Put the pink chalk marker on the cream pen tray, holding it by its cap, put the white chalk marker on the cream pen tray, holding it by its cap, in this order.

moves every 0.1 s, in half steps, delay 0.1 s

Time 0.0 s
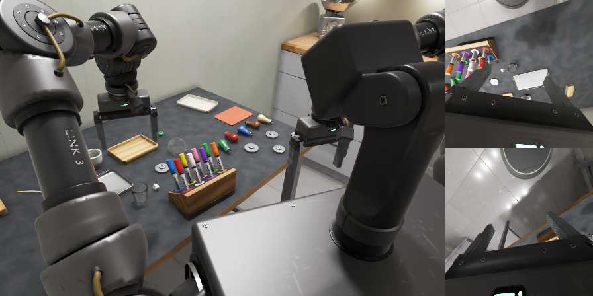C533 R556610398500600500406500466110e617534414 L447611421500600500406500466110e436533358

hold
B503500497
B510500491
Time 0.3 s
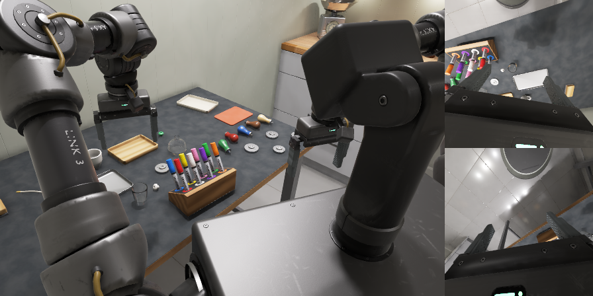C533 R556610398500600500406500466110e617534414 L447611421500600500406500466110e436533358

B520500482
B530499472
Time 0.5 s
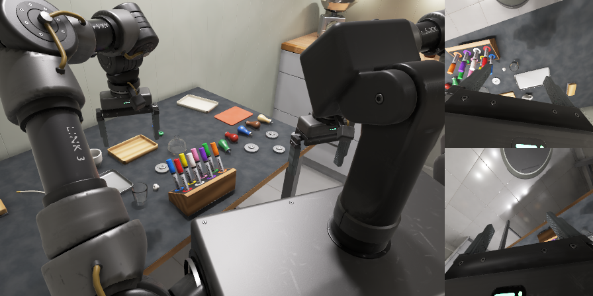C533 R557610400500600500405500468110e617533415 L448611424500600501405500468110e436533361

L501504510 B539499463
R503502507 B547498458
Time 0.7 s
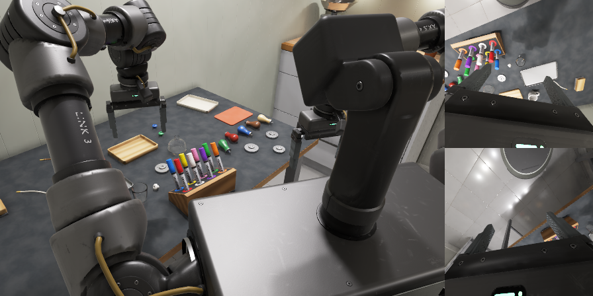C533 R559610406500600500404500473110e620533418 L452611436500600501404500473110e436533372

L502502504 B554498452
B560497446
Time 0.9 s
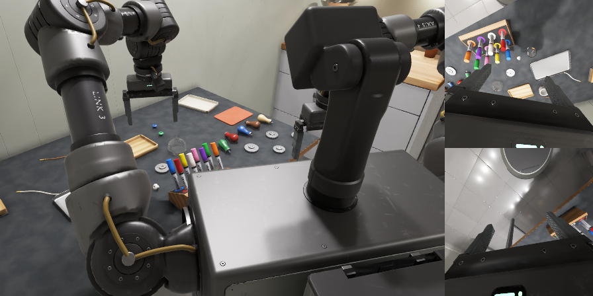C533 R563610416500600500402500480110e624534422 L458611454500600500402500479110e438533388

B563497442
L503500502 B566496440
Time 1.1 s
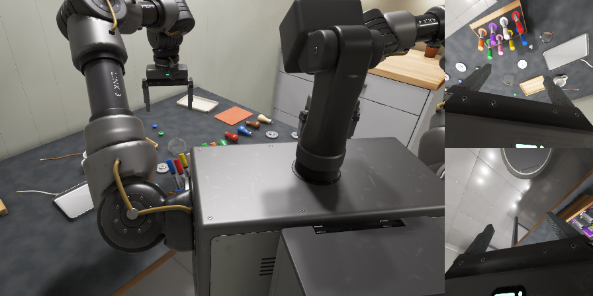C533 R569610427500600500401500488110e630533428 L468611474500600500401500488110e442534409

R503502502 B566496440
B566496441
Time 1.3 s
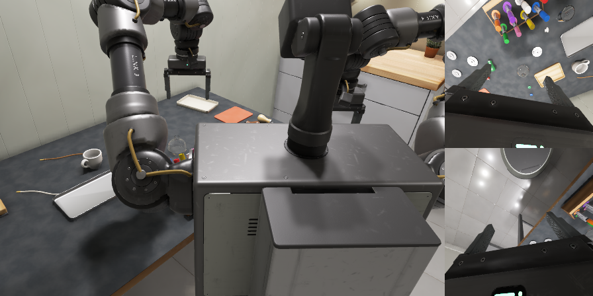C533 R576610439500600500400500498110e637533433 L480611495500600500400500498110e448534433

B564497443
B561497446
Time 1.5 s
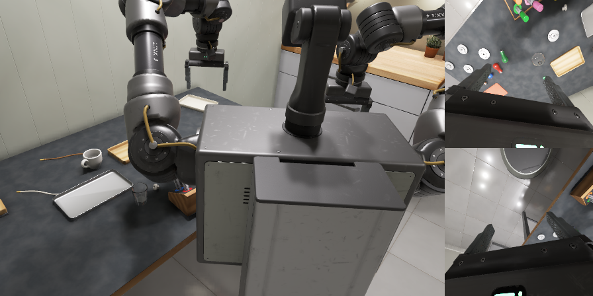C533 R585610449500600500400500507110e645534438 L494611514500600500400500507110e457534455

B555497450
B549498455
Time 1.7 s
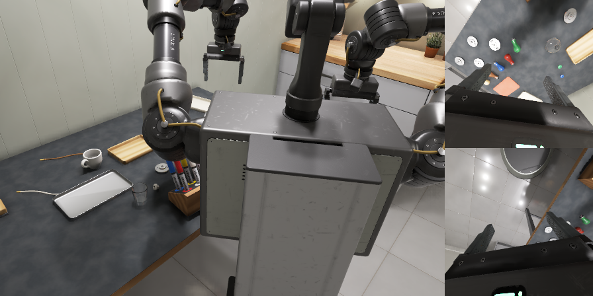C533 R593610458500600500401500515110e652534443 L508612530500600500401500515110e466533476

B542498463
B533499471
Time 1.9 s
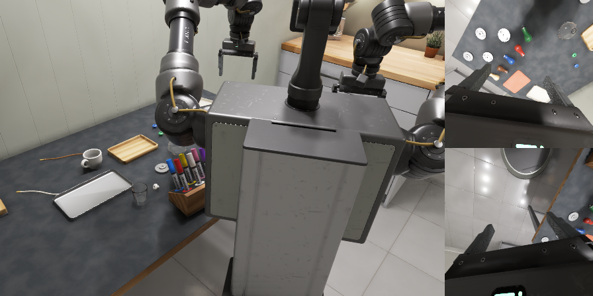C533 R600610465500600500402500522110e659534445 L520612543500600500402500521110e476534492

L496498495 B523499480
B513499488
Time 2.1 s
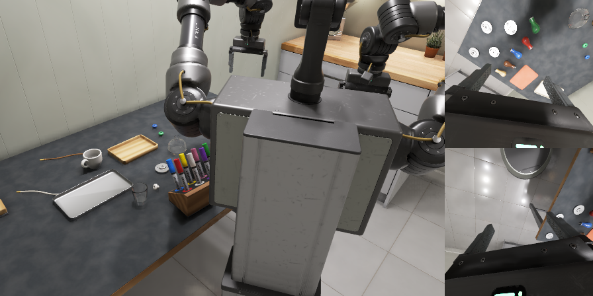C533 R605611469500600500403500525110e663534447 L528612550500600500403500525110e483534502

R493496496 L493496493 B505499497
B500499506
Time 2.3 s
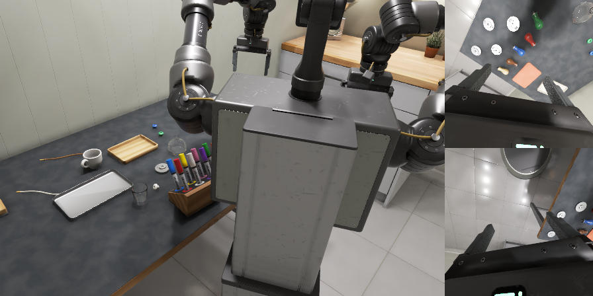C533 R607610470500600500404500527110e665534448 L530612552500600500404500527110e485534506

B499499514
R500500500 B499499523
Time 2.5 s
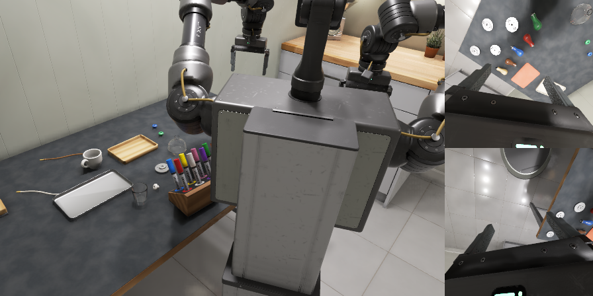C533 R605610471500600500403500525110e664533449 L528611551500600500403500525110e484533506

R501502503 B500499533
L498502503 B500499541
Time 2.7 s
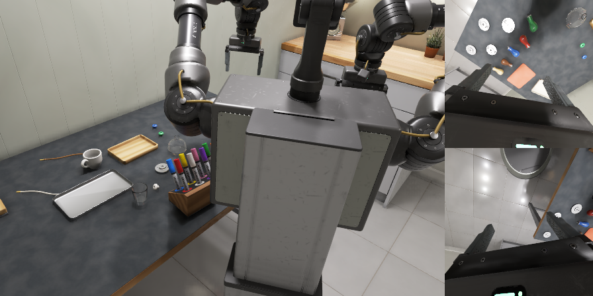C533 R602610473500600500402500521110e662533453 L522611550500600500402500521110e480533504

B500499548
R496498499 B500499555
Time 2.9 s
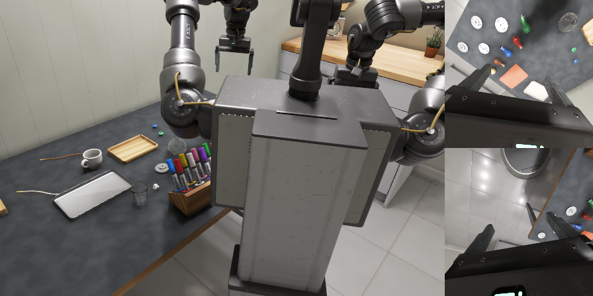C533 R597610477500600500401500515110e659534460 L511611549500600500401500515110e474533500

L497498498 B500499561
B500499568
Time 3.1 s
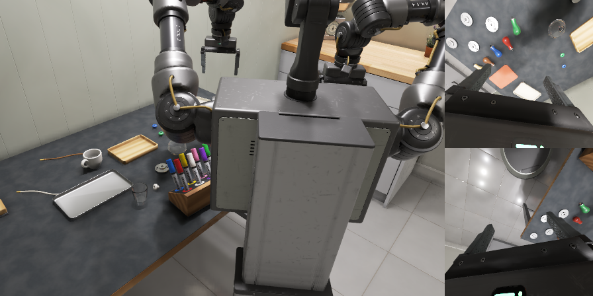C533 R589610481500600500400500506110e653534470 L498611545500600500400500506110e466534494

L498500499 B500499572
B501499575
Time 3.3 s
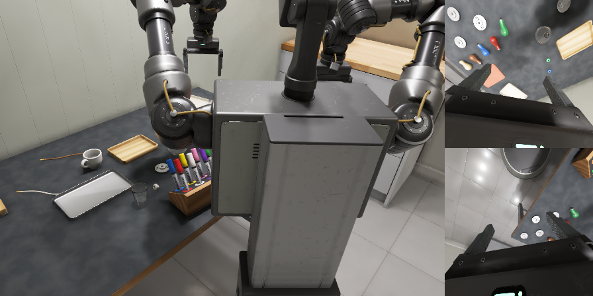C533 R580610486500600500400500495110e645533481 L482611539500600500400500495110e456533485

B501499578
B500499581
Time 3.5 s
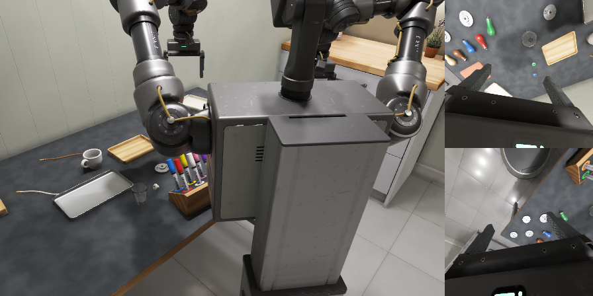C533 R569610490500600500401500484110e634534492 L466611531500600500401500484110e446533475

B500499581
L498498496 B501499579
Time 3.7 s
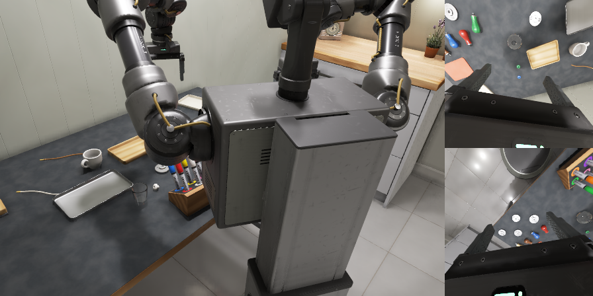C533 R557610492500600500404500471110e622533503 L449611520500600500404500471110e437533462

B501499579
B501499578
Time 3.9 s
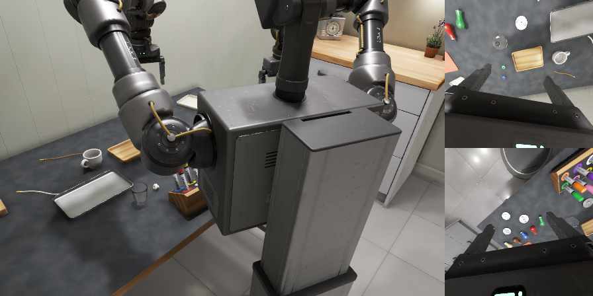C533 R545610493500600500408500460110e608533511 L435611508500600500408500460110e430533448

B501499575
B501499570
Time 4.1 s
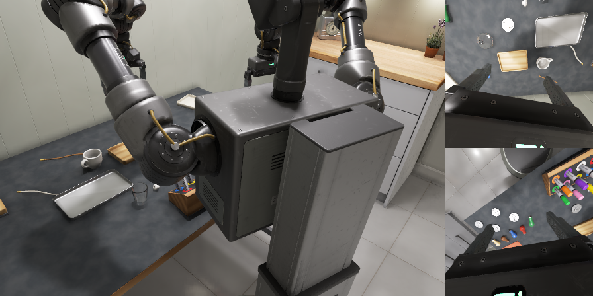C533 R534610493500600500414500449110e594533519 L422611494500600500414500449110e424533434

L503500499 B501499565
B501499559
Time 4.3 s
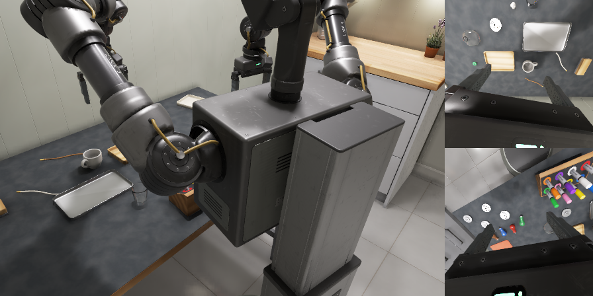C533 R524610492500600500420500440110e580533523 L412611481500600500420500440110e421533421

B500499552
L501498503 B500499544
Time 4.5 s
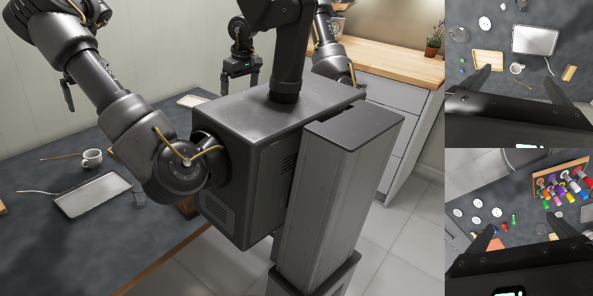C533 R515610489500600500425500434110e568533526 L406611469500600500425500433110e419533410

R503500499 L502498501 B501499536
L503500502 B501499529
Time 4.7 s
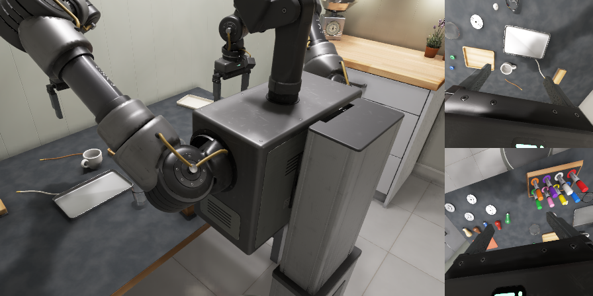C533 R509610487500600500430500429110e559533528 L401611460500600500430500429110e419533401

B501499521
B501499511
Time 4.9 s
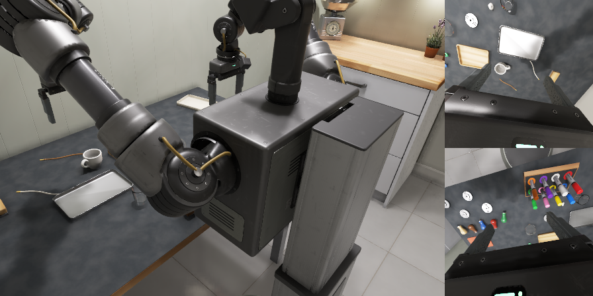C533 R506610486500600500433500426110e553533528 L399611454500600500433500426110e419534395

R503500502 L501498503
R503500502
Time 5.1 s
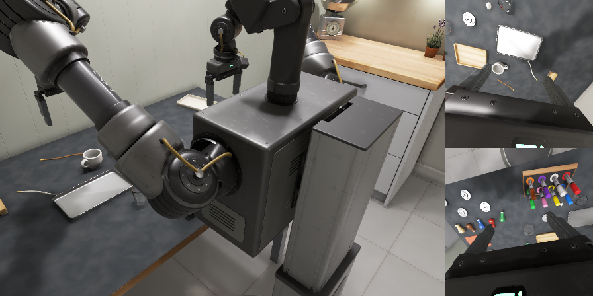C533 R505610486500600500434500425110e550533529 L398611453500600500434500425110e419534393

hold
L501500498
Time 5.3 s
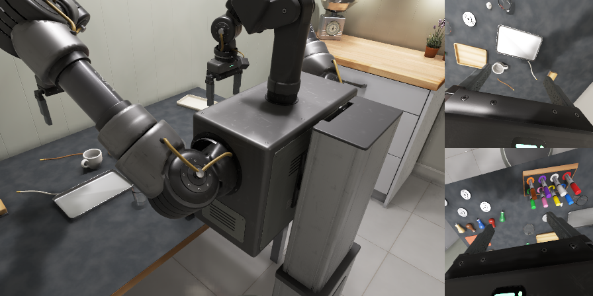C533 R505610486500600500434500425110e550534529 L398611453500600500434500425110e419534393

hold
hold
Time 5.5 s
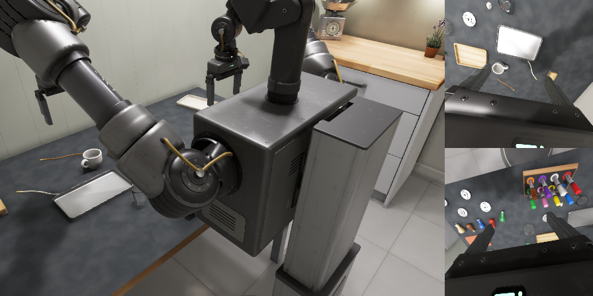C533 R505610486500600500434500425110e550534529 L398611453500600500434500425110e419534393

hold
hold
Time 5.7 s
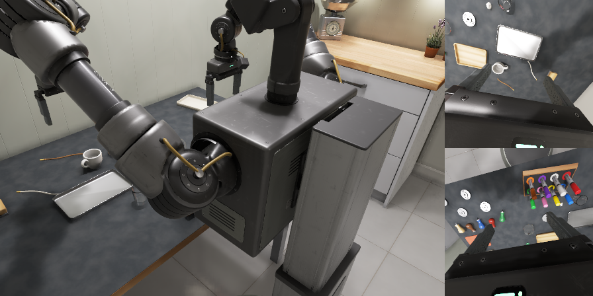C533 R505610486500600500434500425110e550534529 L398611453500600500434500425110e419534393

R500502500 L500502500 B500500500
R500514500e500514500 L500514500e500514500
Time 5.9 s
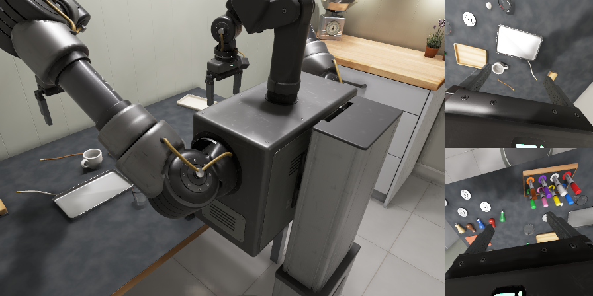C533 R505610486500600500434500425110e550534529 L398611453500600500434500425110e419534393

R500532500e500532500 L500532500e500532500
R500544500e499544502 L500544500e498544499
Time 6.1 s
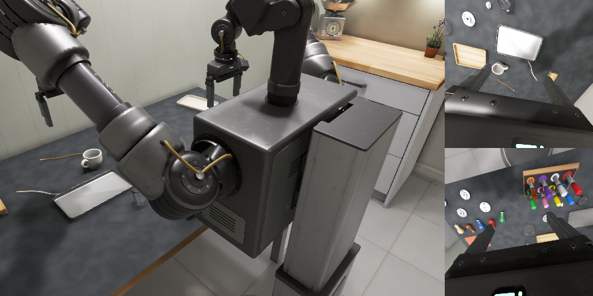C533 R505613486500600500434500425110e550535529 L398614453500600500434500425110e418535393

R500548500e496546502 L500548500e496546499
R500548500e496544502 L500548500e497544501
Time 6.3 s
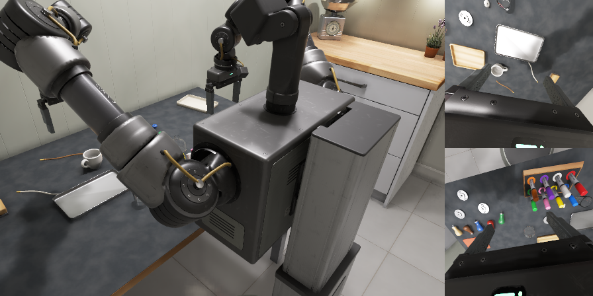C533 R505618486500600500434500425110e550540529 L398619453500600500434500425110e418540393

R500540500e500540500 L500540500e500538500
R500524500e508530496 L501524498e507532500
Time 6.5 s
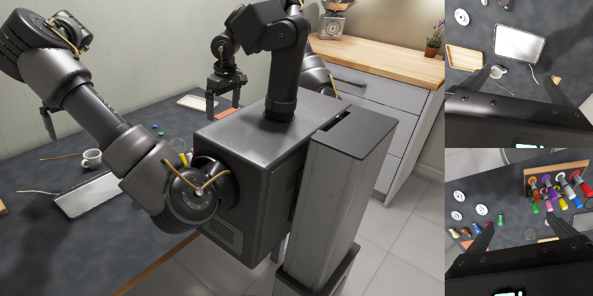C533 R505623486500600500434500425110e550545530 L398624453500600500434500425110e418545393

hold
L500498500
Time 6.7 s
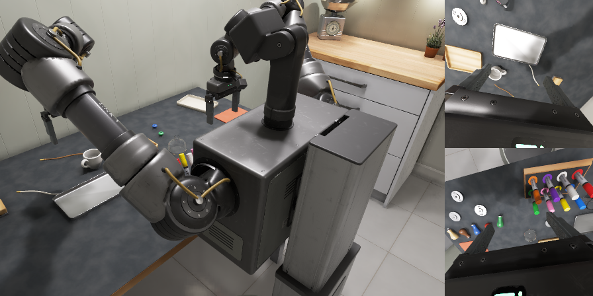C533 R505625486500600500434500425110e550548529 L398627453500600500434500425110e418548393

R501500498
hold
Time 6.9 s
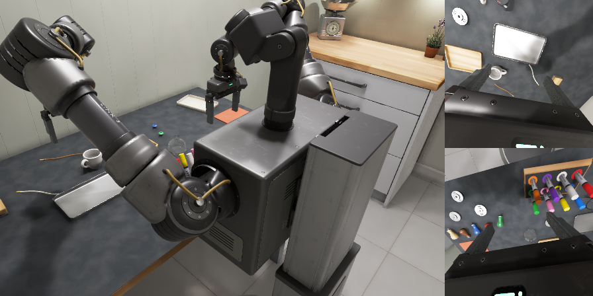C533 R505625486500600500434500425110e551548529 L398626453500600500434500425110e419548393

hold
R486504486504502505460e486484481
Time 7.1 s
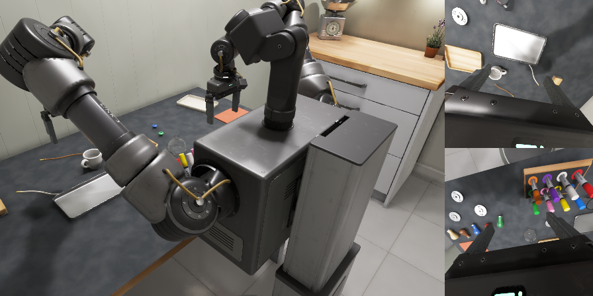C533 R505625486500600500434500425110e550548529 L398626453500600500434500425110e419549393

R468508469511504509460e466466461
R448512451518506517460e436462441
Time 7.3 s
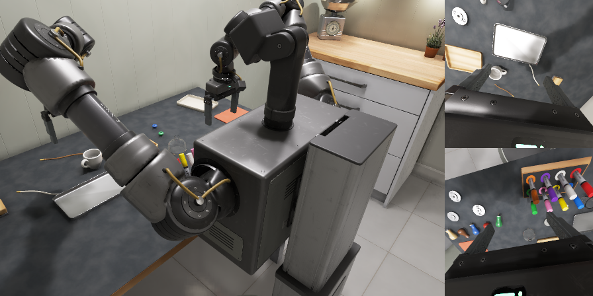C533 R503626484497600502433500426107e549547527 L398626454500600500434500425110e419549393

R435516440522508522460e413468425
R430524439522508522460e401478415
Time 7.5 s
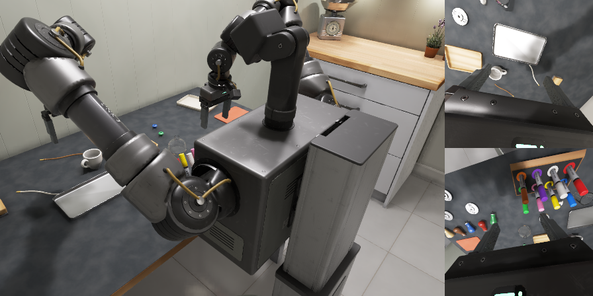C533 R497627478491599510431501428078e542543521 L398626453500600500434500425110e419549393

R435534447520508521466e407480405
R455540467513504516500e437484422
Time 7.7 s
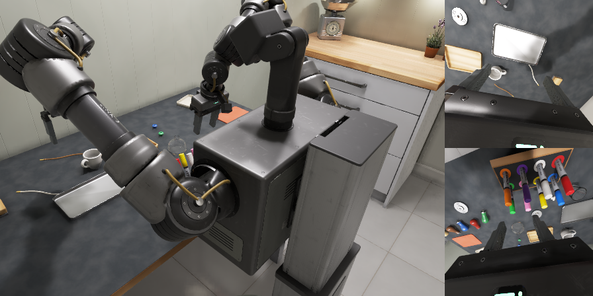C533 R489631472484597519428501430049e531540511 L398626453500600500434500425110e419549393

R477538484508502510500e458498455
R492524497e478506486
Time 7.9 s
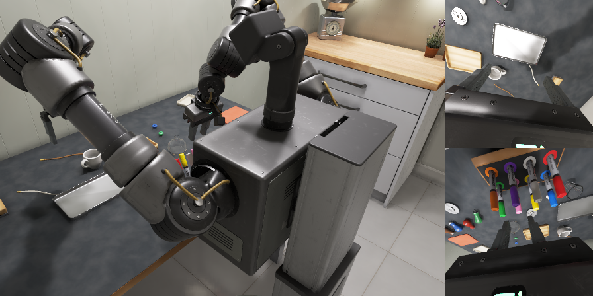C533 R484635468479595523427501431037e523538502 L398626453500600500434500425110e419549393

hold
R501500503499500502500
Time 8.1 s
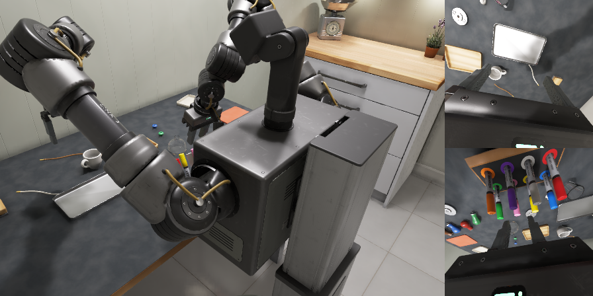C533 R484637468478595524427501431037e521539499 L398626453500600500434500425110e419549393

hold
R500502500 L501500498
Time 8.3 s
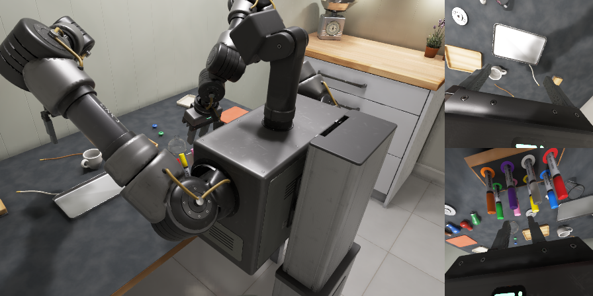C533 R484637469478595524427500432037e521539500 L398626453500600500434500425110e419549393

R501516503
R500530507500502500500
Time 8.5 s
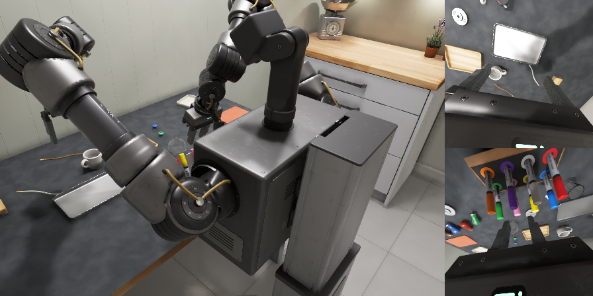C533 R484638469478595524427500431037e521539500 L398626453500600500434500425110e419549393

R498538511
R496540509500502500500
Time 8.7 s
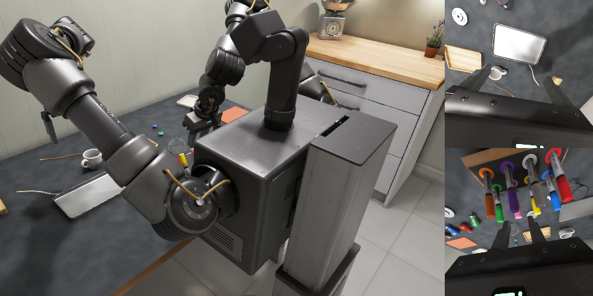C533 R484641470478595524427500432037e518542500 L398626453500600500434500425110e419549393

R497540508
R497536505
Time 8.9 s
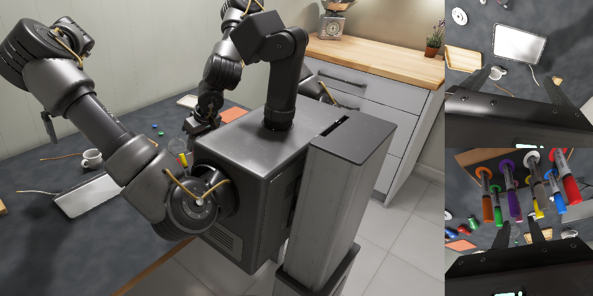C533 R483646471478595524426500433037e515545501 L398626453500600500434500425110e419549393

R497532505
R498528503
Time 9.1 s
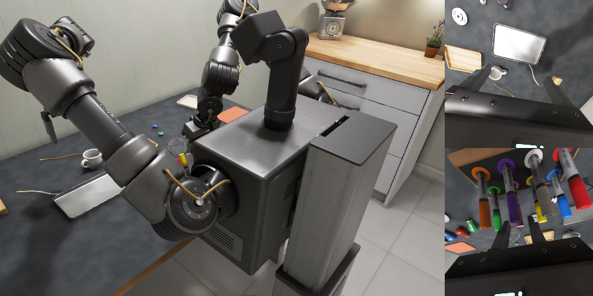C533 R483650471478595524426500433037e512548502 L398626453500600500434500425110e419549393

R499516502
hold
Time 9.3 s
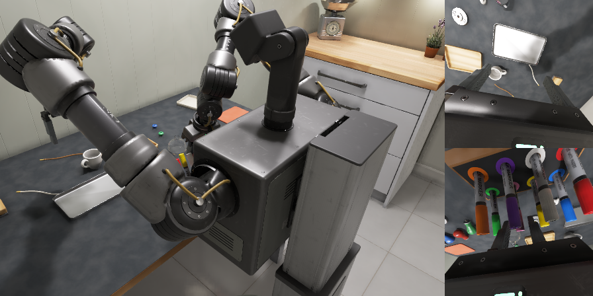C533 R483653472478595524426500433037e510551502 L398626453500600500434500425110e419549393

R500500500
R501500498500500500473
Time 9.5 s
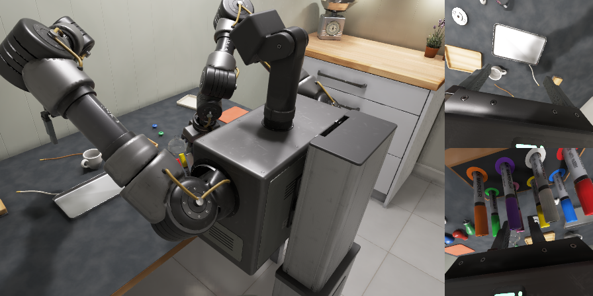C533 R482653472478595524426500433037e510551502 L398626453500600500434500425110e419549393

hold
R500500500
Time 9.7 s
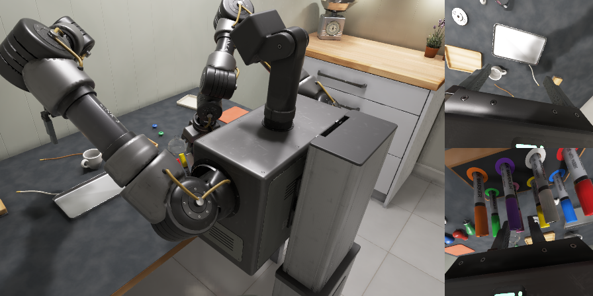C533 R483653472478595524426500433037e510551502 L398626453500600500434500425110e419549393

hold
hold
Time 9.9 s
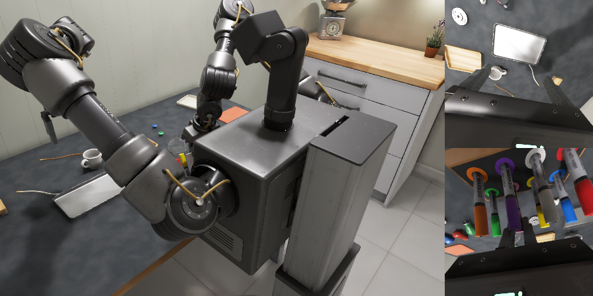C533 R482653472478595524426500433017e510551502 L398626453500600500434500425110e419549393

hold
R500500500500500500493
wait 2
R493480510e518482505
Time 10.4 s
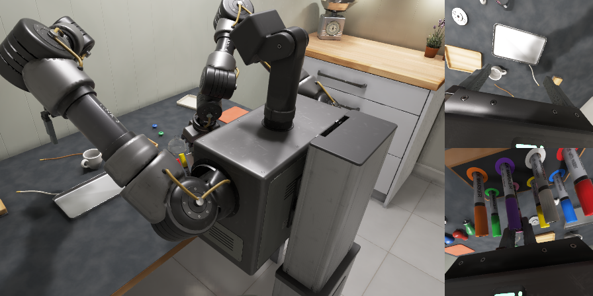C533 R482653472478595524426500433016e510551502 L398626453500600500434500425110e419549393

R485460519
R479444524
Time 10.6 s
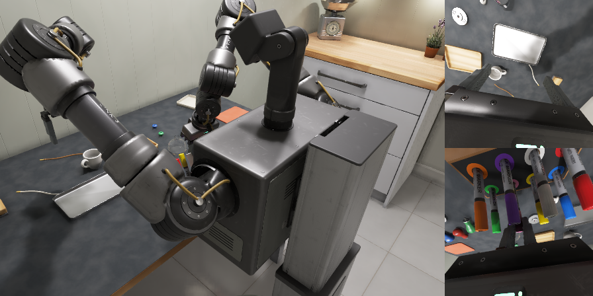C533 R481650473478595524426500433016e511550503 L398626453500600500434500425110e419549393

R477434528
R479420524
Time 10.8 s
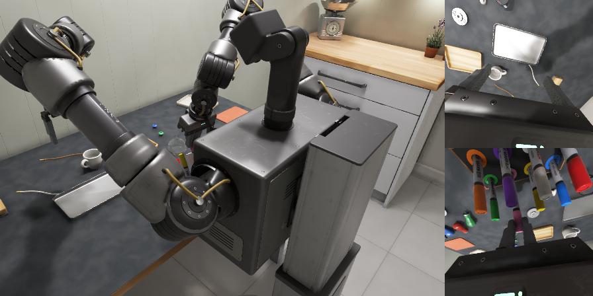C533 R479643476478595524426500433016e516547505 L398626453500600500434500425110e418549393

R487414520500504500500
R496432531498514506500
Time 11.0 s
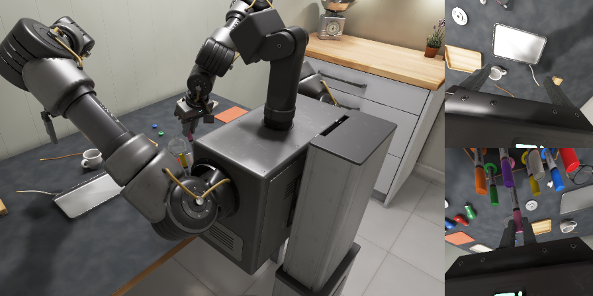C533 R477634478478595524426500433016e522543507 L398626453500600500434500425110e418549393

R501458549495526511500
R502484562494532513500e548496529
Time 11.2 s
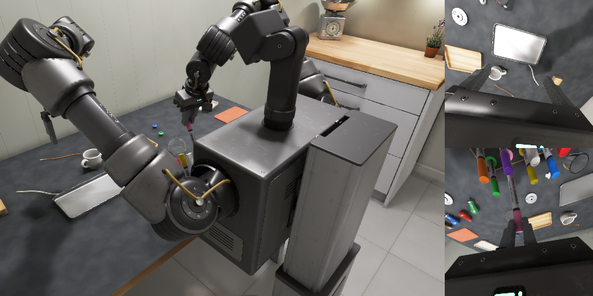C533 R477628482477594524421497438016e528539508 L398626453500600500434500425110e418549393

R503504564494532513500e545494523
R504510563493532514500e539502528
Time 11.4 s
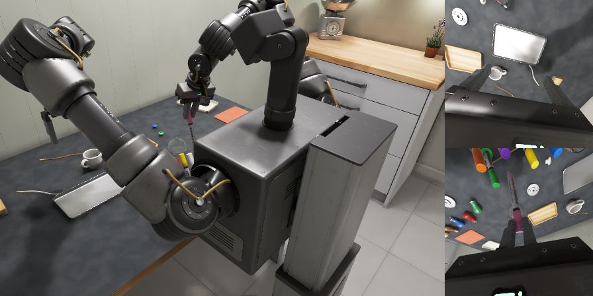C533 R477627489476594525415491449016e533539511 L398626453500600500434500425110e419549393

R505508561493534514500e535514538
R504508563493534514500e533522541
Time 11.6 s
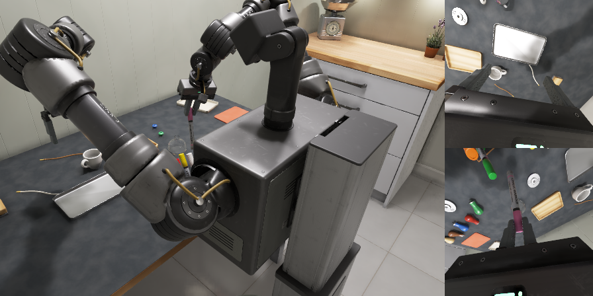C533 R477628496474593525409485460016e538539514 L398626453500600500434500425110e419549393

R504510563491532513500e533524541
R504510563490532515500
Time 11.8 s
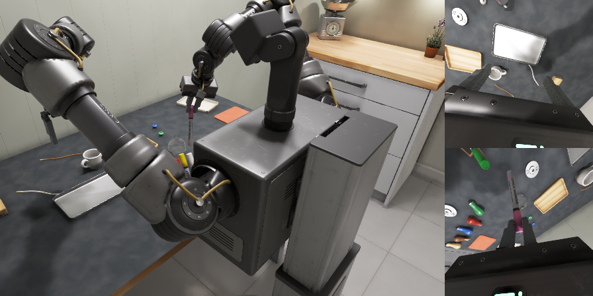C533 R478629503472593525406479473016e541542519 L398626453500600500434500425110e419549393

R504510563492532516500
R504510563493532514500
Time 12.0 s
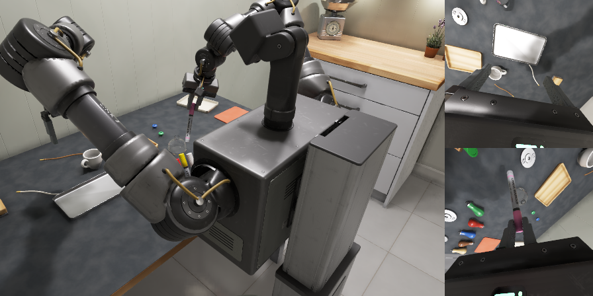C533 R478630510470592525405473485016e545545524 L398626453500600500434500425110e419549393

R504510563491532513500
R502510562490532515500
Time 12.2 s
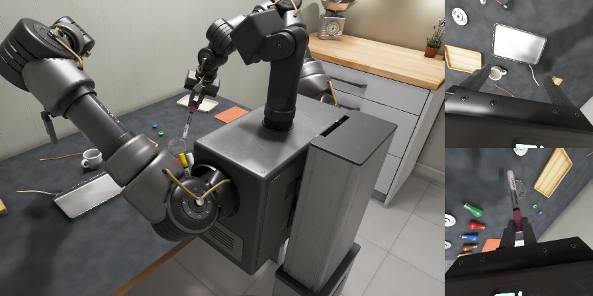C533 R478631517468591526405468498016e549548528 L398626453500600500434500425110e419549393

R504510563490532515500
R505508561490532515500
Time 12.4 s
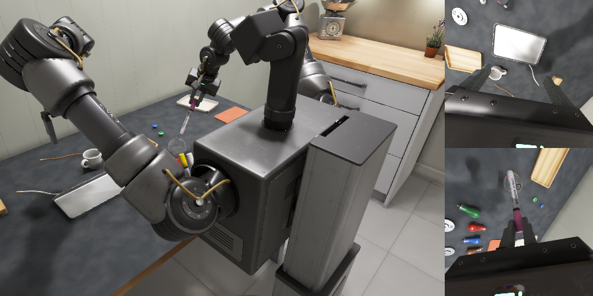C533 R479633524467591526408463511016e553551532 L398626453500600500434500425110e419549393

R505508561488532514500e535524523
R504510563488532514500
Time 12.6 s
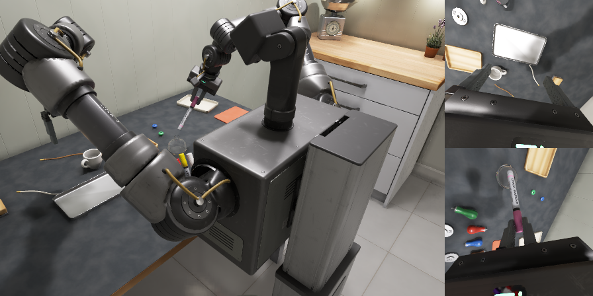C533 R479634531465590526412458524016e556555535 L398626453500600500434500425110e419549393

R504510563489532517500
R504510563489532517500e533540527
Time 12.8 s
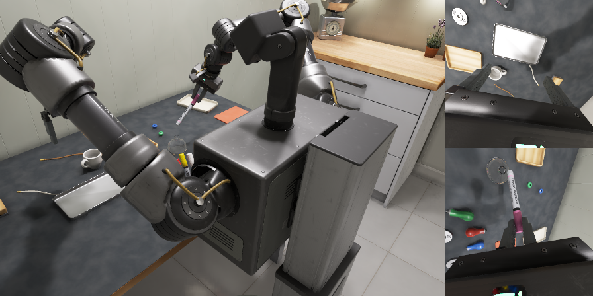C533 R480635538463589527418455537016e560558537 L398626453500600500434500425110e419549393

R504510563487532516500
R504508563488530514500
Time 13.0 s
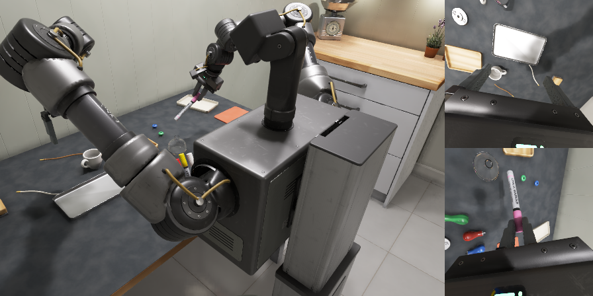C533 R480636545461588527427453549016e564562540 L398626453500600500434500425110e419549393

R504508563488530514500
R503508560487530516500
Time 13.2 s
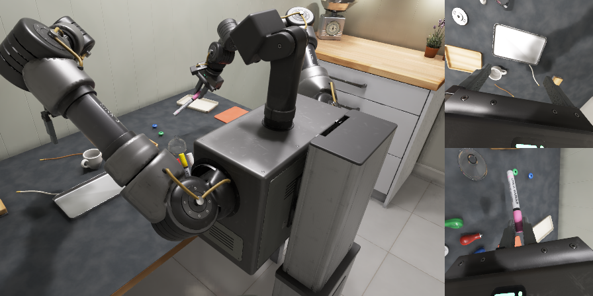C533 R480637552460587528435452559016e567566542 L398626453500600500434500425110e419549393

R502508562487530516500
R504510563487530516500
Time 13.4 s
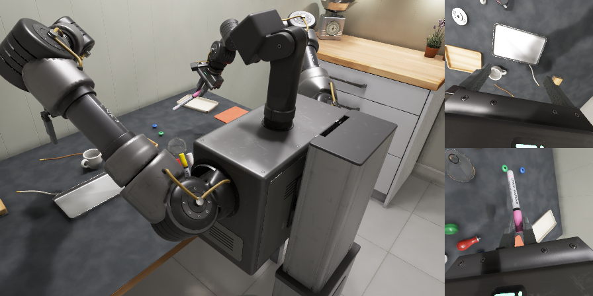C533 R481638559458586528446452568016e569569544 L398626453500600500434500425110e419549393

R504510563486530517500
R505508561486530517500
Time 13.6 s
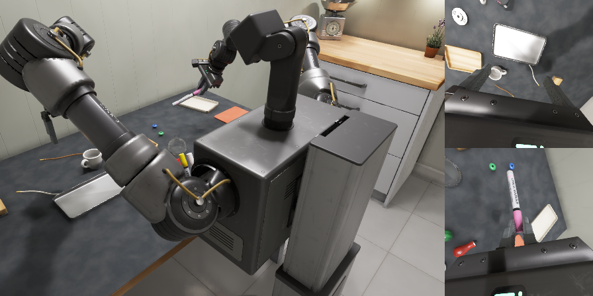C533 R481639566456585528457453577016e571572545 L398626453500600500434500425110e419549393

R503508560486530514500
R504510563486530514500
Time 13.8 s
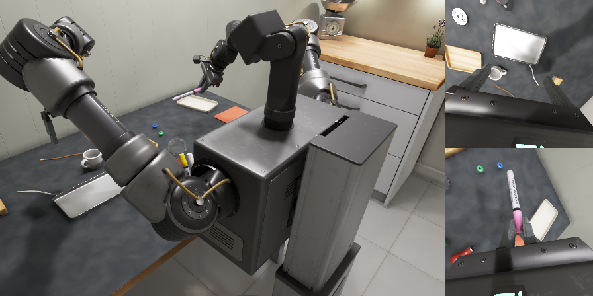C533 R482640573454584528469455584016e574575547 L398626453500600500434500425110e419549393

R504508563484530516500
R505510561484530516500
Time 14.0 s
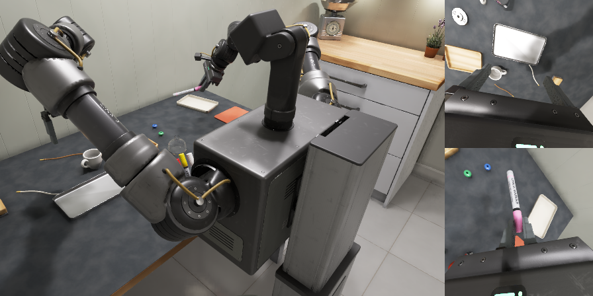C533 R482641580453583529481459589016e574578547 L398626453500600500434500425110e419549393

R504508563484530516500
R505510561484528516500
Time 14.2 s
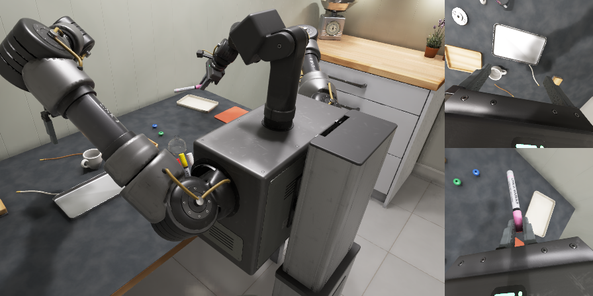C533 R482642587451582529494464593016e575580548 L398626453500600500434500425110e419549393

R503512560484528516500
R503518557484528516500
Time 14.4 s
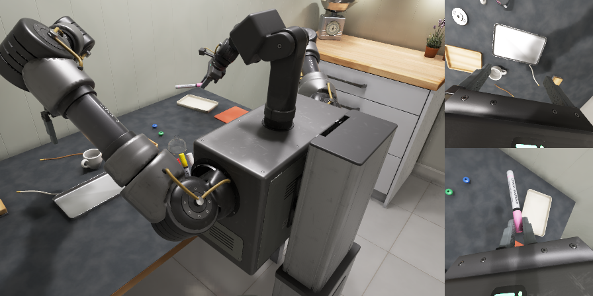C533 R483644594449581529507470595016e575583549 L398626453500600500434500425110e419549393

R502528552484528516500
R503544545484530516500e493532507
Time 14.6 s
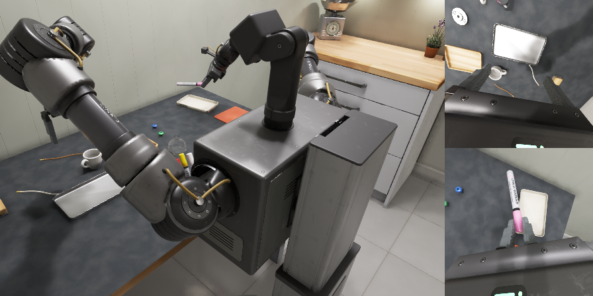C533 R483646600448580529518477596016e574586550 L398626453500600500434500425110e419549393

R502558537483528515500e494534506
R501574527483526515500
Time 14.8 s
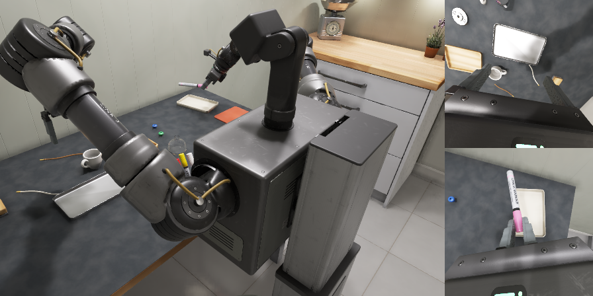C533 R483651605446579530530485594016e573589550 L398626453500600500434500425110e419549393

R501584520484524516500
R501576510489520512500
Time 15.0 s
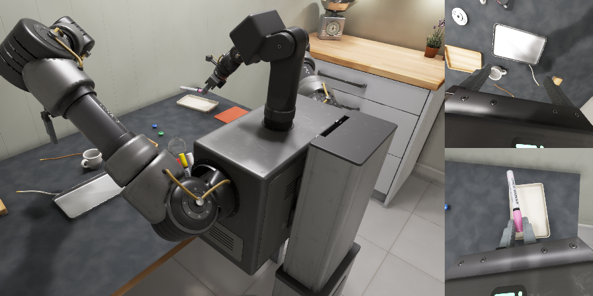C533 R483660607445578530540493591016e572594551 L398626453500600500434500425110e419549393

R501556503493514507500
R499528497495506504500
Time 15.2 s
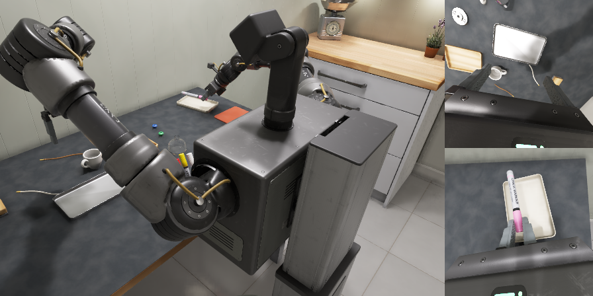C533 R483668608444577531547499588016e572600552 L398626453500600500434500425110e419549393

hold
hold
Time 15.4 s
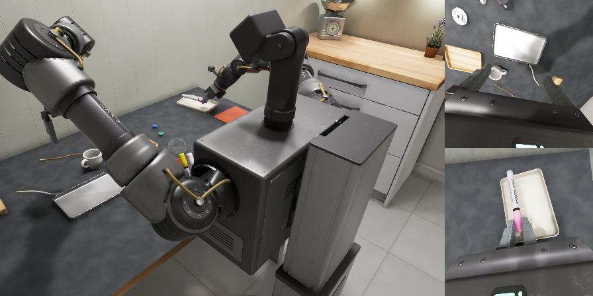C533 R483671608444577530548500588016e572602552 L398626453500600500434500425110e419549393

hold
R506512502
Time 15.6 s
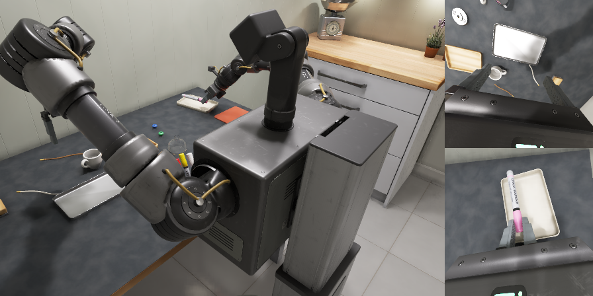C533 R483670608444577530548500588016e572602552 L398626453500600500434500425110e419549393

R509524501
R506528502
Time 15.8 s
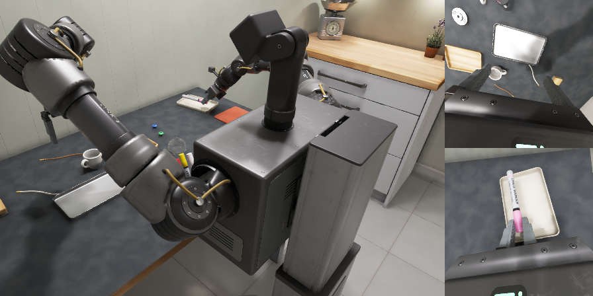C533 R484672608444577530548500588016e572603552 L398626453500600500434500425110e419549393

R503526499
R501524498
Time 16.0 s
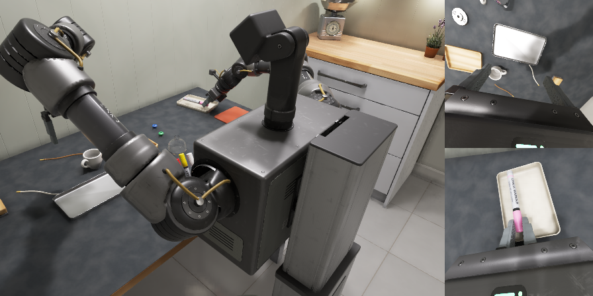C533 R485675609444577530548500588016e572605552 L398626453500600500434500425110e419549393

R500522500
R500512500
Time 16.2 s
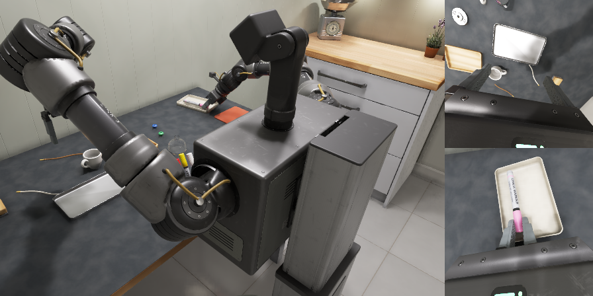C533 R485678608444577530548500588016e572606552 L398626453500600500434500425110e419549393

R500504500
hold
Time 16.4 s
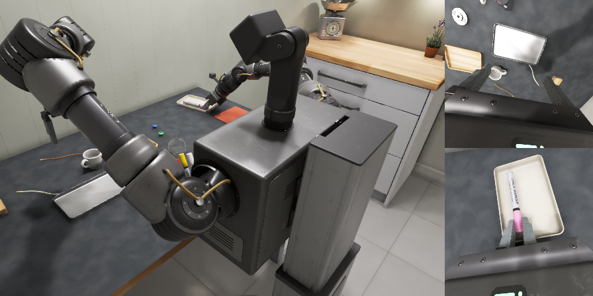C533 R485679609443577531548500588016e572607552 L398626453500600500434500425110e419549393

R501504498500500500500
hold
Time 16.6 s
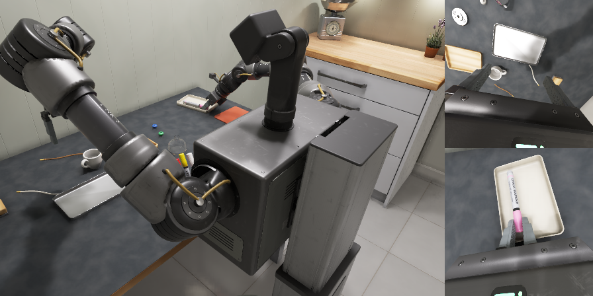C533 R485679608443577531548500588016e572607552 L398626453500600500434500425110e419549393

hold
R500504500498500499511
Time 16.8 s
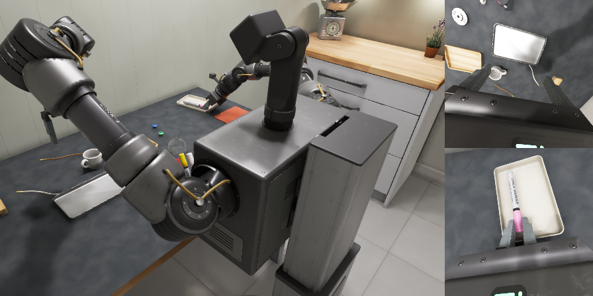C533 R485679608443576531548500588016e572607552 L398626453500600500434500425110e419549393

hold
hold
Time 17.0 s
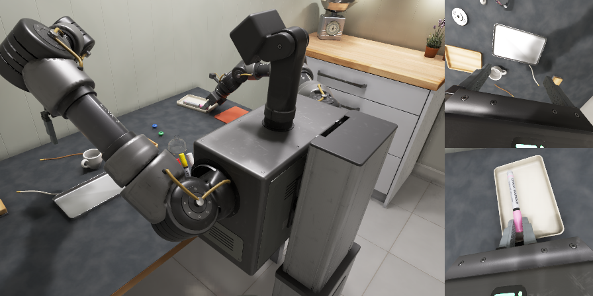C533 R484679608443576531548500588022e572607552 L398626453500600500434500425110e419549393

R502504501
hold
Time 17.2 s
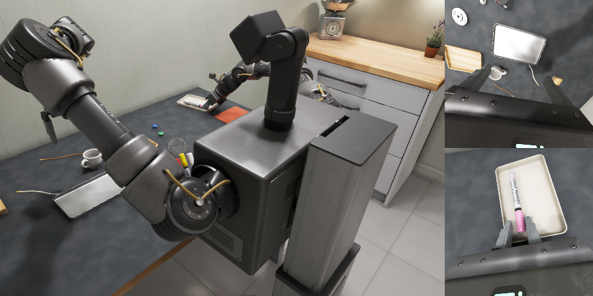C533 R484679608443576531548500588027e572607552 L398626453500600500434500425110e419549393

hold
hold
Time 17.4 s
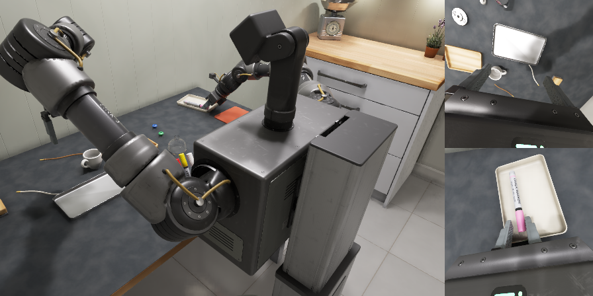C533 R484679608443576531548500588027e572607552 L398626453500600500434500425110e419549393

hold
hold
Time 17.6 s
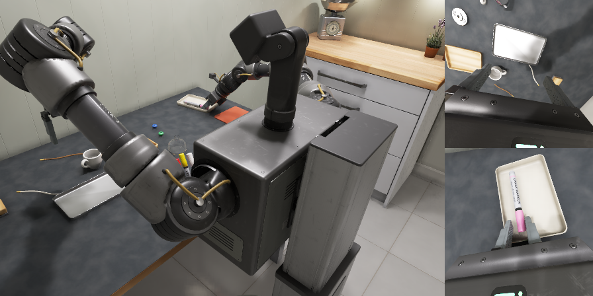C533 R484679608443576531548500588027e572607552 L398626453500600500434500425110e419549393

hold
R502480501
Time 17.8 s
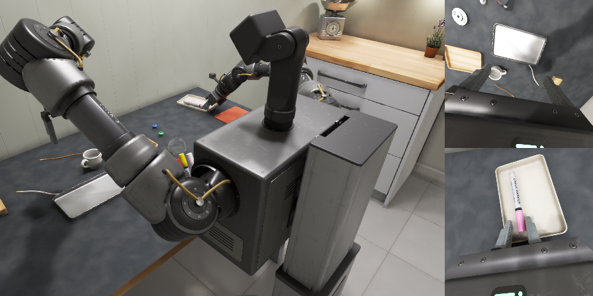C533 R484679608443576531548500588027e572607552 L398626453500600500434500425110e419549393

R502452501
R501420498492504502500
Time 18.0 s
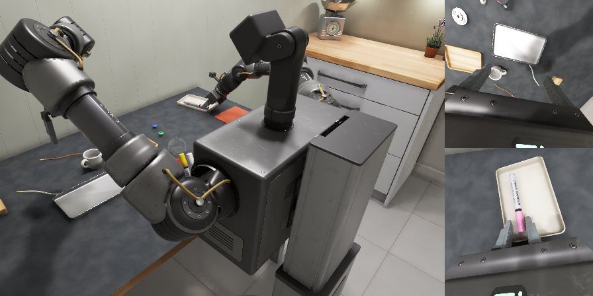C533 R485676609443577530548500588027e572606552 L398626453500600500434500425110e419549393

R500402493482510502500
R500398486476514503500
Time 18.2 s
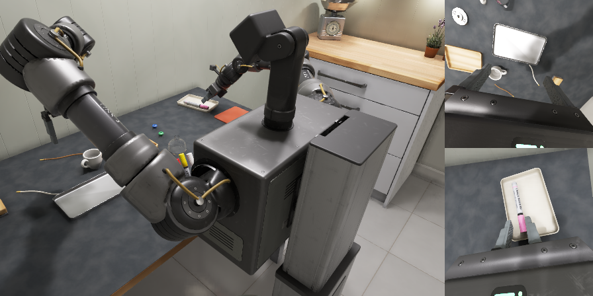C533 R485666608443577528550505587027e573602552 L398626453500600500434500425110e419549393

R498410474472516503509
R499434461467518502500
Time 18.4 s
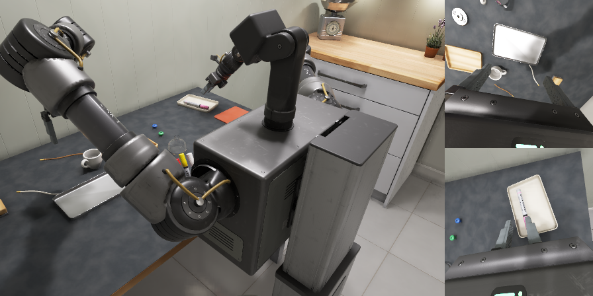C533 R485656606444579524554513583027e573597551 L398626453500600500434500425110e419549393

R498452446467520502500
R500470435467520502500
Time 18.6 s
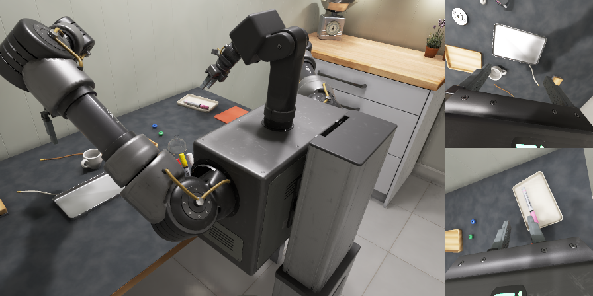C533 R485649602445581518560524576036e572593551 L398626453500600500434500425110e419549393

R501480431467520499500e509482497
R500486428467520499500
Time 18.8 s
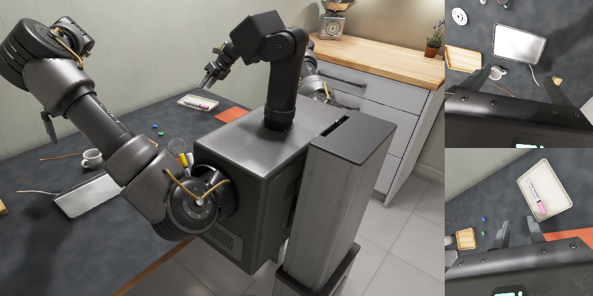C533 R485646594445583513566533568036e574591551 L398626453500600500434500425110e419549393

R499492425467520499500
R498494424468520498500
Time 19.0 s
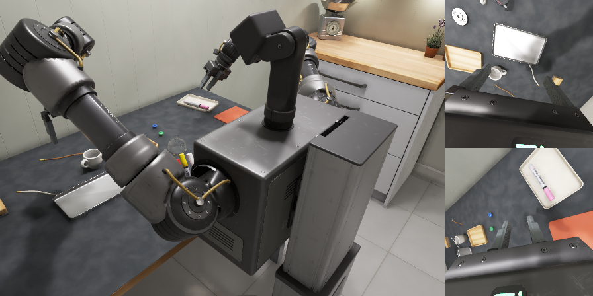C533 R485645586446584507571541558036e575589550 L398626453500600500434500425110e419549393

R498492424466520497500
R501492423466520497500
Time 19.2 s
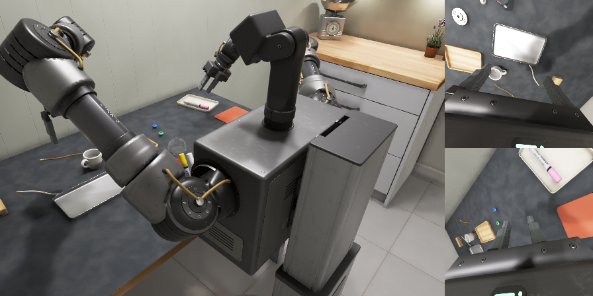C533 R485644578447585501575546547036e576590550 L398626453500600500434500425110e419549393

R501494423467520495500
R499494425467520495500
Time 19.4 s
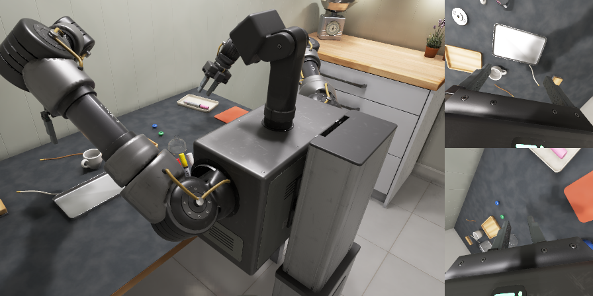C533 R485643570448585494579551534036e577590550 L398626453500600500434500425110e419549393

R499492425467520495500
R501492423468518493500
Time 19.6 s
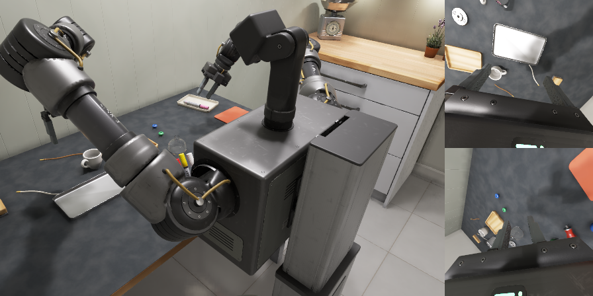C533 R485643562449585488582552522036e578591550 L398626453500600500434500425110e419549393

R501492423469518492500
R499492425469520492500
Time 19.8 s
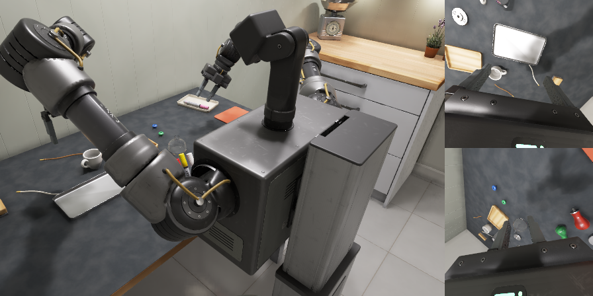C533 R485642553450585482585552509036e578591550 L398626453500600500434500425110e419549393

R499492425468520491500
R499492425468518491500
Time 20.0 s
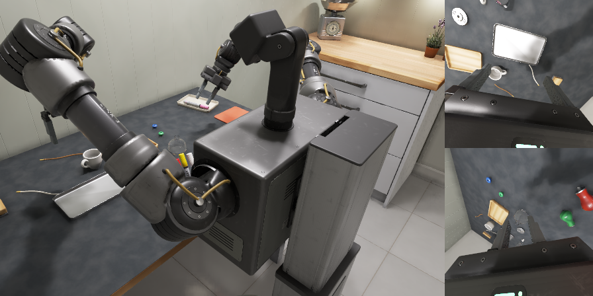C533 R485641545451584476587550497036e578592551 L398626453500600500434500425110e419549393

R499492425469518489500e497502501
R499490425469520489500e500500500
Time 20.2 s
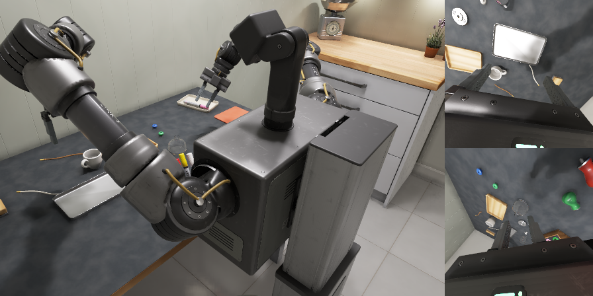C533 R485640537452583470588545485036e578593551 L398626453500600500434500425110e419549393

R498490424470520487500
R501492423468518486500
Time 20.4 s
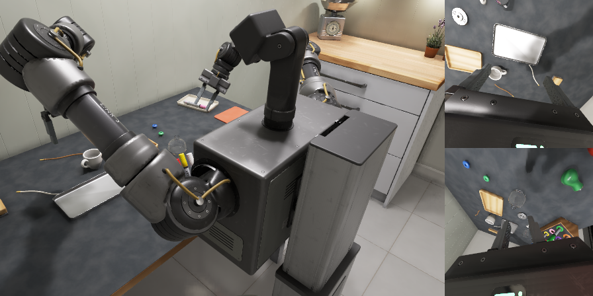C533 R485639529454581464588538473036e578593551 L398626453500600500434500425110e419549393

R499490425468518486500
R501490426469518484500
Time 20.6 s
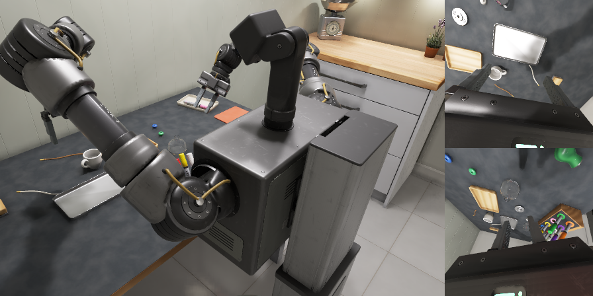C533 R485638520455579458588530462036e577594551 L398626453500600500434500425110e419549393

R499490425471518486500
R499490425471516486500
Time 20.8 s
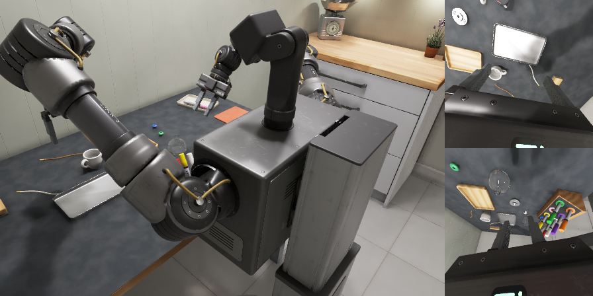C533 R485637512457577453586520453036e576595551 L398626453500600500434500425110e419549393

R499488425471516483500
R501490426470516480500
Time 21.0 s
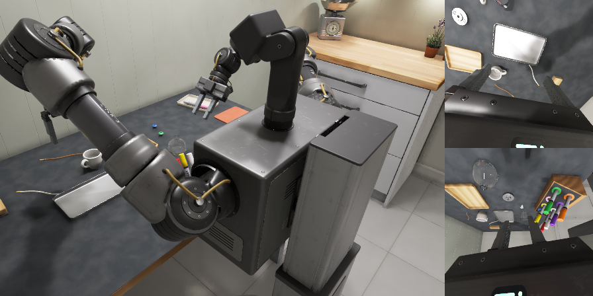C533 R485636504458574447584509446036e575597551 L398626453500600500434500425110e419549393

R501490426472516481500
R501490426472516481500
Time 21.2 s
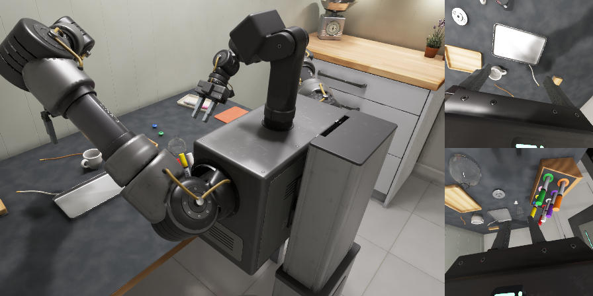C533 R485635496460571442580497441036e573598551 L398626453500600500434500425110e419549393

R501490426470516480500e483514501
R499490425470516480500e480516501
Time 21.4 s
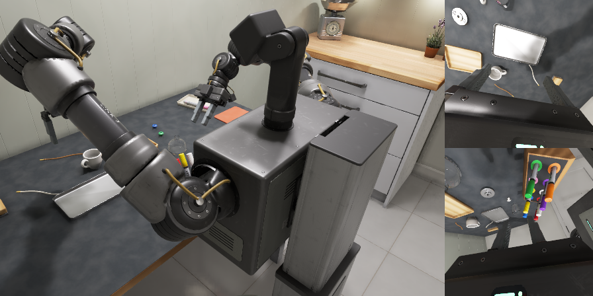C533 R485634487461568437576485437036e571600552 L398626453500600500434500425110e419549393

R500494428471514478500e476518501
R498502434473512479500
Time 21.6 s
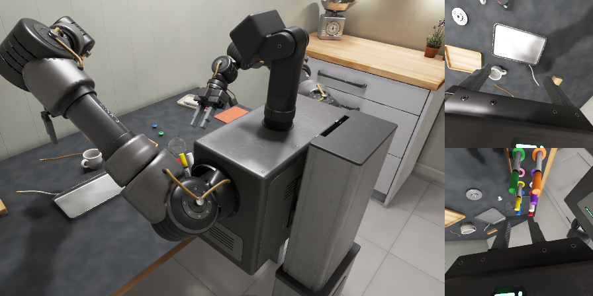C533 R485633479462563432570472435036e568602552 L398626453500600500434500425110e419549393

R496510442474512481500
R496518456478510483500
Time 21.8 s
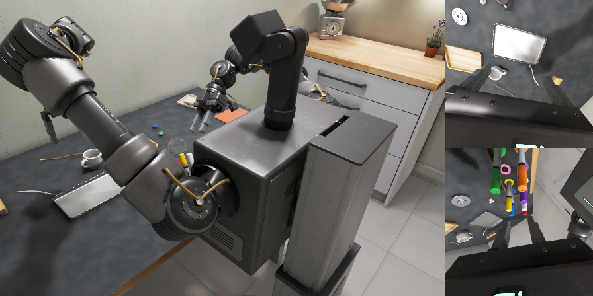C533 R484633472464559428564460435036e565604552 L398626453500600500434500425110e419548393

R494520472484508487500
R497514486491504492500
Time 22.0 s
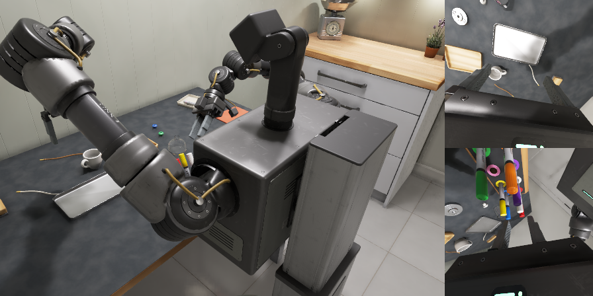C533 R484635468465556425559451436036e563608551 L398626453500600500434500425110e418549393

hold
hold
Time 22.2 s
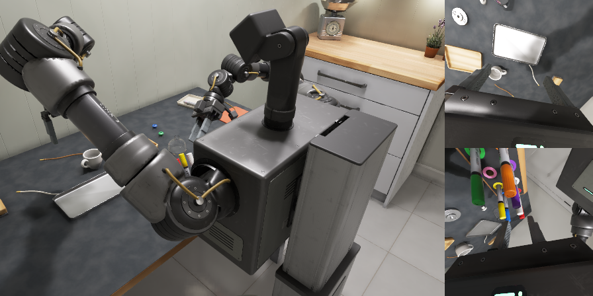C533 R484637467466555424557448437036e561610551 L398626453500600500434500425110e418549393

hold
R498510489
R497520476
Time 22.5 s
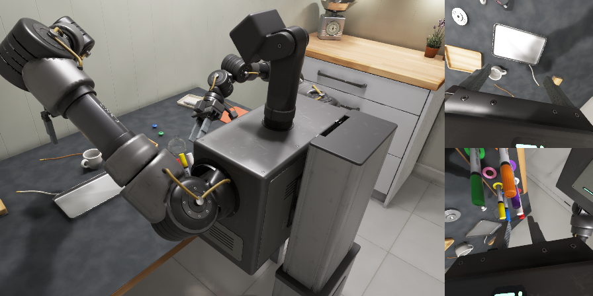C533 R484637467466555424557448437036e562610551 L398626453500600500434500425110e418549393

R495524468
R494526465
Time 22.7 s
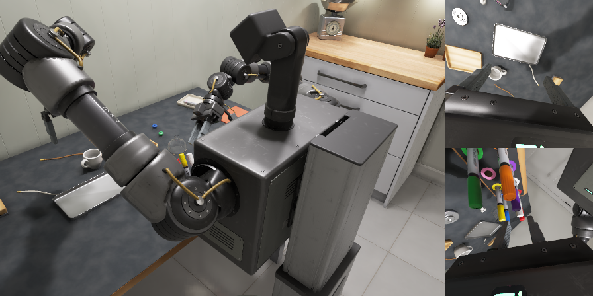C533 R483639464466555424557448437036e560611551 L398626453500600500434500425110e418549393

R493526467
R493524471
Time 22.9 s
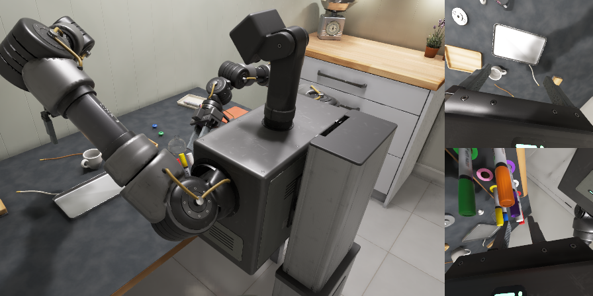C533 R482642460466555424557448437036e556613550 L398626453500600500434500425110e418549393

R492522476
R493518478
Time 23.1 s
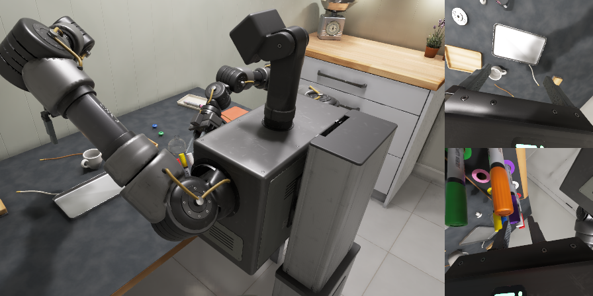C533 R482644457466555424557448437036e553616549 L398626453500600500434500425110e418549393

R496510488
hold
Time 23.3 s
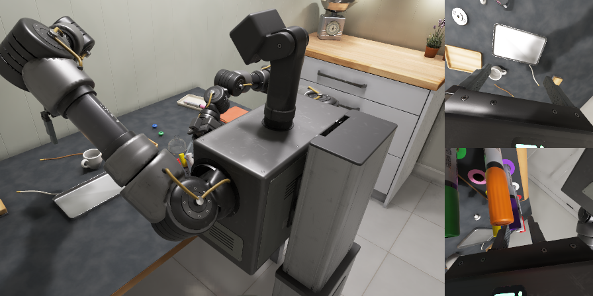C533 R481647455466555424557448437036e551617549 L398626453500600500434500425110e419549393

hold
R502500501500500500474
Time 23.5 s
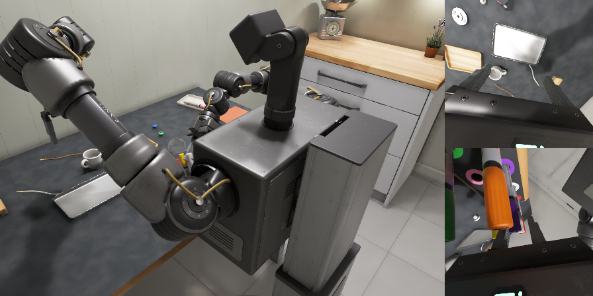C533 R481647454466555424557448437036e550618549 L398626453500600500434500425110e418549393

hold
hold
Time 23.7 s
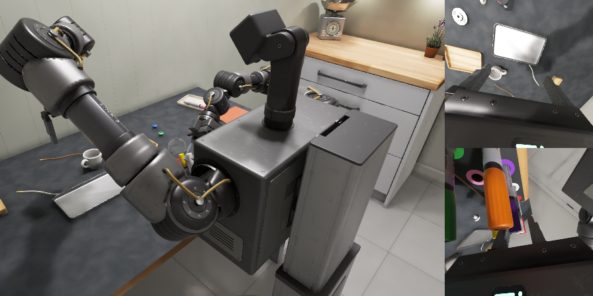C533 R481647454466555424557448437034e550618549 L398626453500600500434500425110e418549393

hold
hold
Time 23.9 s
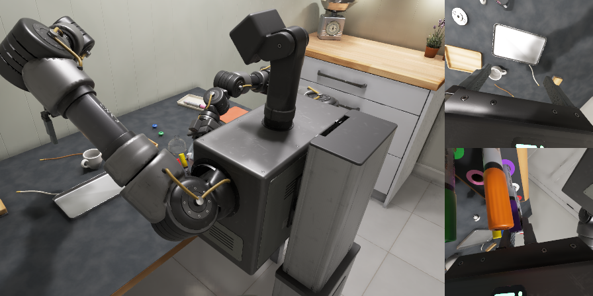C533 R481647454466555424557448437017e551618549 L398626453500600500434500425110e418549393

hold
R500500500500500500493
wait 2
R493480507
R483458518
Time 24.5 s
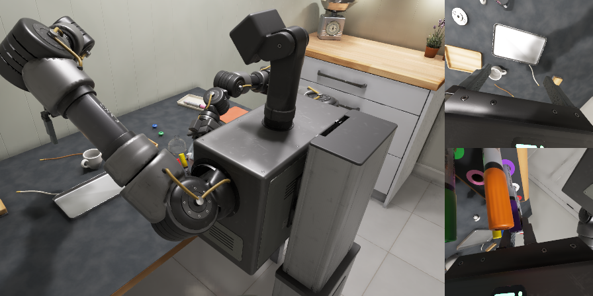C533 R481647454466555424557448437016e551618549 L398626453500600500434500425110e418549393

R476444525
R475434527
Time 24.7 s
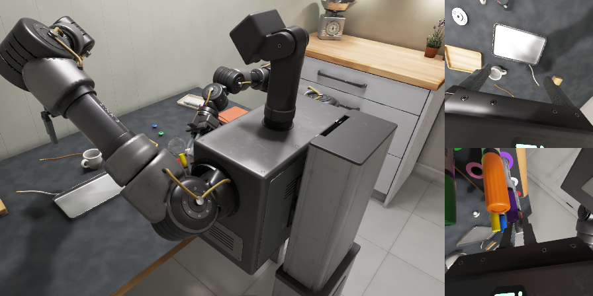C533 R479643456466555424557448437016e550615549 L398626453500600500434500425110e418549393

R480418523e496442502
R487406513e497432501
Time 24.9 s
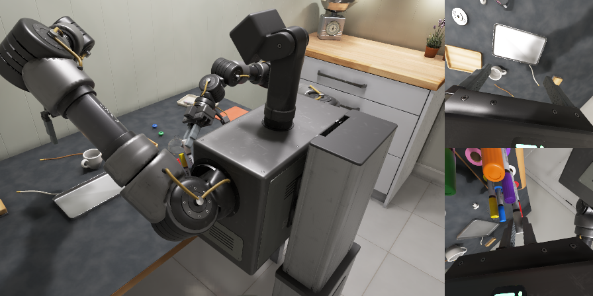C533 R476636459466555424557448437016e550610549 L398626453500600500434500425110e418549393

R496398507501500503500
R499398509502500504500
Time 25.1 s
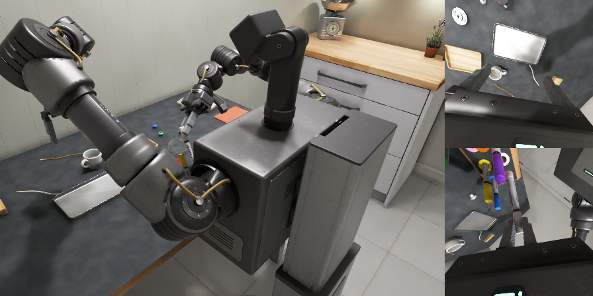C533 R475625461466555424557448437016e549602549 L398626453500600500434500425110e419549393

R502418533511496509500
R506448557519490518500
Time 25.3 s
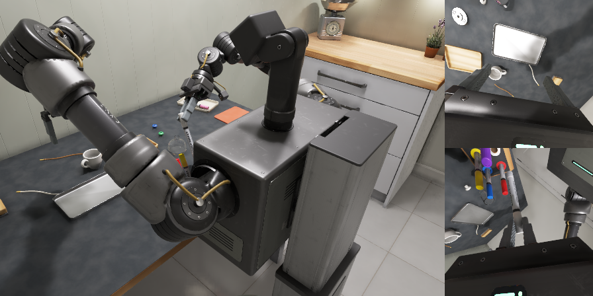C533 R474614462465555425558449436016e550595548 L398626453500600500434500425110e419549393

R507484572524488521500
R508512578527486521500
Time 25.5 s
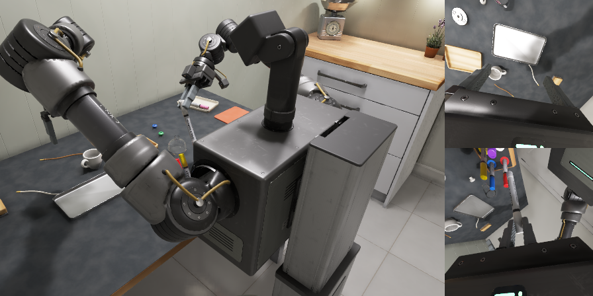C533 R475607468464558427563458435016e553590548 L398626453500600500434500425110e419549393

R507522579527486521500
R507524579527486521500
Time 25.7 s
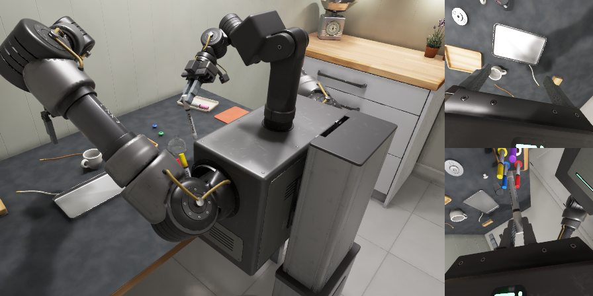C533 R476609477463562431570470435016e557588549 L398626453500600500434500425110e419549393

R507524579530486520500
R508524578530484520500e532482499
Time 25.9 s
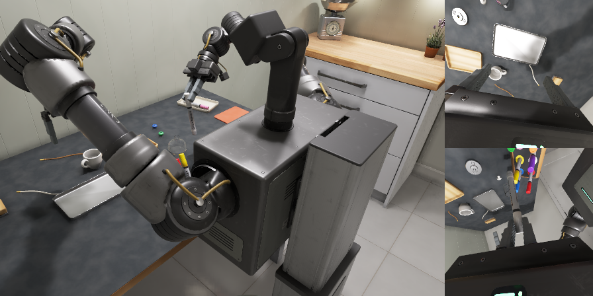C533 R477611485461566436575482436016e561587549 L398626453500600500434500425110e419549393

R508522578528484519500e530482498
R506522578528484519500
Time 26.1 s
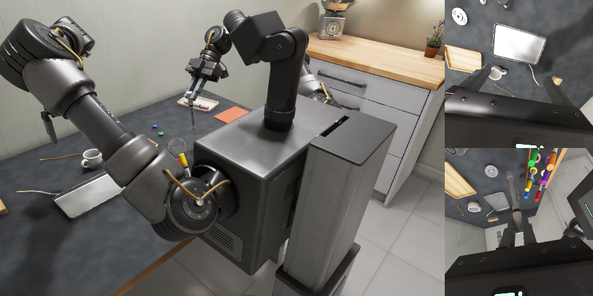C533 R478614494460570441580495440016e565585549 L398626453500600500434500425110e419549393

R507524579529484517500
R508522578531484516500
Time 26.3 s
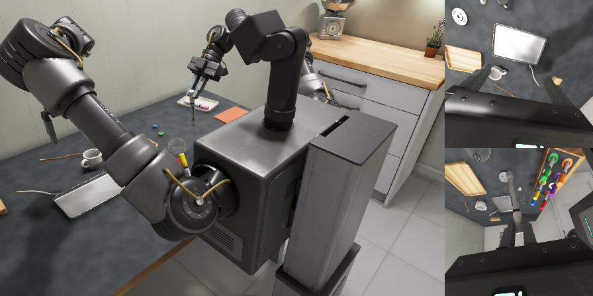C533 R478616503458573446583507445016e568584549 L398626453500600500434500425110e419549393

R507522579531482516500
R507520577531482516500
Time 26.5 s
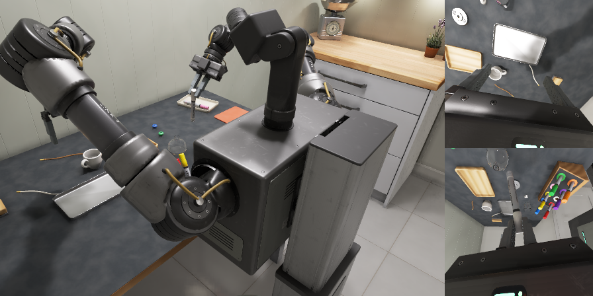C533 R479619512457576451586518452016e570583549 L398626453500600500434500425110e419549393

R507520577529482514500
R507522579530482513500
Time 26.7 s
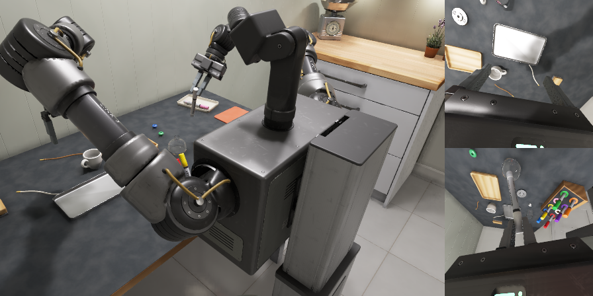C533 R480621520455578457588528461016e572583549 L398626453500600500434500425110e419549393

R507522579530482513500
R507522579530482513500
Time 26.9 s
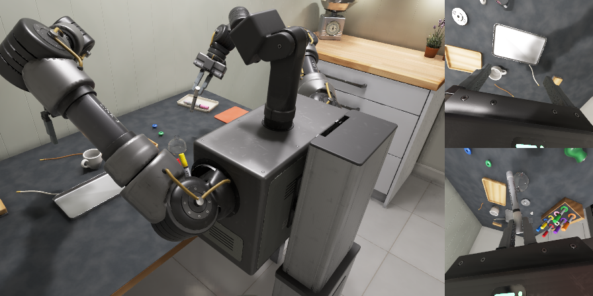C533 R481623529454580462588537471016e573583549 L398626453500600500434500425110e419549393

R508520578531480511500e511492498
R508520578532480509500e507490497
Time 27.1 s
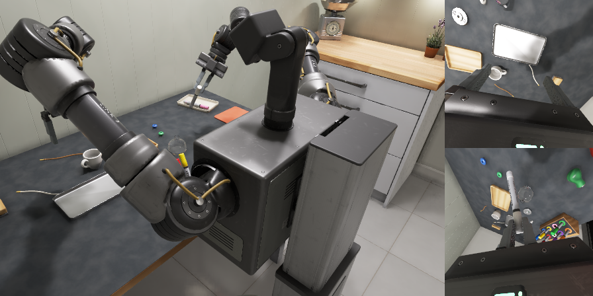C533 R482626538453582468588544481016e574583549 L398626453500600500434500425110e419549393

R507520579532480509500e506496499
R506520578532480509500e506498499
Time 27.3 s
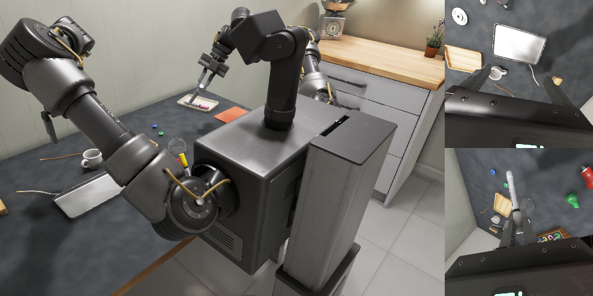C533 R483628547452584474587548494016e575581548 L398626453500600500434500425110e419549393

R507520579531482508500
R507520579531482508500
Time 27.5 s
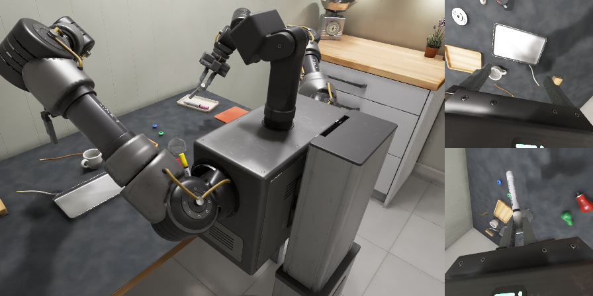C533 R483630556451585480585551507016e575581548 L398626453500600500434500425110e419549393

R507520579532480507500
R508520578533480505500
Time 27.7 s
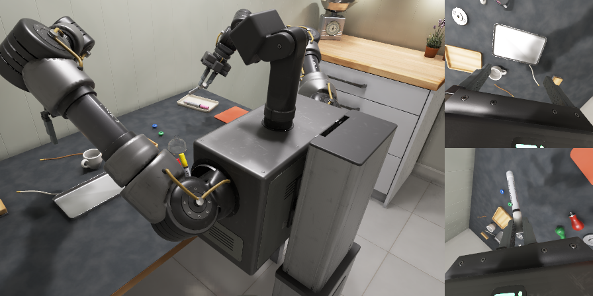C533 R484633564449585486583553519016e576581548 L398626453500600500434500425110e419549393

R506518578533480505500
R506518578533480505500
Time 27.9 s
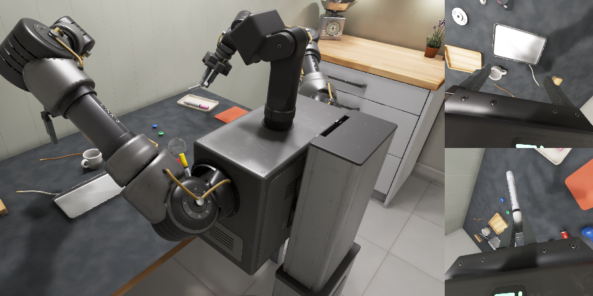C533 R485635573449585492580551532016e575582549 L398626453500600500434500425110e419549393

R507520579531480504500
R507520579532480502500
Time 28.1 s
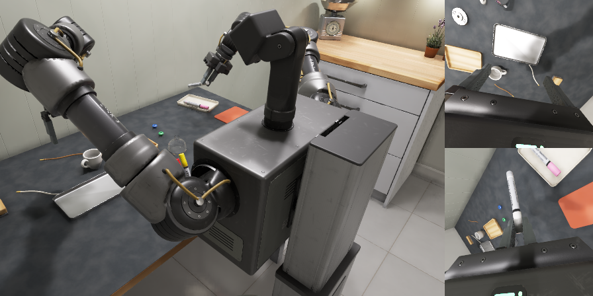C533 R486637582447585498576548544016e574582549 L398626453500600500434500425110e419549393

R507520577532480502500
R507522577533480501500
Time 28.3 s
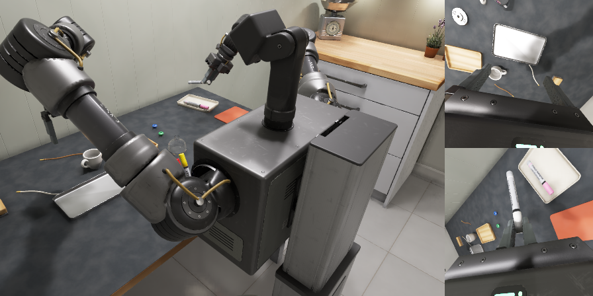C533 R487639591447584504572543555016e573583549 L398626453500600500434500425110e419549393

R506528574533482501500
R506538567533482501500
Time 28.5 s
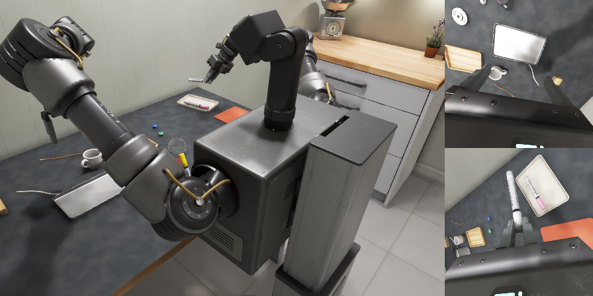C533 R488642599446584510567536565016e571584549 L398626453500600500434500425110e419549393

R505550561532480499500
R503562553533480498500
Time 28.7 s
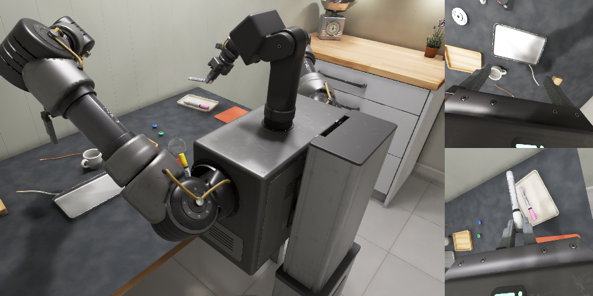C533 R488646607445582516562527574016e570587550 L398626453500600500434500425110e419549393

R501578539533482498500
R501590527530484498500
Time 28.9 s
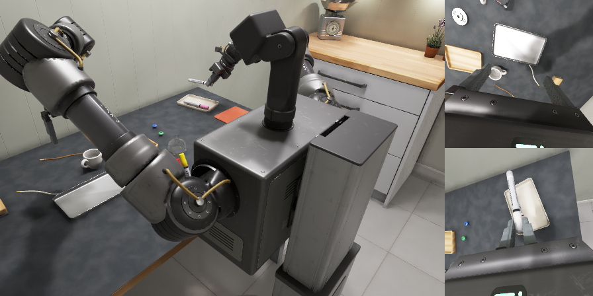C533 R489652613445580522556517581016e569590550 L398626453500600500434500425110e419549393

R500578514523488498500
R499560504516492498500
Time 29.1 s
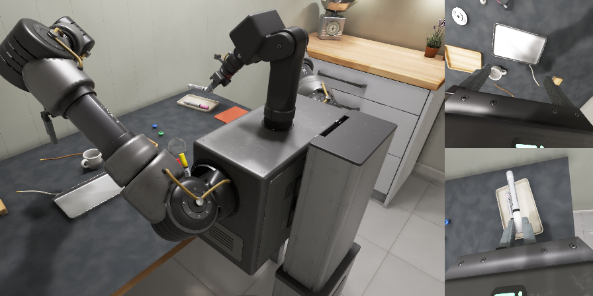C533 R489662616444578527551506586016e570596551 L398626453500600500434500425110e419549393

R499532497
hold
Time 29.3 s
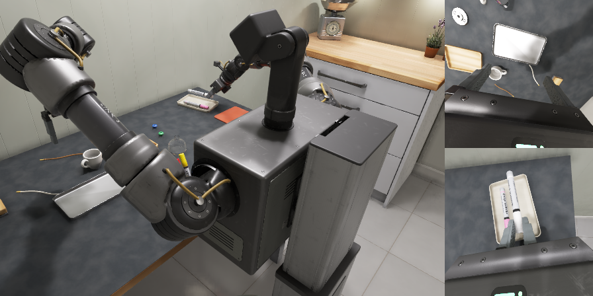C533 R489669617444577530548501588016e571600552 L398626453500600500434500425110e419549393

hold
hold
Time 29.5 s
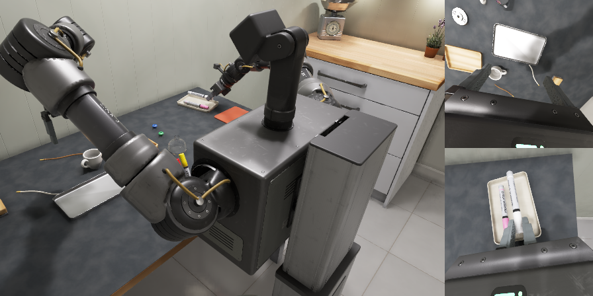C533 R489670617444577531548500588016e571601552 L398626453500600500434500425110e419549393

R499512504500498500500
R501524510
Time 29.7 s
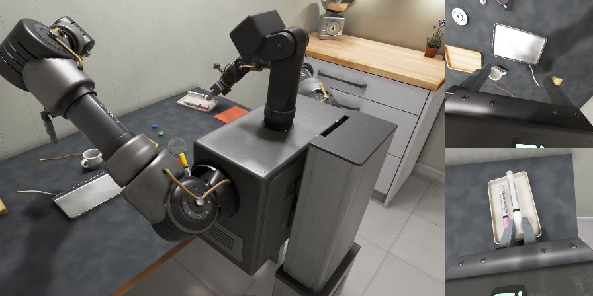C533 R489670617444577531548500588016e571601552 L398626453500600500434500425110e419549393

R502530508500498500500
R501528503
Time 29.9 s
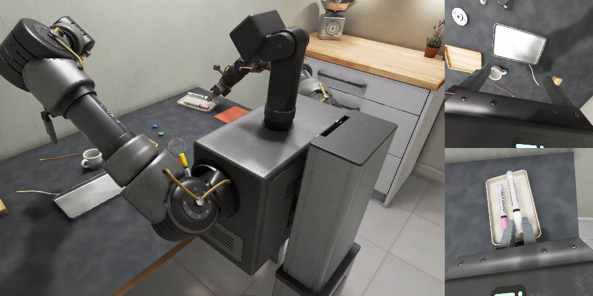C533 R489673618444577530547500588016e570603552 L398626453500600500434500425110e419549393

R501526498
R500520500
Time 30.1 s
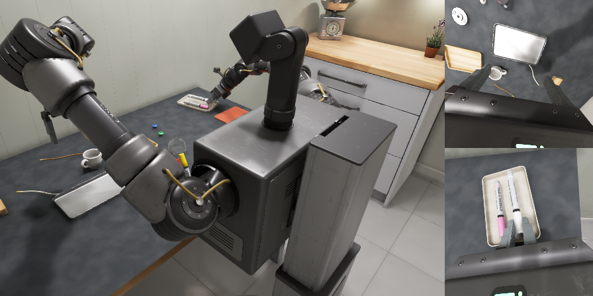C533 R490676618443577529546500589016e569604552 L398626453500600500434500425110e419549393

R500512500
hold
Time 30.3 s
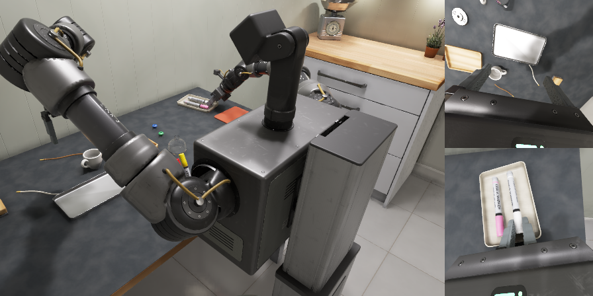C533 R490679618443577530546500589016e569606552 L398626453500600500434500425110e419549393

hold
R501504498500500500511
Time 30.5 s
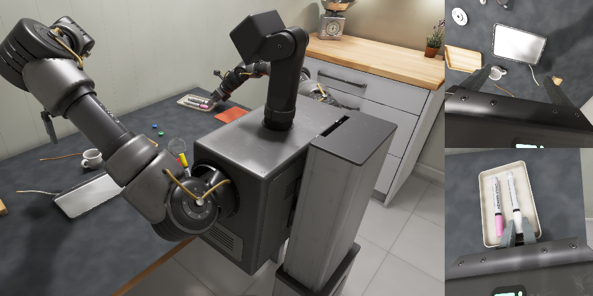C533 R489679618443576530546500589016e569606552 L398626453500600500434500425110e419549393

hold
hold
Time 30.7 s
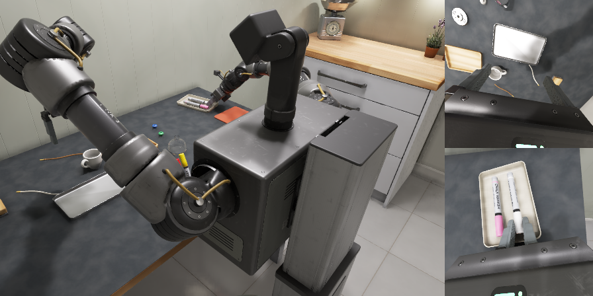C533 R490679618443576530547500589025e569606552 L398626453500600500434500425110e419549393

hold
R500494500e497486501
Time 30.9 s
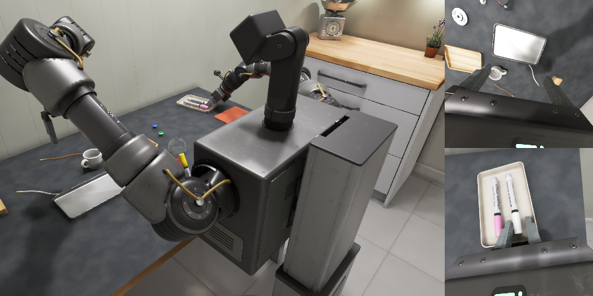C533 R490679618443576530547500589027e569606552 L398626453500600500434500425110e419549393

R500478500
R501452498
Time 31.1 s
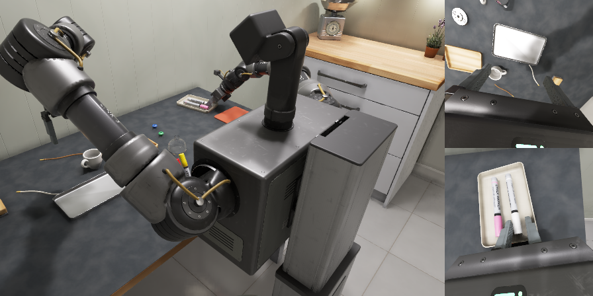C533 R490678619443576530546500589027e569605552 L398626453500600500434500425110e419549393

R508430496
R514416493
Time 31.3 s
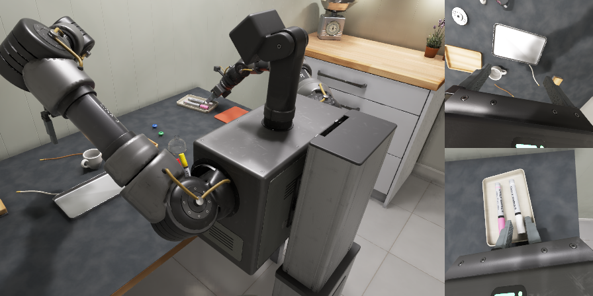C533 R490672618443576530546500589027e570602552 L398626453500600500434500425110e419549393

R519410489
R521412487
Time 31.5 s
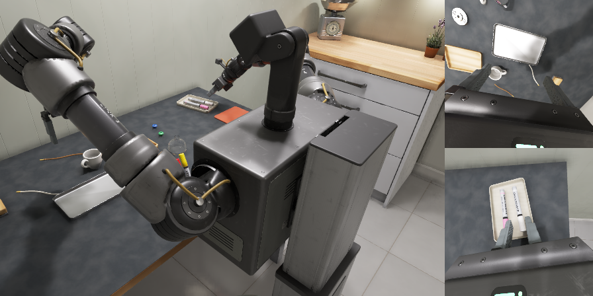C533 R492662617443576530547500589027e573597551 L398626453500600500434500425110e419549393

R521416490
R517428489
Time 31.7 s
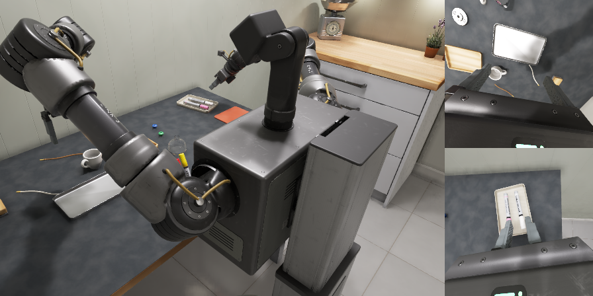C533 R494653616443576530547500589027e577592551 L398626453500600500434500425110e419549393

R513446492
R508466496
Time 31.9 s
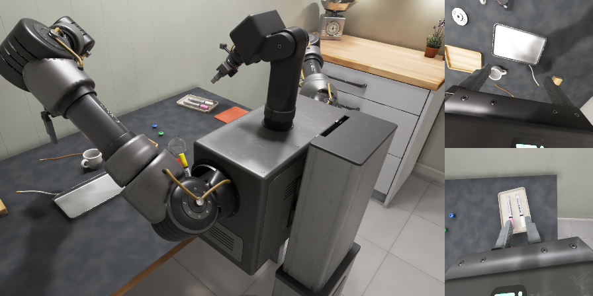C533 R496645615443576530547500589027e579588550 L398626453500600500434500425110e419549393

hold
R500498500
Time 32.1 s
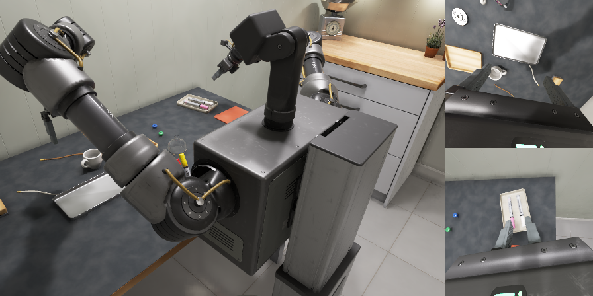C533 R497642615443576530546500589027e581586549 L398626453500600500434500425110e419549393

hold
hold
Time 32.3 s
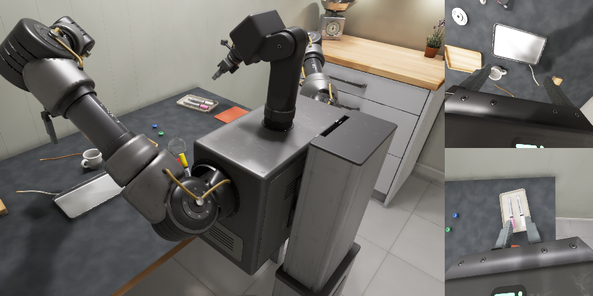C533 R497642615443576530546500589027e580586549 L398626453500600500434500425110e419549393

hold
hold
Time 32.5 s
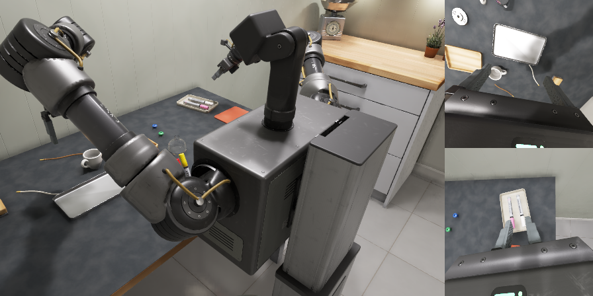C533 R497642615443576530546500589027e580586549 L398626453500600500434500425110e419549393

hold
hold
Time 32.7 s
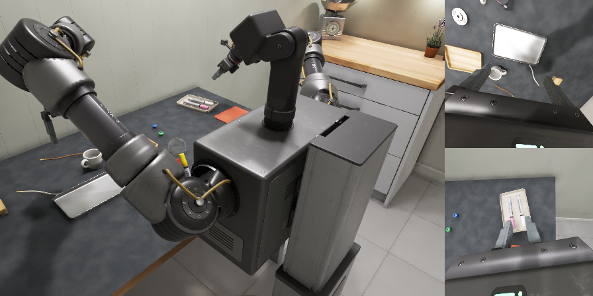C533 R497642615443576530546500589027e580586549 L398626453500600500434500425110e419549393

hold
hold
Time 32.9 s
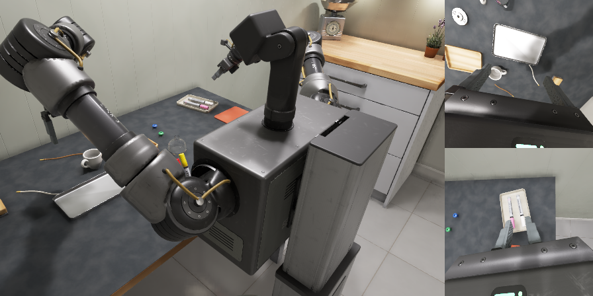C533 R497642615443576530546500589027e580586549 L398626453500600500434500425110e419549393

done
